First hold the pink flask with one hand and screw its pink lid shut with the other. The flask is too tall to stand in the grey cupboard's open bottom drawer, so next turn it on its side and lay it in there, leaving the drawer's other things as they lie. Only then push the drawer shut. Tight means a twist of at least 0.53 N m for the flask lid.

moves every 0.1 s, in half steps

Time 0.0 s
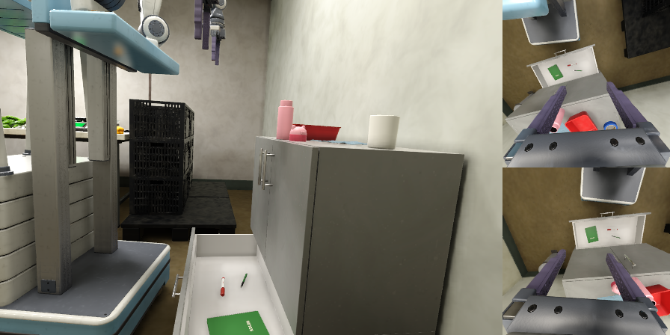C508 R464446446500600500504500600080e413329450 L454427579500600500504500600080e400326547

hold
R500502500 L500502500
R500508500e500508500 L500508500e500508500
R500516500e500516500 L500516500e500518500
R500526500e498528500 L500528500e500528500
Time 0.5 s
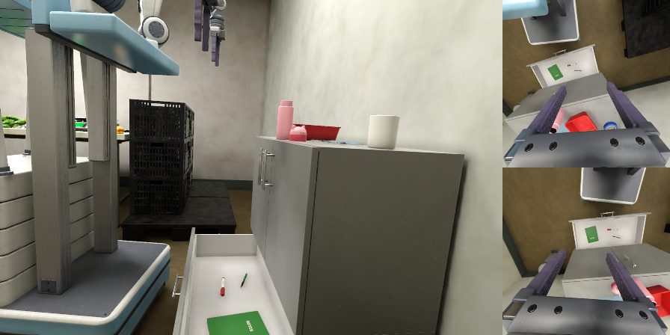C508 R464447446500600500504500600080e413330450 L454429579500600500504500600080e400327547

R500536500e498538500 L500536500e498538500
R500546500e498546500 L500546500e500546500
R500554500e502552500 L500554500e500552500
R500562500e508556499 L500562500e504554502
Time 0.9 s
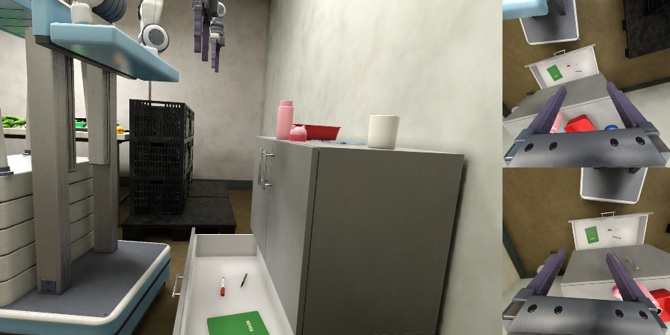C508 R464455446500600500504500600080e413337450 L455437579500600500504500600080e400334547

R500566500e510556499 L500566500e506554503
R500562500e506556499 L500562500e504554502
R500556500e502554500 L500556500e500554500
R500552500e498554500 L500552500e498554500
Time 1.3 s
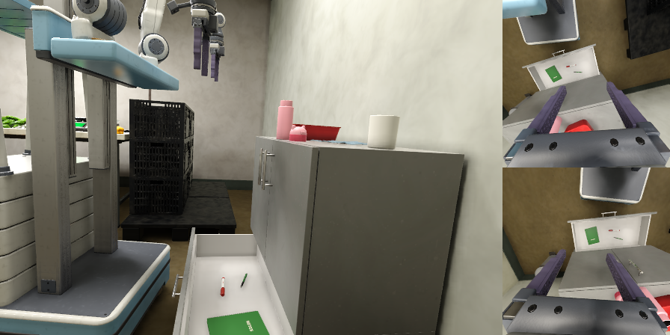C508 R464465446500600500504500600080e415346450 L454447579500600500504500600080e401343548

R500552500e498554500 L500552500e498554500
R500554500e500554500 L500554500e500554500
R500554500e500554500 L500552500e500554500
R500556500e502554500 L500554500e500554500
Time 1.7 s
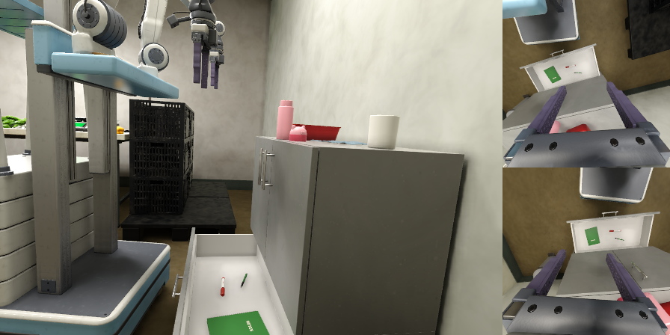C508 R464474446500600500504500600080e415355450 L454456579500600500504500600080e401352547

R500554500e500554500 L500552500e500554500
R500552500e498554500 L500552500e498554500
R500554500e498554500 L500554500e500554500
R500552500e498554500 L500554500e500554500
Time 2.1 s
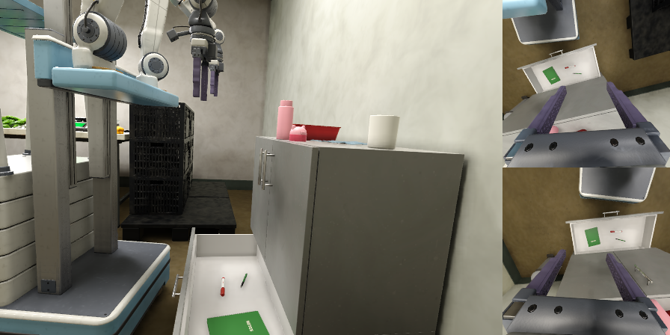C508 R464483446500600500504500600080e415364450 L454465579500600500504500600080e401361547

R500552500e498554500 L500554500e500554500
R498554500e500554500 L500554500e500554500
R500554500e500554500 L500554500e500554500
R500552500e498554500 L500552500e498554500
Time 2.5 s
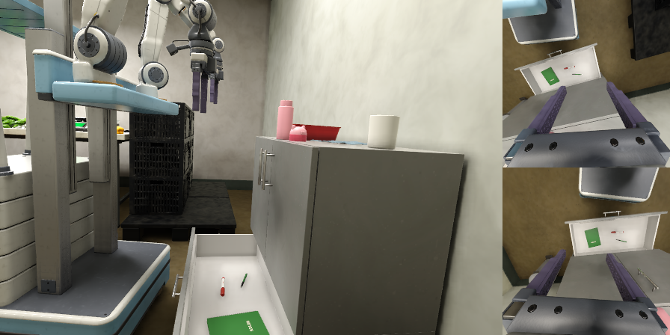C508 R464492446500600500504500600080e415373450 L454474579500600500504500600080e401370547

R500554500e500554500 L500554500e500554500
R500554500e500554500 L500554500e500554500
R500554500e500554500 L500552500e500554500
R500552500e498554500 L500552500e498554500
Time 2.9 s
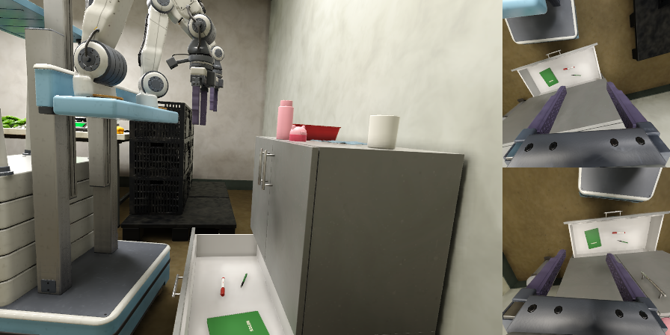C508 R464501446500600500504500600080e415382450 L454483579500600500504500600080e401379547

R500554500e500554500 L500554500e500554500
R500554500e500554500 L500554500e500554500
R500554500e500554500 L500554500e500554500
R500554500e500554500 L500554500e500554500
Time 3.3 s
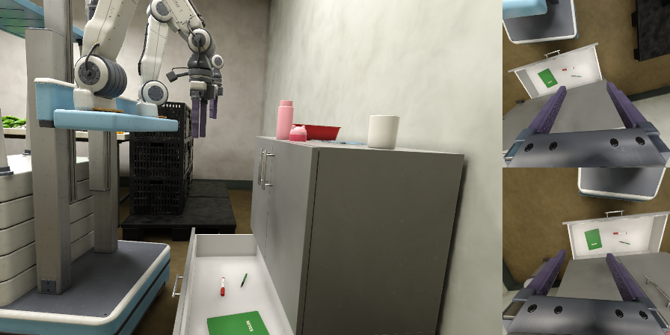C508 R464510446500600500504500600080e415391450 L454492579500600500504500600080e401388547

R500552500e498554500 L500552500e498554500
R500554500e500554500 L500554500e500554500
R500552500e498554500 L500552500e498554500
R500550500e496554500 L500550500e498554498
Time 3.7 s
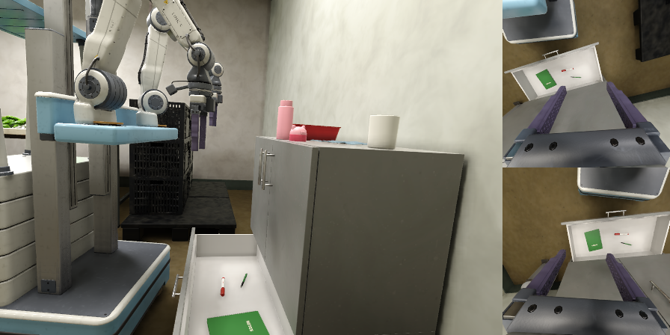C508 R464519446500600500504500600080e414400450 L455501579500600500504500600080e401397547

R500544500e492552501 L500544500e494554497
R500536500e490546501 L500536500e494548495
R500528500e492534501 L498528500e496536498
Re496520500 L498518500e498520500
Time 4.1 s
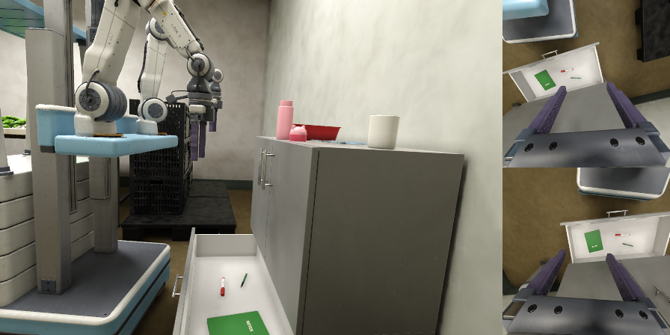C508 R464525446500600500504500600080e413408450 L454506579500600500504500600080e400405547

R500508500
hold
hold
R509496507500496500500 L507498495502500496500
R520488514502492498500 L514496487503502490500
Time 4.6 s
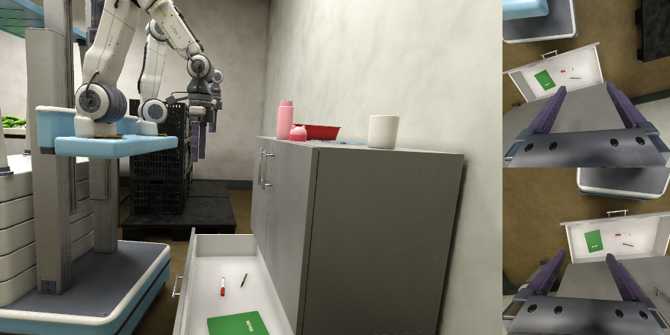C508 R464525446500600500504500600080e413409450 L455507579500600500504500600080e400406547

R543476527504486496500 L527490475506504479500
R560466535505480494500 L538488466507506471500
R577456545507474493500 L551482458510506463500
R587450552507470491500 L558480450511508459500
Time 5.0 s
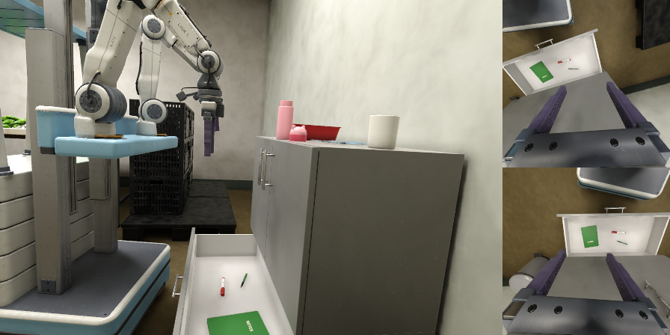C508 R473520452502600502493498600080e415409451 L460505574514599504506495600080e394406543

R590448557507470491500 L561476445509508457500
R594446557507468491500 L563476441505508454500
R594446559507468491500 L565474439503508454500
R594446557507468489500 L570472435501508454500
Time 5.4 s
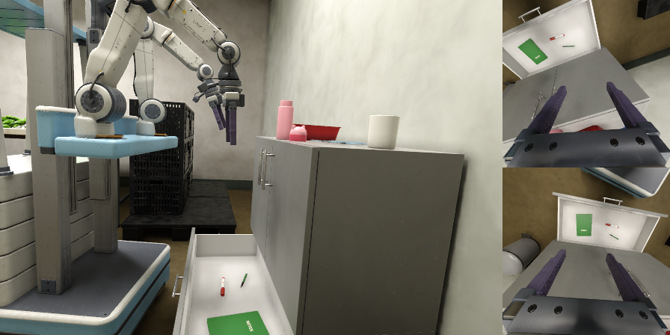C508 R488511461506600507476495597080e420411453 L470501565539592508508488599080e385407541

R594448559507468489500 L572470432499508456500
R596450557505470489500 L575470428495506455500
R596450559505470489500 L577470422493506455500
R596450559505470489500 L582466419491506455500
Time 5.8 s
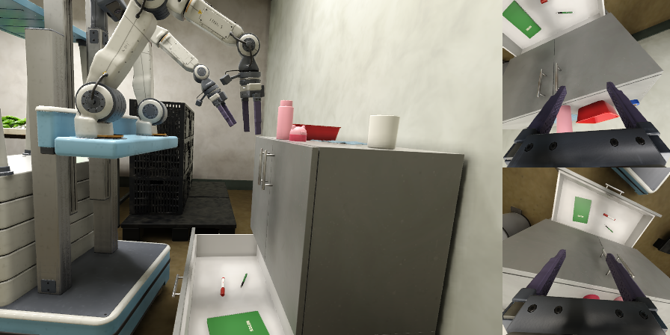C508 R504503471511599512458494591080e428415456 L483497554561579505509487599080e382407543

R596452559506468487500 L586466415489506454500
R596454559506468487500 L589464411487504456500
R596456559504470486500 L591466410487502456500
R596460559504470486500 L593466410487502458500
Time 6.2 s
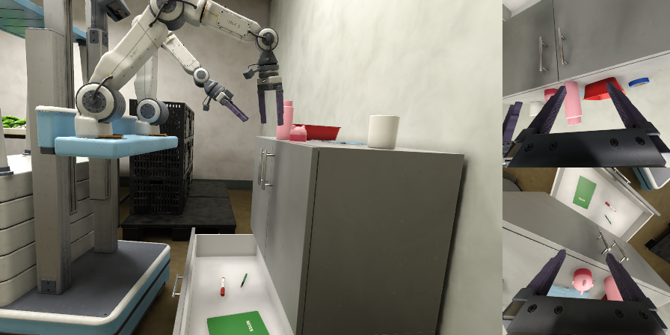C508 R520495480515597517442495581080e438421459 L497491540579561499509491599080e390406545

R592466559504472486500 L592470416486500460500
R586474554504474486500 L589472424486498462500
R573484547503478488500 L579480439488496468500
R558494539503482490500 L567486455489496473500
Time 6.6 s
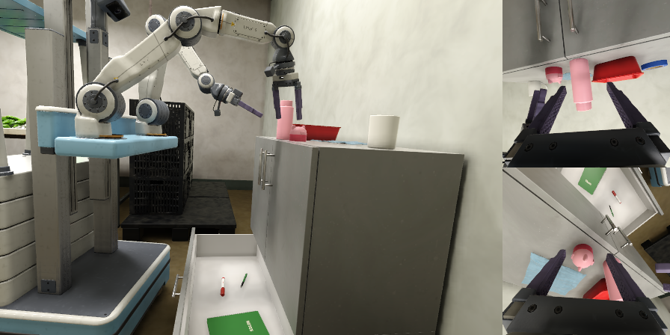C508 R534490490519596521430498572080e450431463 L512487527590543496506497600080e405407542

R541502527501486492500 L550494471492496481500
R526506517 L534498484495498487500
hold
L508500497
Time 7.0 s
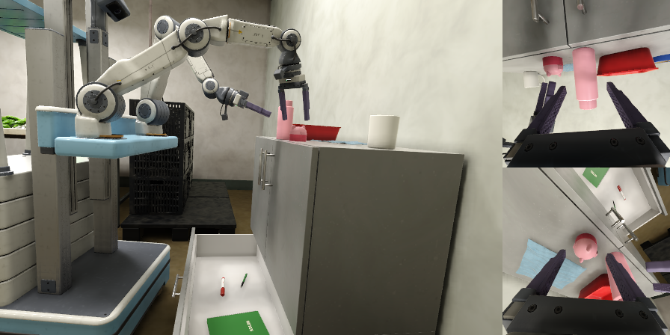C508 R539491493520595522426500567080e455436464 L519486523594535496504500600080e413408539

hold
hold
hold
R504508502 L510504499
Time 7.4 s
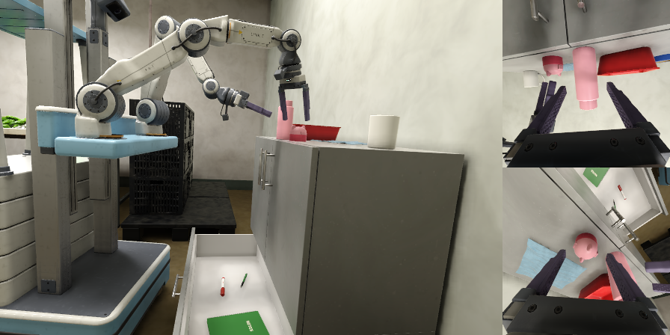C508 R540491493521595523426500567080e455436464 L519486523594534496504500600080e414408539

R506520505 L522508499
R509538509 L540516499
R511550511 L553520498
R515558514 L563524497
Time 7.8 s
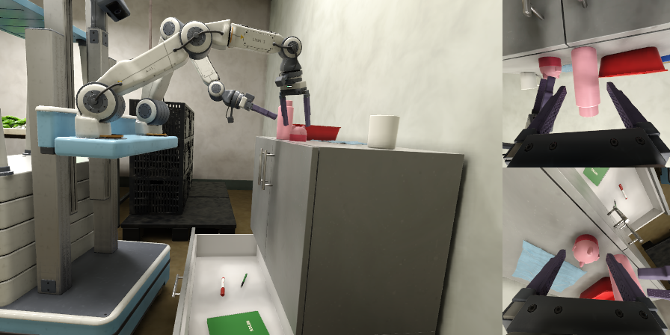C508 R541497495521595522426500567080e456438465 L526488523594535496504500600080e419410538

R515560514 L567524498
R513554512 L563522497
R511548511 L555520498
R507534507 L540514499
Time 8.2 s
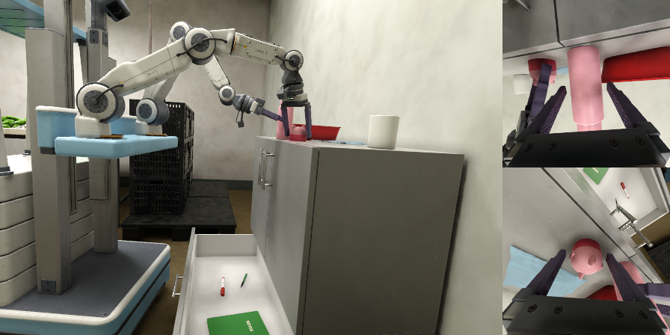C508 R543506497521595523426500567080e458442466 L536492522594535496504500600080e429414536

R506522505 L528510499
R502512502
hold
hold
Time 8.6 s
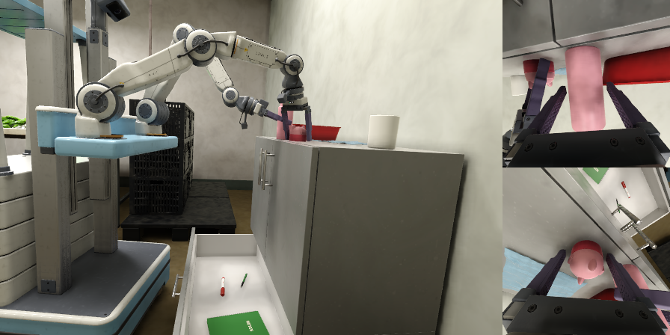C508 R544508497521595523426500567080e459443467 L539493522594535496504500600080e433415536

hold
R500498500500500500460 L500500500500500500460
R500498500500500500460 L500500500500500500460
R500498500500500500460 L500500500500500500460
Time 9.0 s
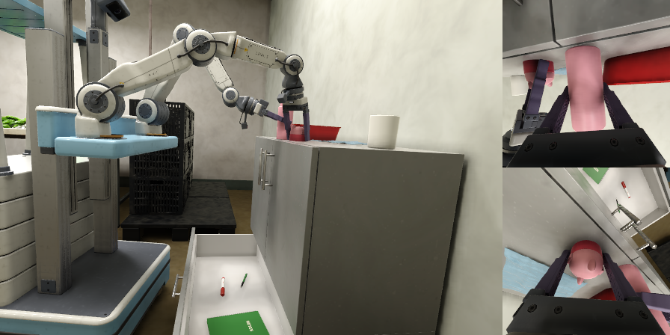C508 R544508497521595522426500567065e459443467 L539493522594535496504500600057e433415536

R500500500500500500490 L500500500500500500490
R500500500500500500490 L500500500500500500490
R500500500500500500490 L500500500500500500490
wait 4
R498490498
R494478497500498500500 L498498500
R488454497500494500500 L494494499
R482436496500490500500 L486490498
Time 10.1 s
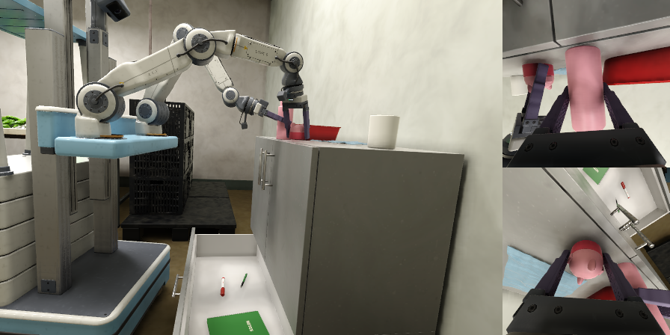C508 R543505497520595523425500566065e458442467 L539493522594535496504500600057e432415536

R476414495500482500500 L467484492
R468398494500476500500 L449480484
R463388492500470502500 L431480470
R455384491500468502500 L425486455
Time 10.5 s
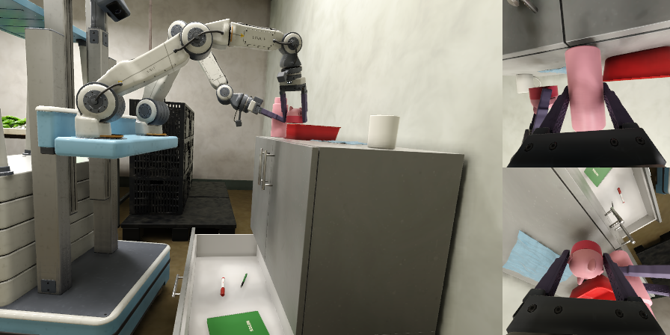C508 R538490496518595525418500557065e456438465 L532491520594535496504500600057e426412536

R447386490500468502500 L426492439
R437392491500468500500 L436496424
R425406487500470500500 L450500412
R417424486500470500500 L465500405
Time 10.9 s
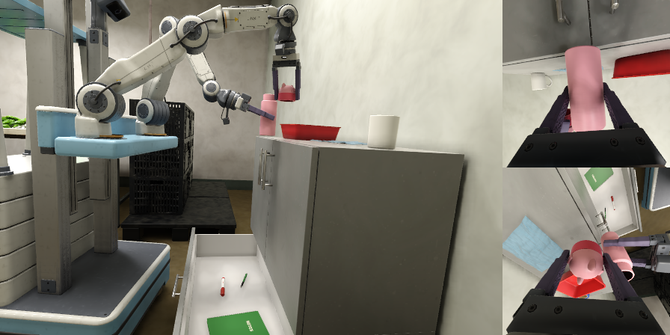C508 R529472494513595527409500541065e452433464 L521490509594535496504500600057e420411532

R415452486502474500500 L479502405
R419476487502476500500 L488502412
R435492489500484500500 L496502429
R455500493500488500500 L498500451
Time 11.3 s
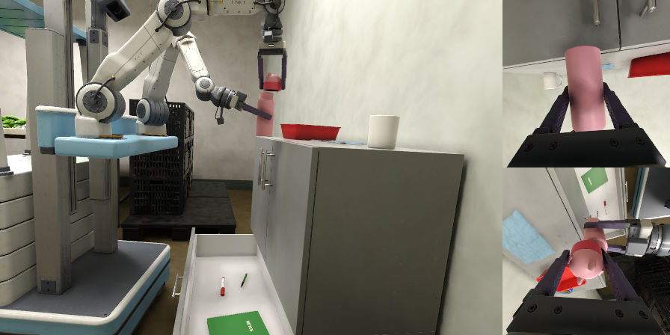C508 R516466492509595530404500528065e440422460 L518491494594535496504500600057e420412525

R476502497 L501500472
R490502499
L500498496
hold
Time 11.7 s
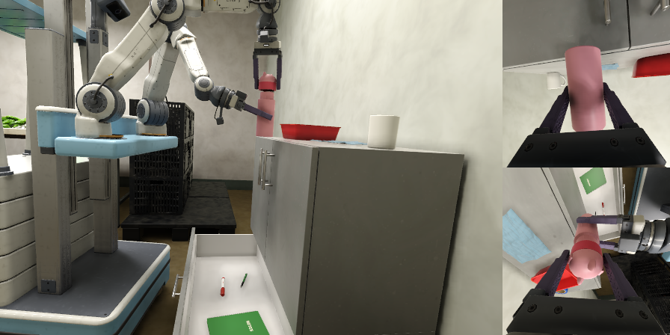C508 R513466492508595530403500525065e437420460 L518491491594535496504500600057e421413523

hold
R500500500504500498500
R498500498515500496500
R498502496523500495500
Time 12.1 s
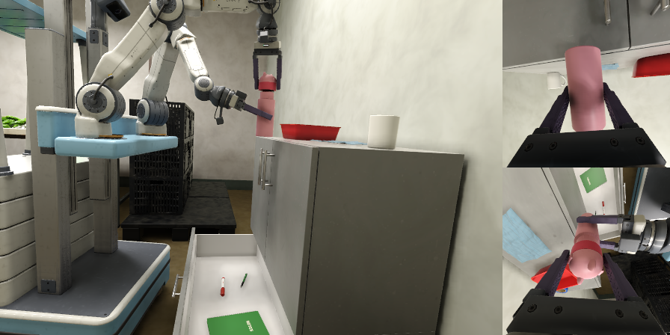C508 R513466492508594532403500525065e436419459 L518491491594535496504500600057e421413524

R499504494523500495500
R500508496
R500506500
R502504504
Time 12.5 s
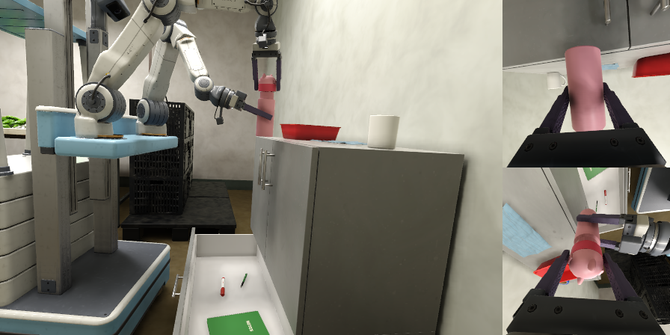C508 R513467491511590541403500525065e433417456 L518491491594535496504500600057e421413524

R500504504494500501500
R500506504485500504500
R500510502479500506500
R500512500479500504500
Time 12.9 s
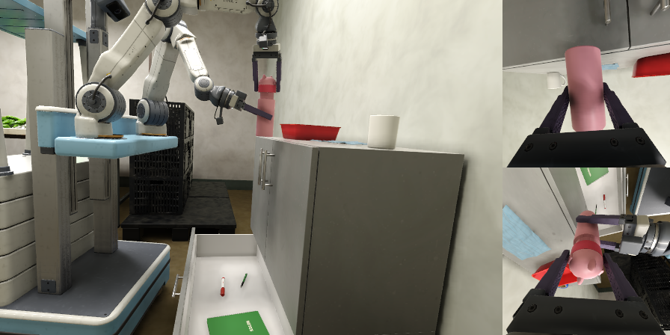C508 R513468492509593536403500525065e435418458 L518491491594535496504500600057e421413524

R500512500486500502500
R500512500
R500512500
R500512500
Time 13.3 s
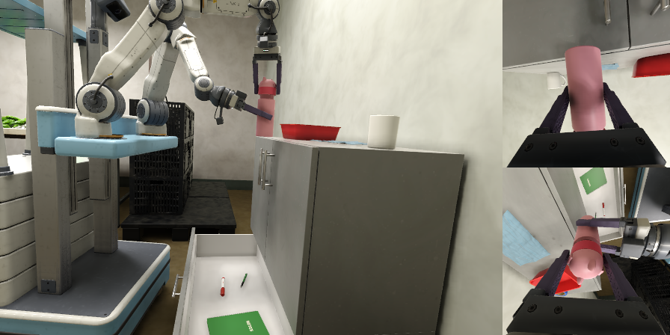C508 R513470491508595530403500525065e436419460 L518491491594535496504500600057e421413524

R500512500
R500512500
R500512500
R500512500
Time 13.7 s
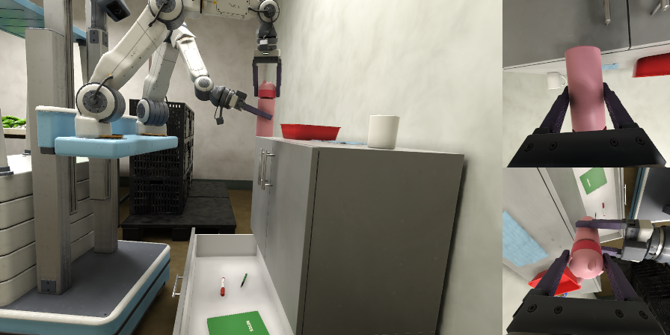C508 R513472492508595530403500525065e436419460 L518491491594535496504500600057e421413524

R500510500
hold
R500498500 L500498500
hold
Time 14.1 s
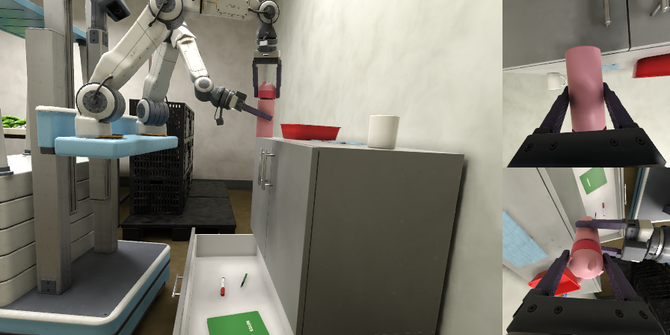C508 R513473492508595530403500525065e436419460 L518491491594535496504500600057e421413523

hold
hold
hold
hold
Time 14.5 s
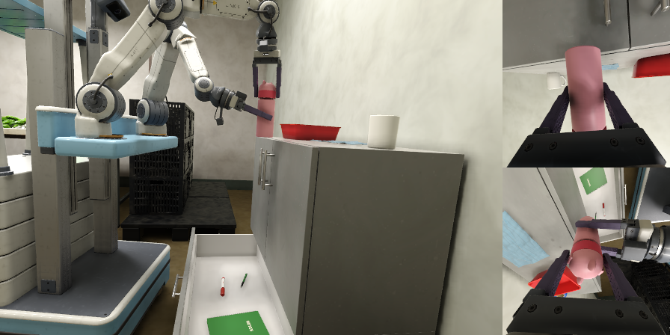C508 R513473492508595530403500525065e436419460 L518491491594534496504500600057e421413523

R500500500500500500510
hold
hold
hold
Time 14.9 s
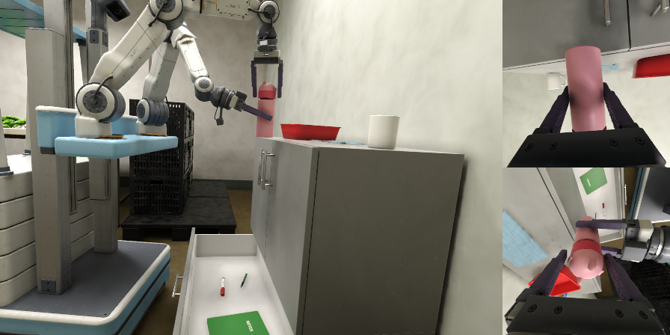C508 R513473492508595530403500525075e436419460 L518491491594535496504500600057e421413523

R498500500496500502500
R498500498485500504500
R498502498475500507500
R500502498467500508500
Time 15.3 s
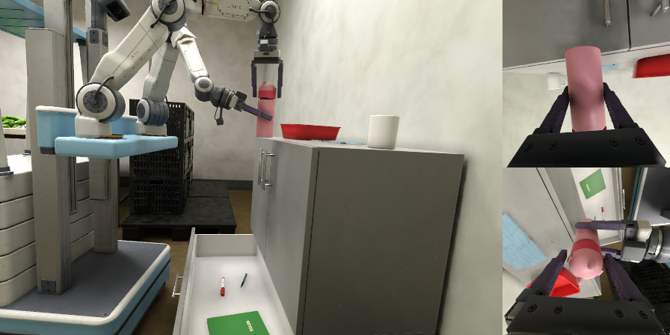C508 R513473491506597524403500525075e437420461 L518491491594535496504500600057e421413523

R500502498465500508500
R498502498465500510500
R498502496469484507500
R498502498479444504500
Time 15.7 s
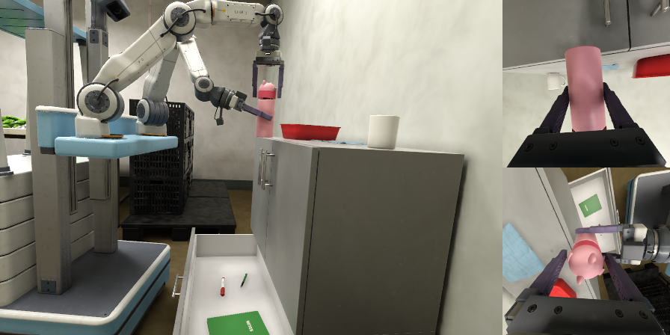C508 R512473491501600505403500524075e443426467 L518491491594535496504500600057e421413523

R500500498490404501500
R500500500496376500500
R500500500500368500500
R500498500500364500500
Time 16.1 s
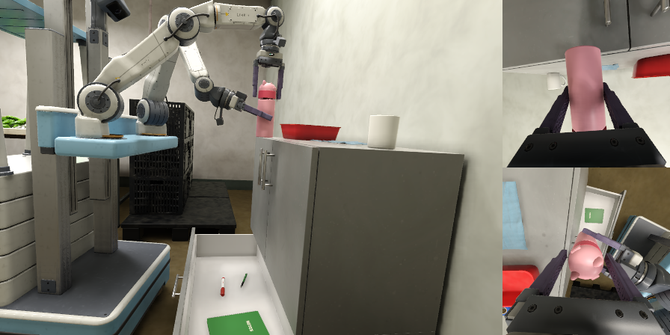C508 R512474491500600500407500464075e445428469 L518491491594535496504500600057e421413523

R500498500502364500500
R500498500500364500500
R500500500502364500500
R500500500500364498500
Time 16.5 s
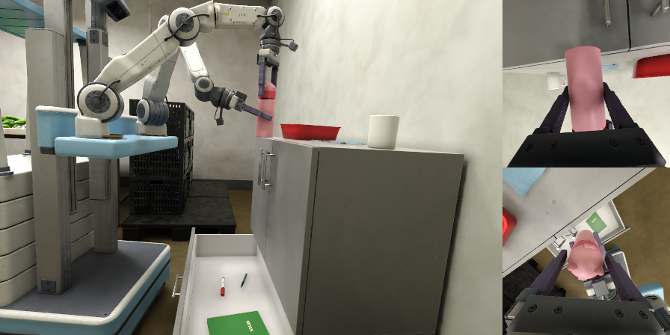C508 R513473491499600500458500409075e445428469 L518491491594535496504500600057e421413523

R500500500502378500500
R500500500500418500500
hold
hold
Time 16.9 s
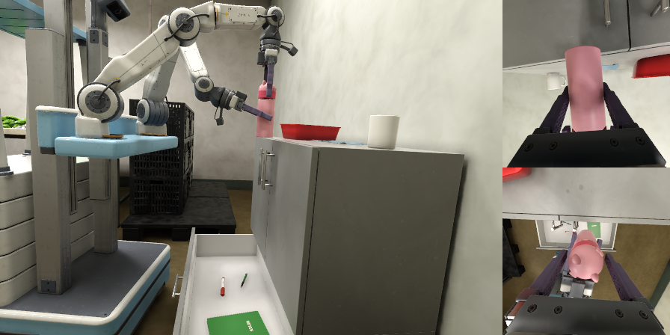C508 R513474491499600500511500401075e445428469 L518491491594535496504500600057e421413523

hold
hold
R500498500500500500460
R500498500500500500460
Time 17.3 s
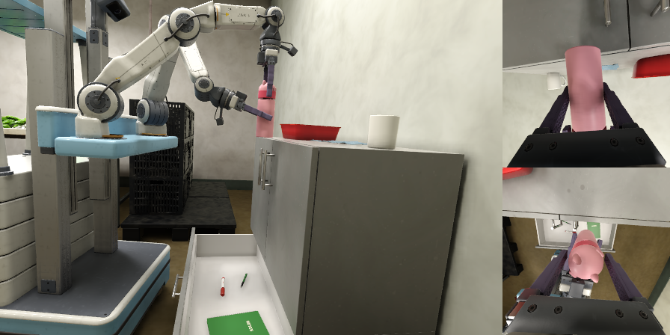C508 R513474491499600500512500401060e445428469 L518491491594535496504500600057e421413523

R500498500500500500460
R500500500500500498490
R498500500500500498490
R498500500500500500490
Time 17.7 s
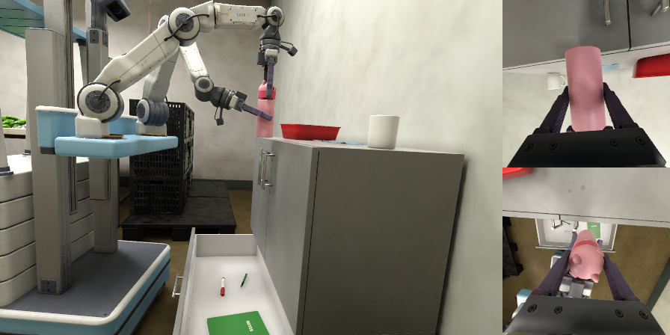C508 R513474491500600500512500401060e445428469 L518491491594534496504500600057e421413523

hold
hold
R500498500
hold
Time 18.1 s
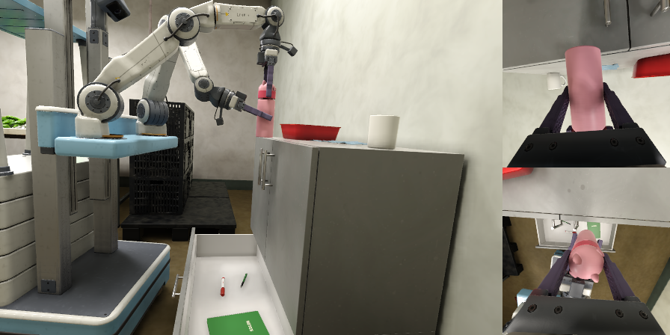C508 R512474491500600500512500401060e445428469 L518491491594534496504500600057e421413523

hold
hold
R500500500500530500500
R500500500500562500500
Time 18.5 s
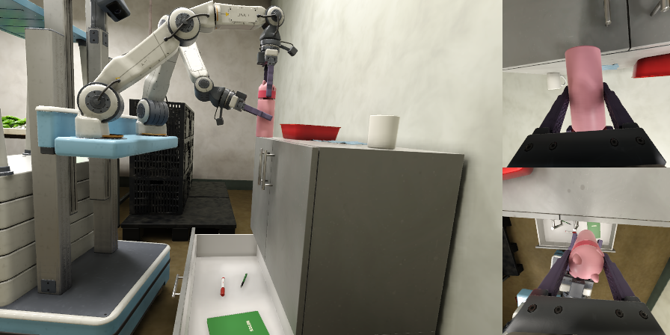C508 R513474491499600500510500400060e445428469 L518491491594535496504500600057e421413523

R500500500500600500500
R500500500500624500500
R500502500500638500500
R500502500500642500500
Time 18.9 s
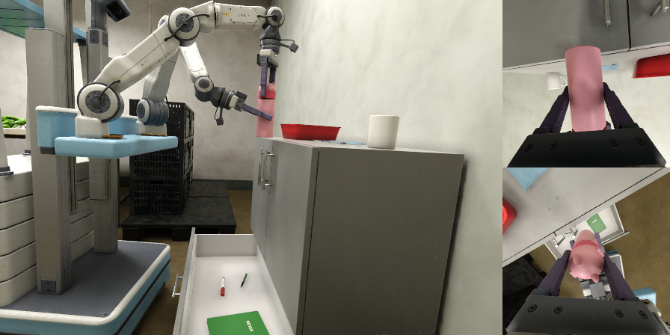C508 R513474491499600500449500414060e445428469 L518491491594535496504500600057e421413523

R500502500498644500500
R500500500498644500500
R500500500498644500500 L498496500
R498500500498644500500
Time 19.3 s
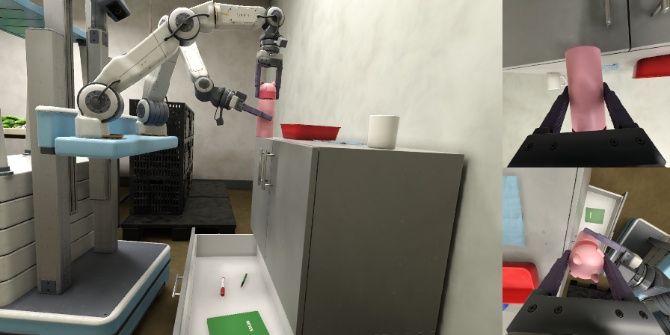C508 R513474491500600500402500479060e445428469 L518491491594535496504500600057e421413523

R498502500500644500500
R500502498500644500500
R500502498500644500500
R500502500498644502500
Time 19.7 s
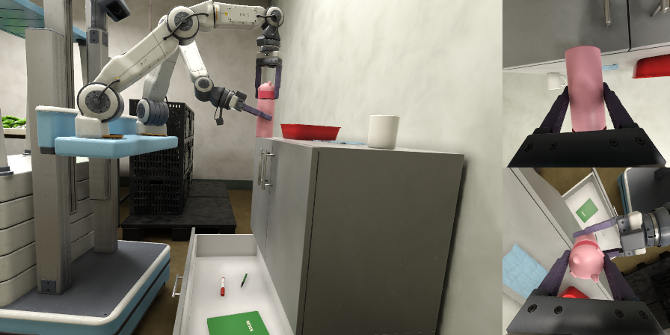C508 R512474491500600501418499557060e444427469 L518491491594535496504500600057e421413523

R500502500498644502500
R500502500498644502500
R500500500500644500500
R500500500500644500500
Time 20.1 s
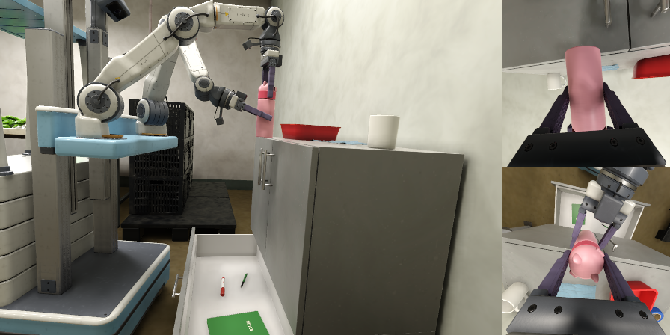C508 R513474491500600500485500599060e445427469 L518491491594535496504500600057e421413523

R498502500500644500500
R500502500500644502500
R500502500500644502500
R500502500500640502500
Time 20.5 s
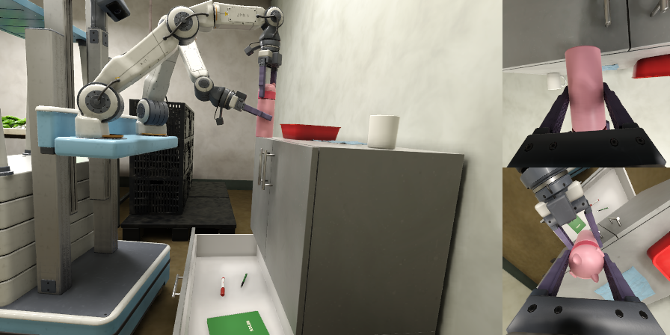C508 R513474491500600500562500578060e445427469 L518491491594535496504500600057e421413523

R500500500500622500500
R498500500500598500500
R498500500500576500500
R500502500500562500500
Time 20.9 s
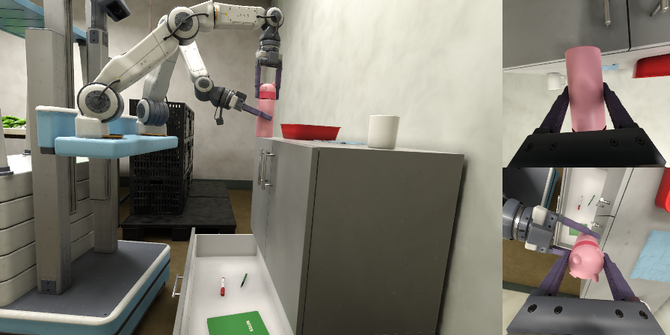C508 R513474491500600500596500528060e444427469 L518491491594535496504500600057e421413523

R500502500500556500500
R500502500500554500500
R500500500500552500500
R500500500500552500500
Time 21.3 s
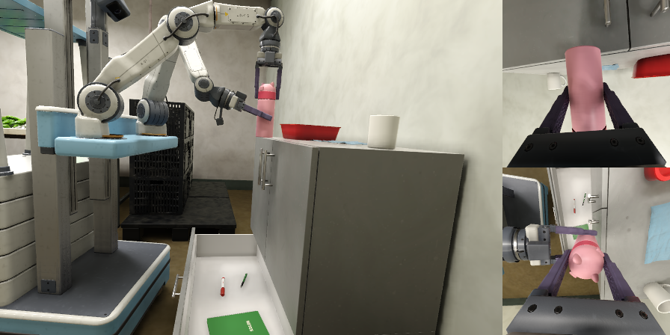C508 R513474491500600500600500496060e444427469 L518491491594535496504500600057e421413523

R500500500500552500500
R500500500500552500500
R500502500500552500500
R500502500500552500500
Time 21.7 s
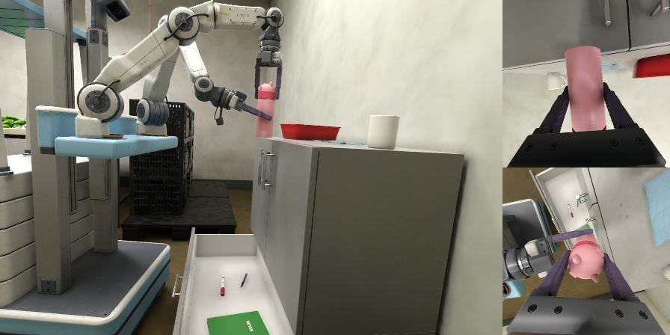C508 R513474491500600500594500467060e445427469 L518491491594535496504500600057e421413523

R500502500500552500500
R500500500500552500500
R500500500500552500500
R500500500500552500500
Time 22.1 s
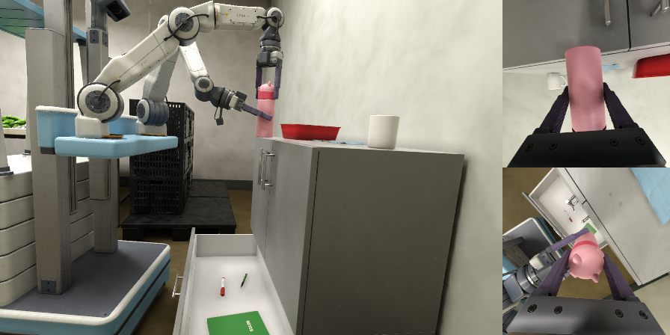C508 R513474491500600500580500440060e445428469 L518491491594535496504500600057e421413523

R500502500500552500500
R500502500500552500500
R500502500500552500500
R500502500500548500515
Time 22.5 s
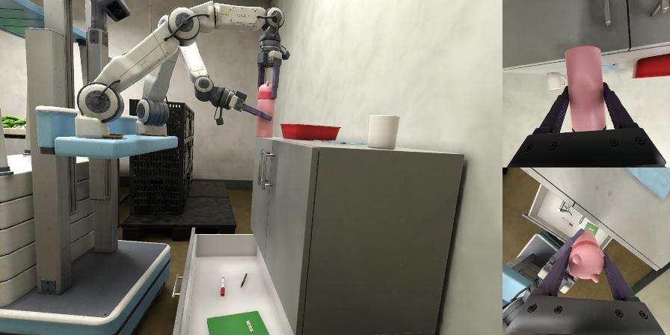C508 R513474491499600500559500419060e445428469 L518491491594535496504500600057e421413523

R500500500500534500500
hold
hold
R500500500500494498500
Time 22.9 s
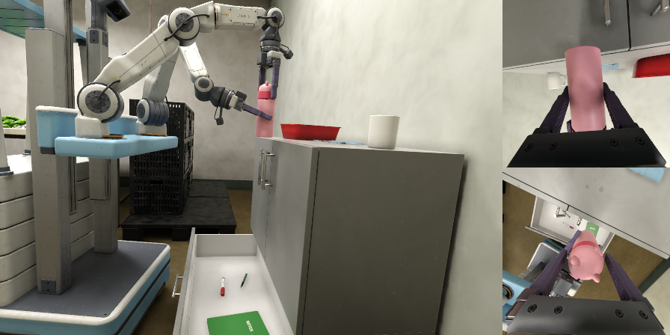C508 R513475491499600500546500411075e445428469 L518491491594535496504500600057e421413523

R500500500500454498500
R498500500500410500500
R500498500500376500500
R500498500500362500500
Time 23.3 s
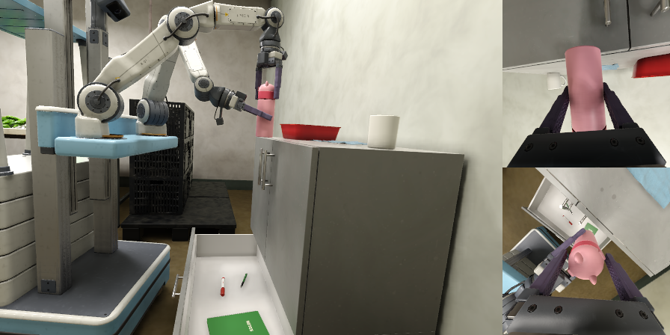C508 R512475491500600500576500436075e445427469 L518491491594535496504500600057e421413523

R500498500502358500500
R500500500502356500500
R500500500500356500500
R500500500500356500500
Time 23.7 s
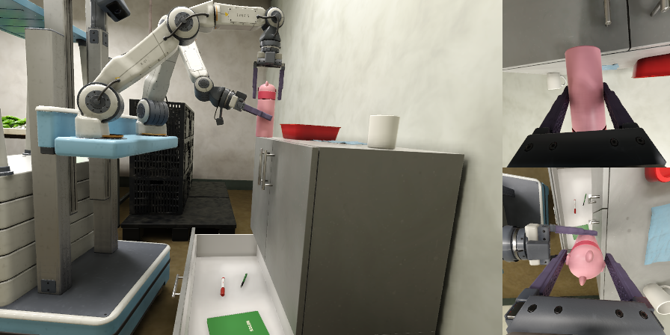C508 R513475491500600500599500511075e445427469 L518491491594535496504500600057e421413523

R500500500500356500500
R500498500500356500500
R500500500500358500500
R498498500500364500500
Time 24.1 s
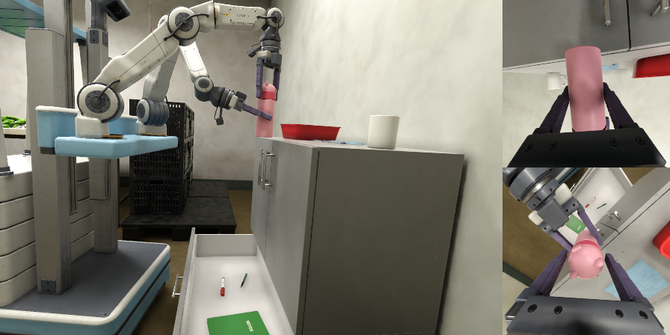C508 R513475491500600500560500580075e445427469 L518491491594535496504500600057e421413523

R498500500500402500500
hold
R500500500
R500500500500496500500
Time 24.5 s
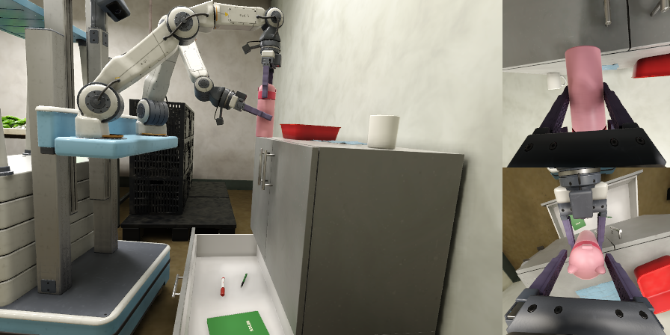C508 R512475491500600500521500598075e444427469 L518491491594535496504500600057e421413523

hold
R500500500500500500460
R500498500500500500460
R500498500500500500460
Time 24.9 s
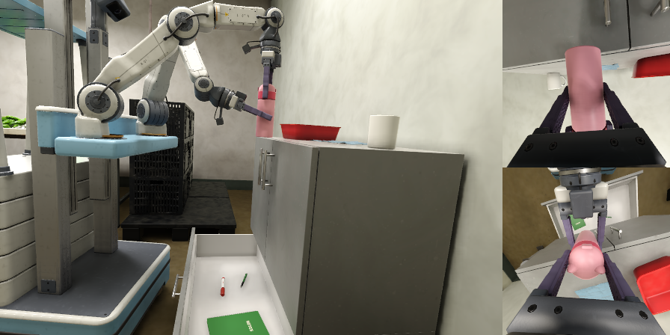C508 R513475491500600500521500598060e445427469 L518491491594535496504500600057e421413523

R500498500500500500490
R500500500500502500490
R500500500500516500490
R500500500500534500500
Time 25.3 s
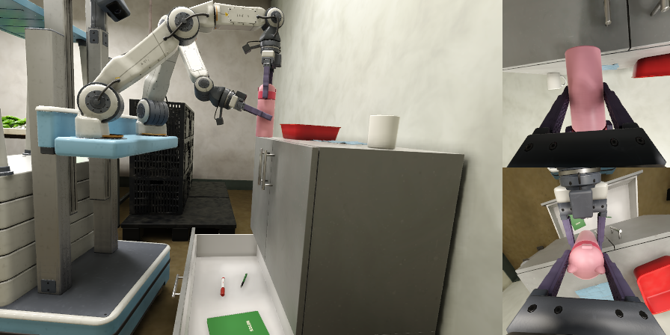C508 R513475491500600500522500597060e445427469 L518491491594535496504500600057e421413523

R500500500500546500500
R500500500500552500500
R500500500500552500500
R500498500500552500500
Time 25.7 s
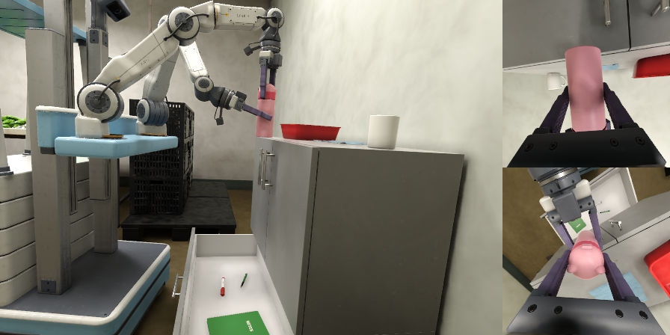C508 R513475491500600500548500588060e445427469 L518491491594535496505500600057e421413523

R500498500500552500500
R500498500500552500500
R500500500500542500500
R500500500500500500500 L500498500500500500500
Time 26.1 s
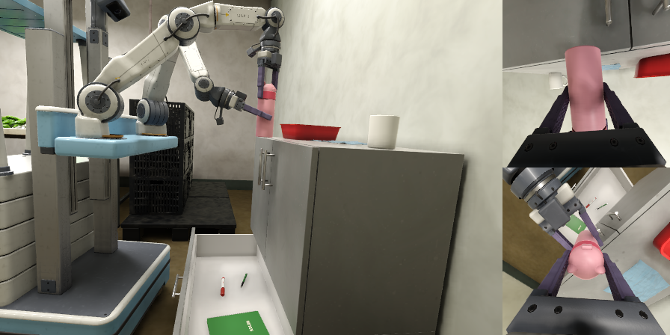C508 R513475491499600500569501573060e445428469 L518491490593535493507500600057e421413524

L500498502
hold
hold
hold
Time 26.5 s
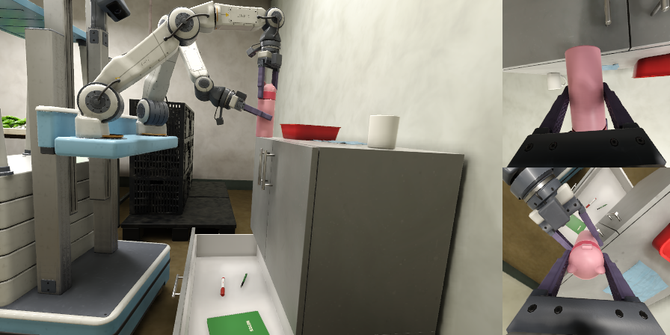C508 R513475491499600500566500575060e445428469 L518491491594535496505500600057e421413523

hold
R500498500500504500500
R500498500500510500500
R500498500500516500500
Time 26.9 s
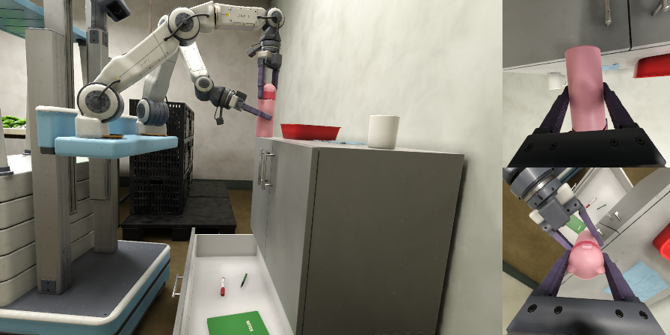C508 R513475491499600500567501574060e445428469 L518491490594535495506500600057e421413524

R500500500500516500500
hold
hold
hold
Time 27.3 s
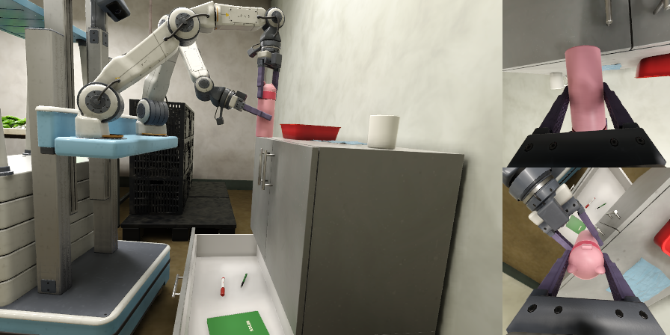C508 R513475491499600500570501571060e445428469 L518491490593535493508500600057e421413524

hold
hold
R500498500500506500516
R500494500
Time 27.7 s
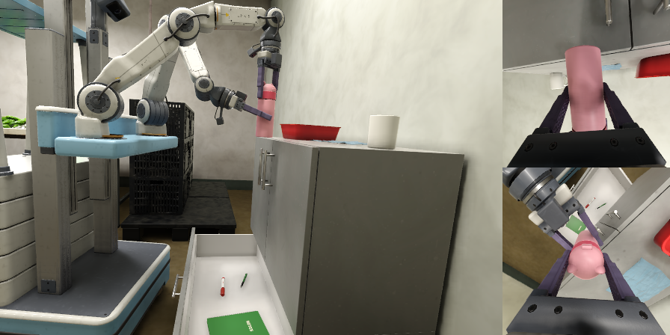C508 R513475491499600500570501571072e445428469 L518491490593535493507500600057e421413524

R500488500
R500474500500504498500
R500456500
R498434500503502494500
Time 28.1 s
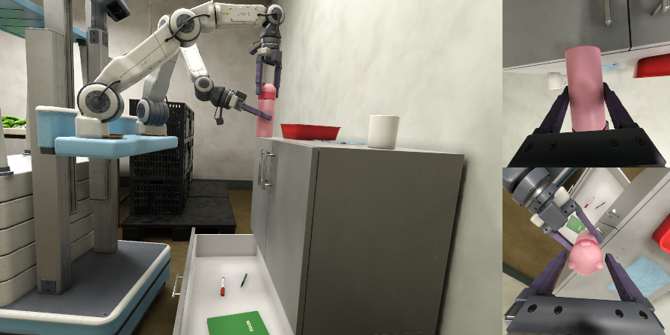C508 R513471491500600500572500569076e446429469 L518491490594535495505500600057e421413524

R498416498503500488500
R495404489506502483500 L498492502
R488404479506504481500 L496486504498500498500
R475422459503508488500 L486484513
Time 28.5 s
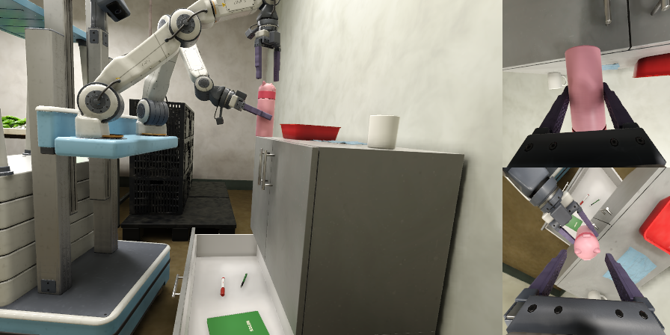C508 R512457489508600503572493569076e445428468 L518490491594535495505500600057e421413524

R460448445500510496500 L477488524498500502500
R449484432497512508500 L465508544501502510500
R446510429496512516500 L457534561502504520500
R454526440496512518500 L449562577503504530500
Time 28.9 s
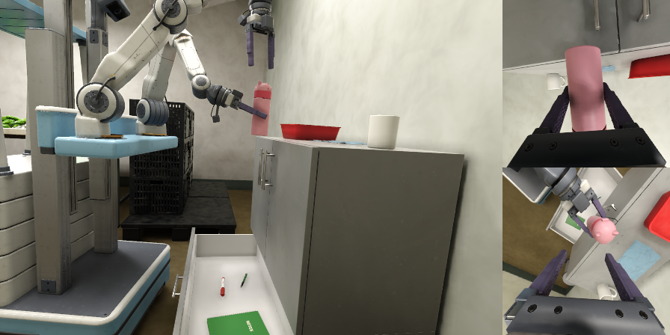C508 R505451479507600502577494564076e437420463 L513491497592539494506500600057e416410529

R467526458496508514500 L446580582504504537500
R481516476497506508500 L446590586503500543500
R489508489 L447596591503498545500
L447598591501494546500
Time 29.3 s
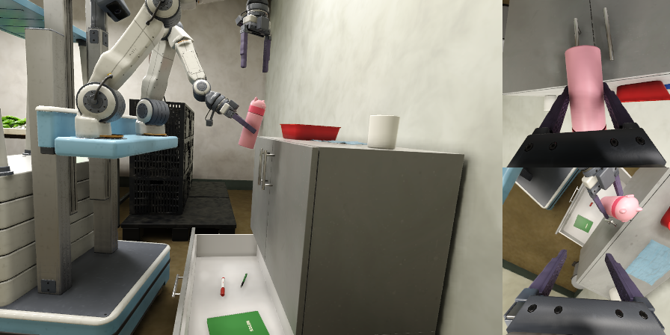C508 R501455474501600500579499561076e433417460 L504505510581558494508500600057e414409535

L447598591501492546500
L450598589499490546500
L452594587499488546500
L452592585497488546500
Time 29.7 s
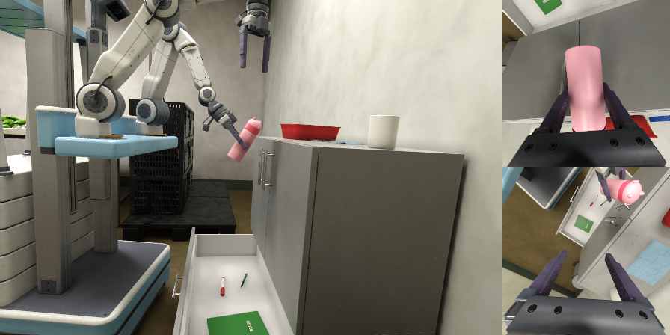C508 R500455474501600500580500561076e433417460 L496522525563578497502502600057e419410538

L452588581497486546500
L452586581497486546500
L455586579497484546500
L455584577495484546500
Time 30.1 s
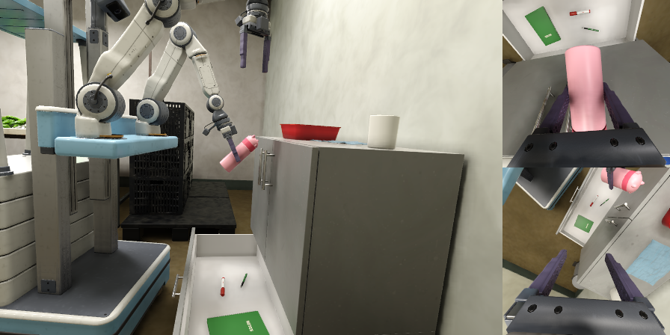C508 R500455474501600500580500561076e433417460 L488537538540592499494504600057e429413542

L455584577495484546500
L455584577493484545500
L453584579493484545500
L452584581493484545500
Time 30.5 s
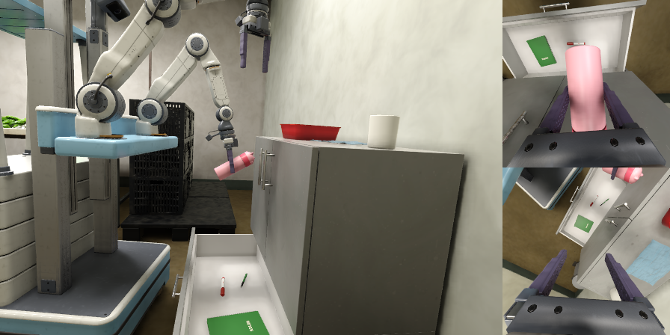C508 R500455474501600500580500561076e433417460 L481551551515599497483505598057e442421549

L452584581493486545500
L454586583493486545500
L454586583493486543500
L454584581495488542500
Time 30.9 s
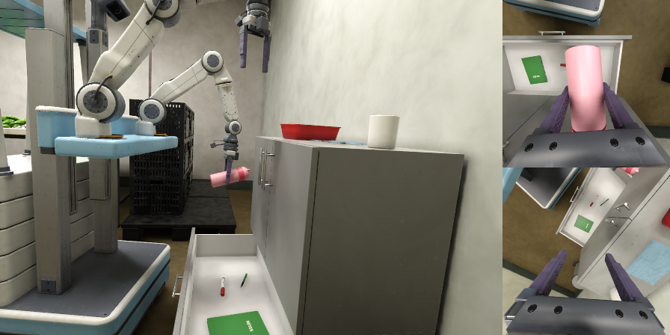C508 R500455474501600500580500561076e433417460 L474566565489599493474504597057e455434562

L457578578496490538500
L467564563496494532500
L477546546498496522500
L487524527501498512500
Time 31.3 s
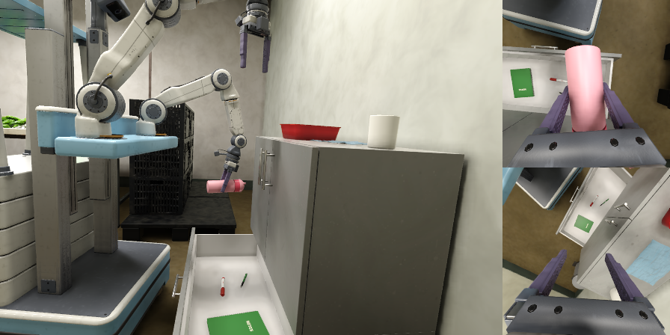C508 R500455474501600500580500561076e433417460 L467577576470595489469501595057e462449572

hold
hold
L500498500500500500500
hold
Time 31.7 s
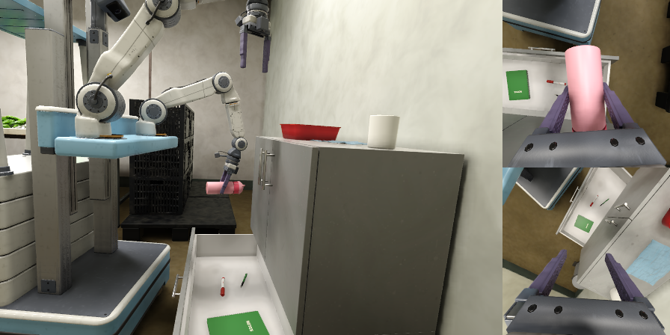C508 R500455474501600500580500561076e433417460 L466579578468594490469500595057e463450574

hold
R500504500 L502500500
R500516500e502518500 L502512500e498514500
R500532500e502536500 L500530500e498532500
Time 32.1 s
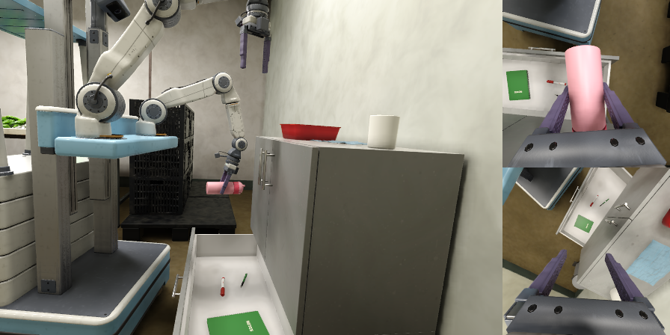C508 R500455474501600500580500561076e433418460 L467580578468594489469500595057e463451574

R500552500e502552500 L500550500e500550500
R500564500e498554500 L500562500e502562500
R498566500e496554500 L500562500e504562500
R500564500e498554500 L500562500e502560500
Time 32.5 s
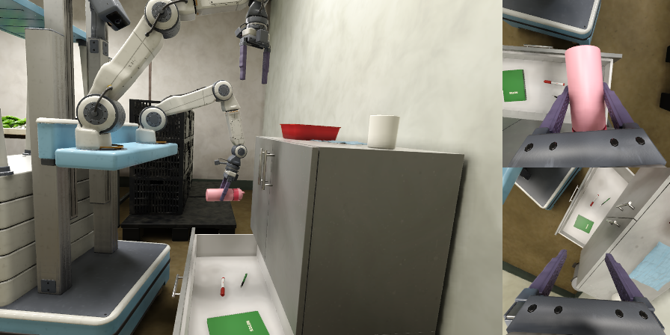C508 R501465474500600500580500561076e433426460 L467589578467594489469500595057e463461574

R498558500e500556500 L500556500e500556500
R500556500e502558500 L500554500e500554500
R498548500e504560500 L502546500e496548498
R500532500e508552501 L500530500e494534497
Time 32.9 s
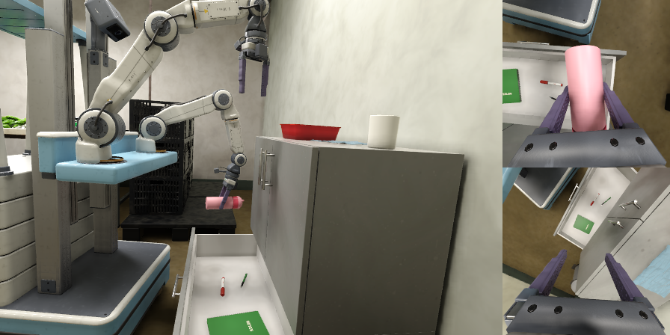C508 R500475474500600500580500561076e432436460 L467599578468594489469500595057e463470574

Re508532501
hold
hold
hold
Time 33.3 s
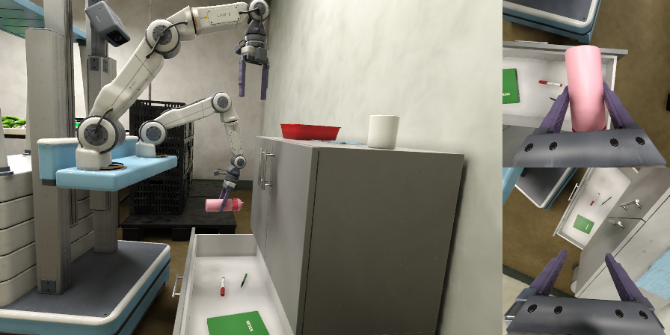C508 R501476474501600500580500561076e433440460 L466601577468594489469500595057e463472574

L502520500
L502544500
L502580500
L500606500
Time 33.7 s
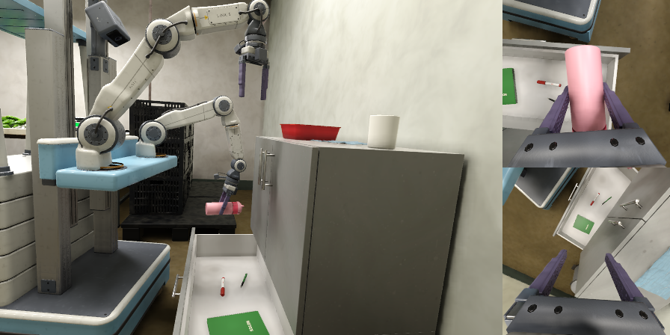C508 R501477474501600500580500561076e433440460 L467607578467594489469500595057e465478575

L500624500
L500630500
L500630500
L500630500
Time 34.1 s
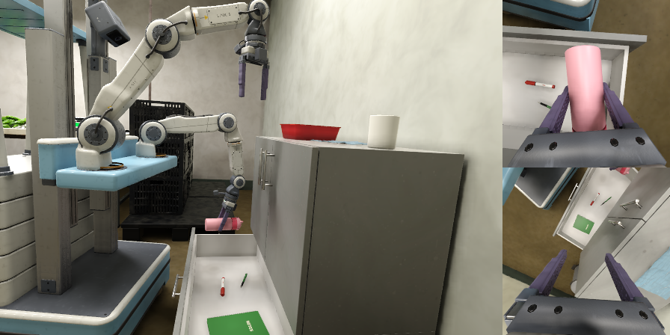C508 R501477474501600500580500561076e433440460 L467628578467594489469500595057e470497577

L500632500
L502630500
L502626500
L502620500
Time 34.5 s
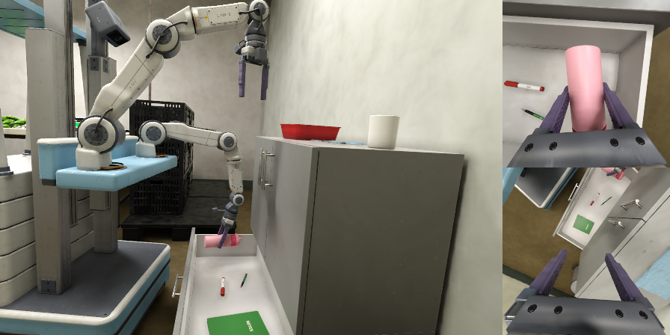C508 R501477474501600500580500561076e433440460 L467650578467594489469500595057e471519577

L500606500
L500590500
L500564500
L502542500
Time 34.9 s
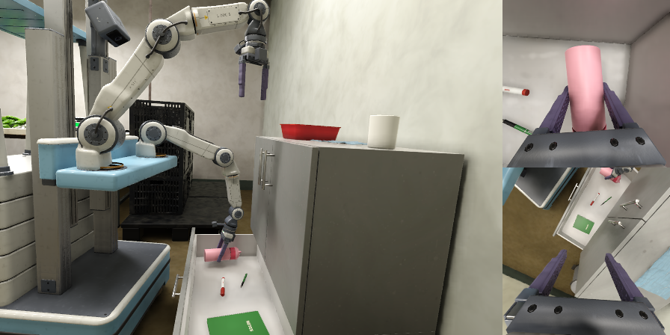C508 R501477474501600500580500561076e433440460 L467667577467594489469500595057e468537576

L500520500
hold
L500500500
hold
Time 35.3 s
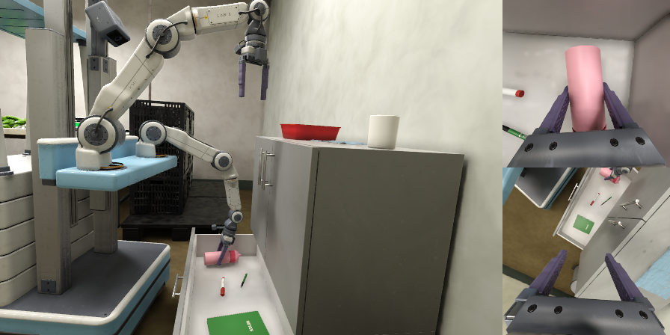C508 R501477474501600500580500561076e433440460 L466670577468594489469500595057e467540575

hold
hold
L500500500
L500504500
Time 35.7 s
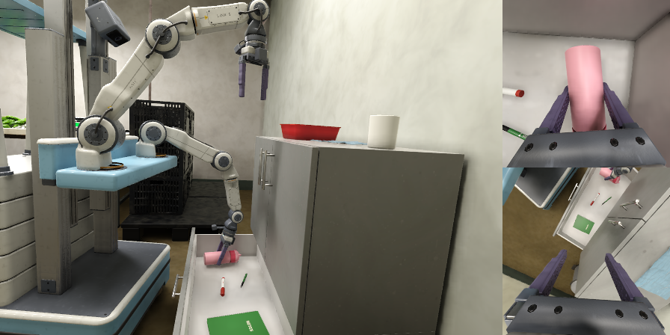C508 R501477474501600500580500561076e433440460 L467670577468594489469500595057e467540575

L500510500
L502512500
L502512500
L500512500
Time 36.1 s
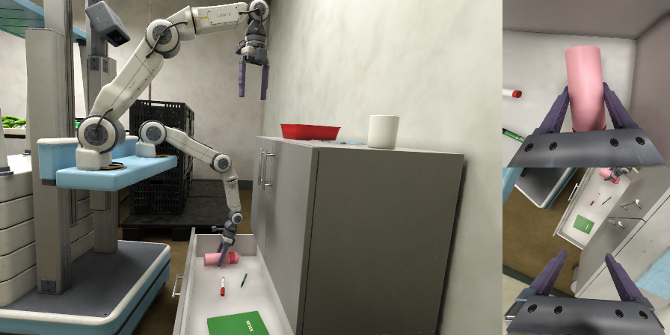C508 R501477474501600500580500561076e433440460 L467672577468594489469500595057e466542575

L502512500
L500498500
hold
hold
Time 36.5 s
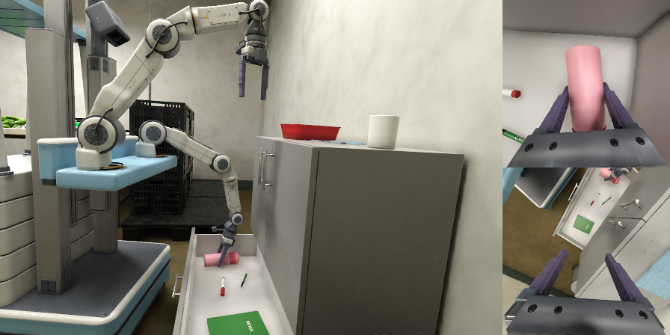C508 R501477474501600500580500561076e433440460 L467672577468594489469500595057e465543575

hold
hold
hold
L500498500500500500511
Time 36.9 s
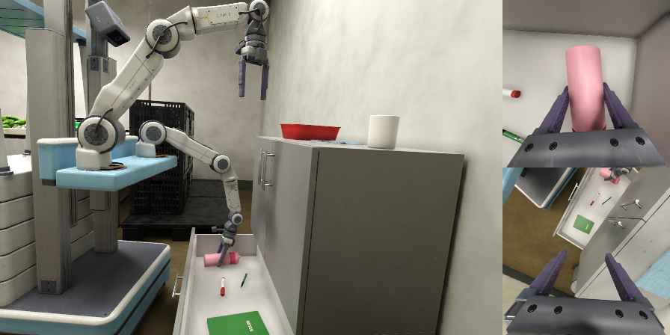C508 R501477474501600500580500561076e433440460 L467672577468594489469500595057e466543575

L500500500
L500500500500500500506
L500500500
L500496500
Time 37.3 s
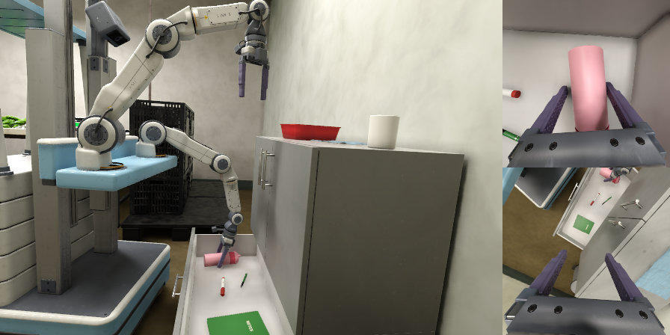C508 R501477474501600500580500561076e433440460 L467672577468594489469500595074e466543575

L500486500
L500470500
L500448500
L500428500
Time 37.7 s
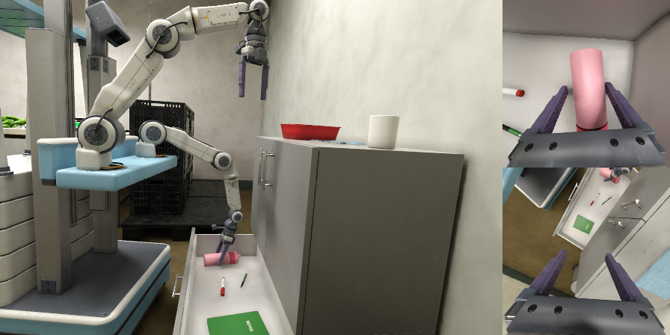C508 R501477474501600500580500561076e433440460 L467668577468594489469500595074e467538575

L500410500
L498400500
L493394495500500498500
L485392490501502492489
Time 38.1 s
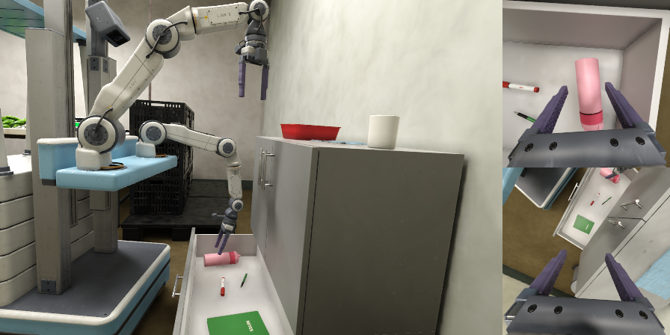C508 R501477474501600500580500561076e433440460 L467653577468594490469500595074e471521577

L470400480502504482500
L452414466505506470480
L431432454506508462500
L418444444509508457482
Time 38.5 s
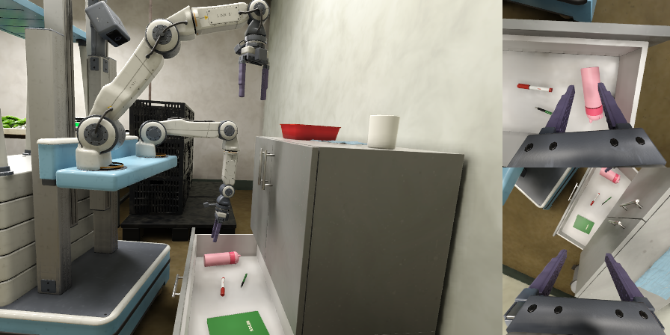C508 R501477474500600500580500561076e433440460 L460638573482598493472502596045e471502577

L410456439509510455500
L407466437509510455483
L407480435511510455500
L409494435511508453489
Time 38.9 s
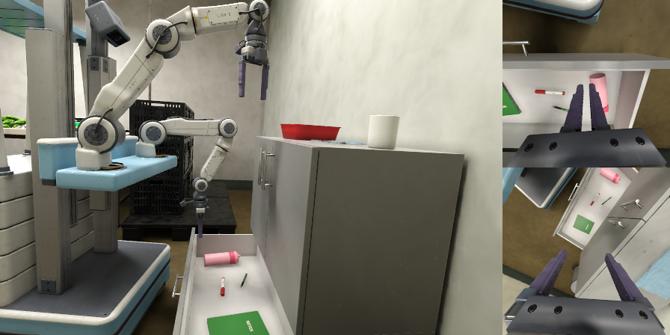C508 R500477474501600500580500561076e433440460 L445632563507600498478503597010e471503577

L416512438511508453500
L424532441513508453500
L441554449513508457500
L462576459510506465500
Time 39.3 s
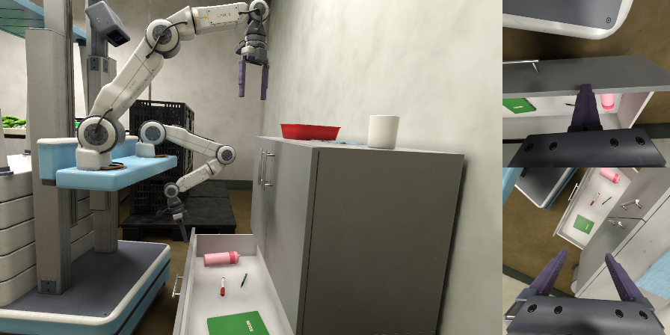C508 R501477474501600500580500561076e433440460 L432636552532595504483501599000e470536570

L485580476507504477500
L501570488
L509546495
L508524499500500498500
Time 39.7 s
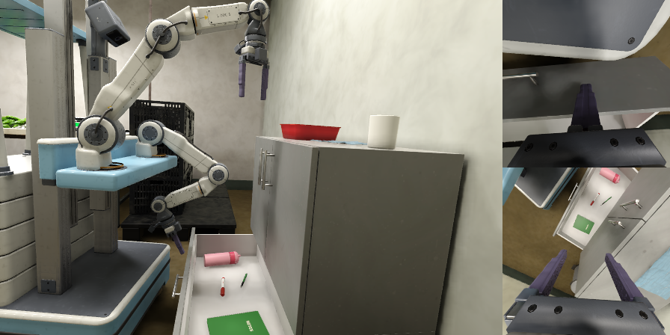C508 R501477474501600500579500561076e433440460 L430648549541591506485500599000e466553553

hold
hold
L500500500
hold
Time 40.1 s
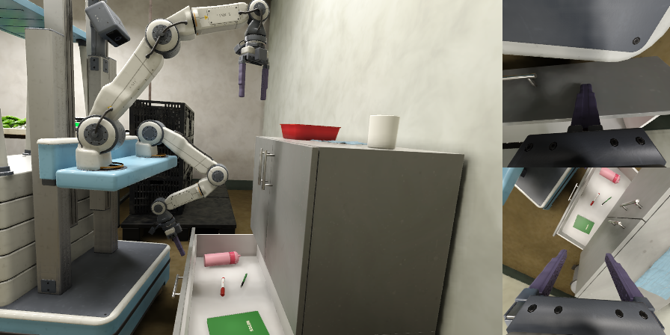C508 R500477474501600500580500561076e433440460 L431649549542591506485500599000e466553553

L502500500
L508500501
L518500502
L530500505
L542500507
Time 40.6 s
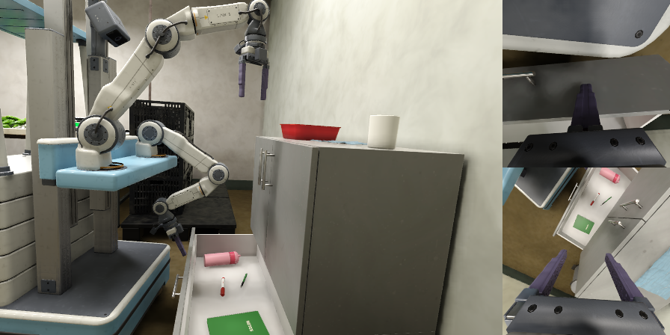C508 R501477474501600500580500561076e433440460 L433649550542591506485500599000e467551553

L555500508
L565500509
L589500514
L597500515
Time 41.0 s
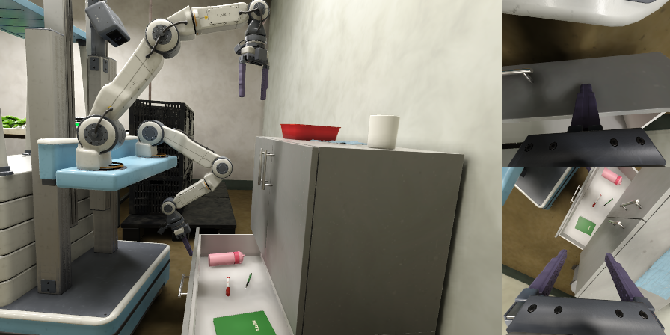C508 R501477474501600500580500561076e433440460 L442649551541591506485500599000e471543555

L601498516
L605498516
L605498516
L605498516
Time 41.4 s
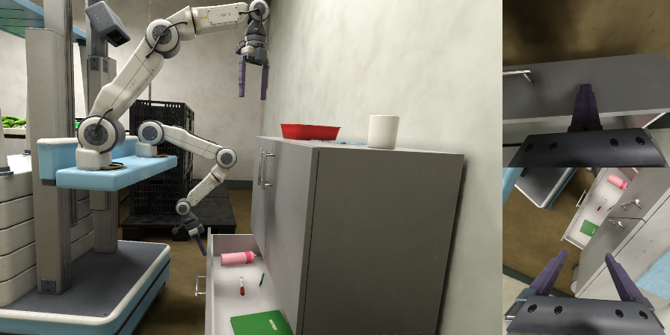C508 R501477474501600500580500561076e433440460 L457650553541591506485500599000e475532556

L605496516
L605496516
L605496516
L605496516
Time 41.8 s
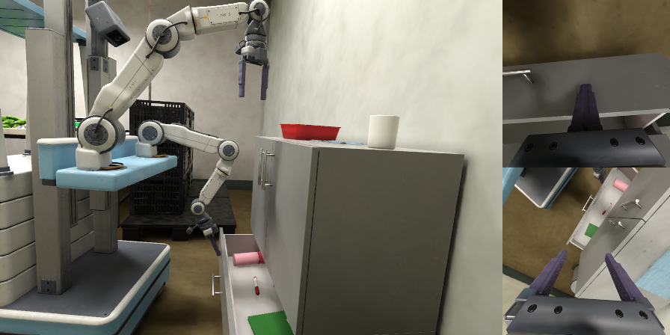C508 R501477474501600500580500561076e433440460 L473650556540591506485500599000e476524556

L605496516
L605496516
L607496516
L605496516
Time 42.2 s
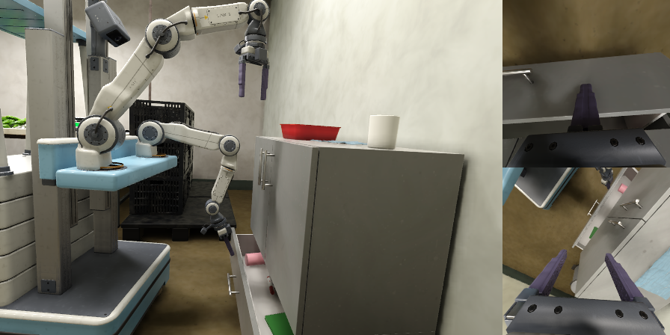C508 R501477474501600500580500561076e433440460 L489650558540591506485500599000e477519556

L605496516
L601496516
L591496514
L577494513
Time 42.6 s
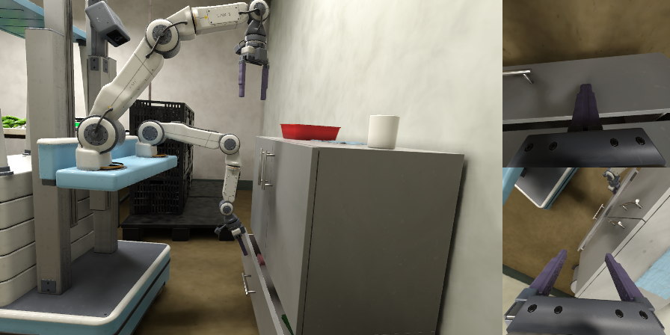C508 R501477474501600500580500561076e433440460 L505650560541591506485500599000e477518556

L557496511
L540496507
hold
hold
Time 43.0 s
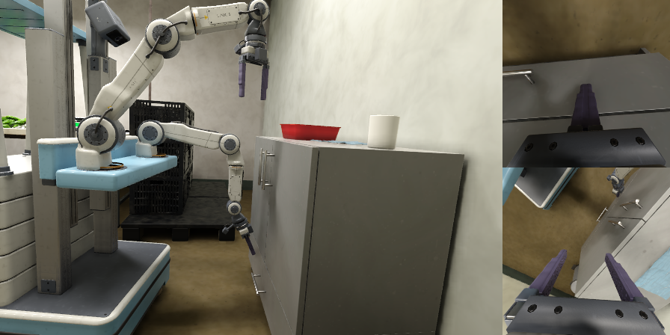C508 R501477474501600500580500561076e433440460 L513649562542591506485500599000e477518556

hold
hold
hold
L486494498
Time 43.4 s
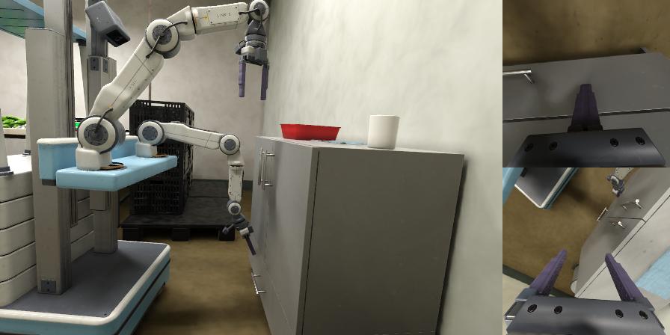C508 R501477474501600500580500561076e433440460 L513649562542591506485500599000e477518556

L470486497
L447476492
L429466490500500500540
L415462486500500500540
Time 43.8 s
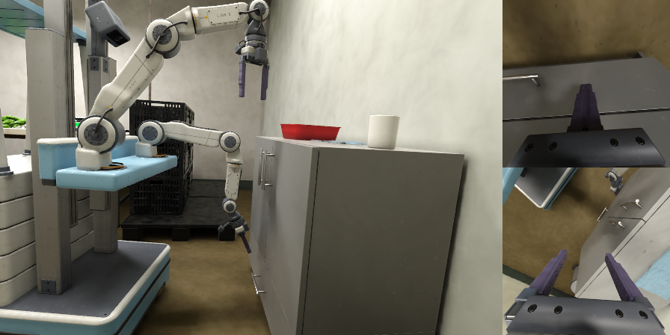C508 R501477474501600500580500561076e433440460 L506646561542591506485500599013e477515556

L413460486500500500540
L423466489500500500540
L441474491
L464484496
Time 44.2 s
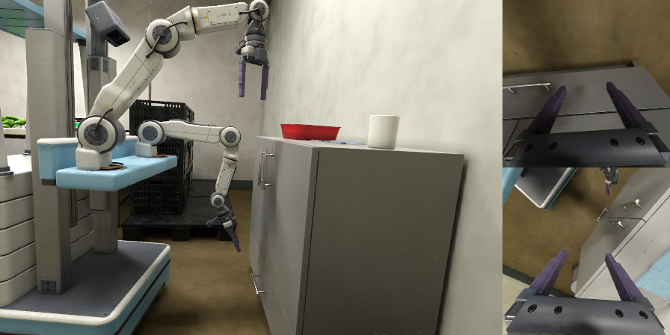C508 R501477474501600500580500561076e433440460 L492640559542591506485500599079e477510556

hold
hold
L500500500
hold
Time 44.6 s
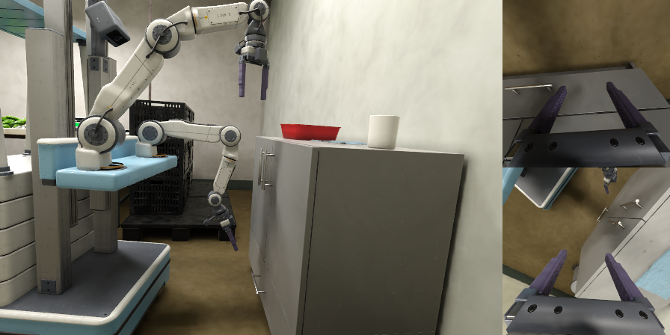C508 R501477474501600500580500561076e433440460 L490639559542591506485500599079e477509557

hold
hold
hold
hold
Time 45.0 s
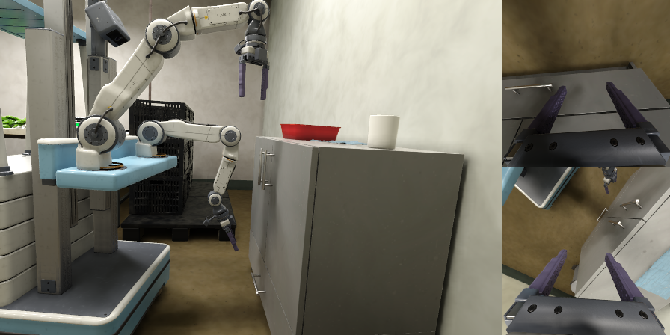C508 R501477474501600500580500561076e433440460 L490639558542591506485500599079e477509557

hold
hold
hold
hold
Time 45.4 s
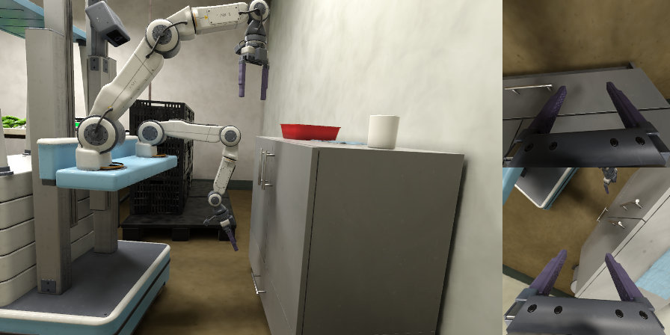C508 R501477474501600500580500561076e433440460 L490639558542591506485500599079e477509557

done
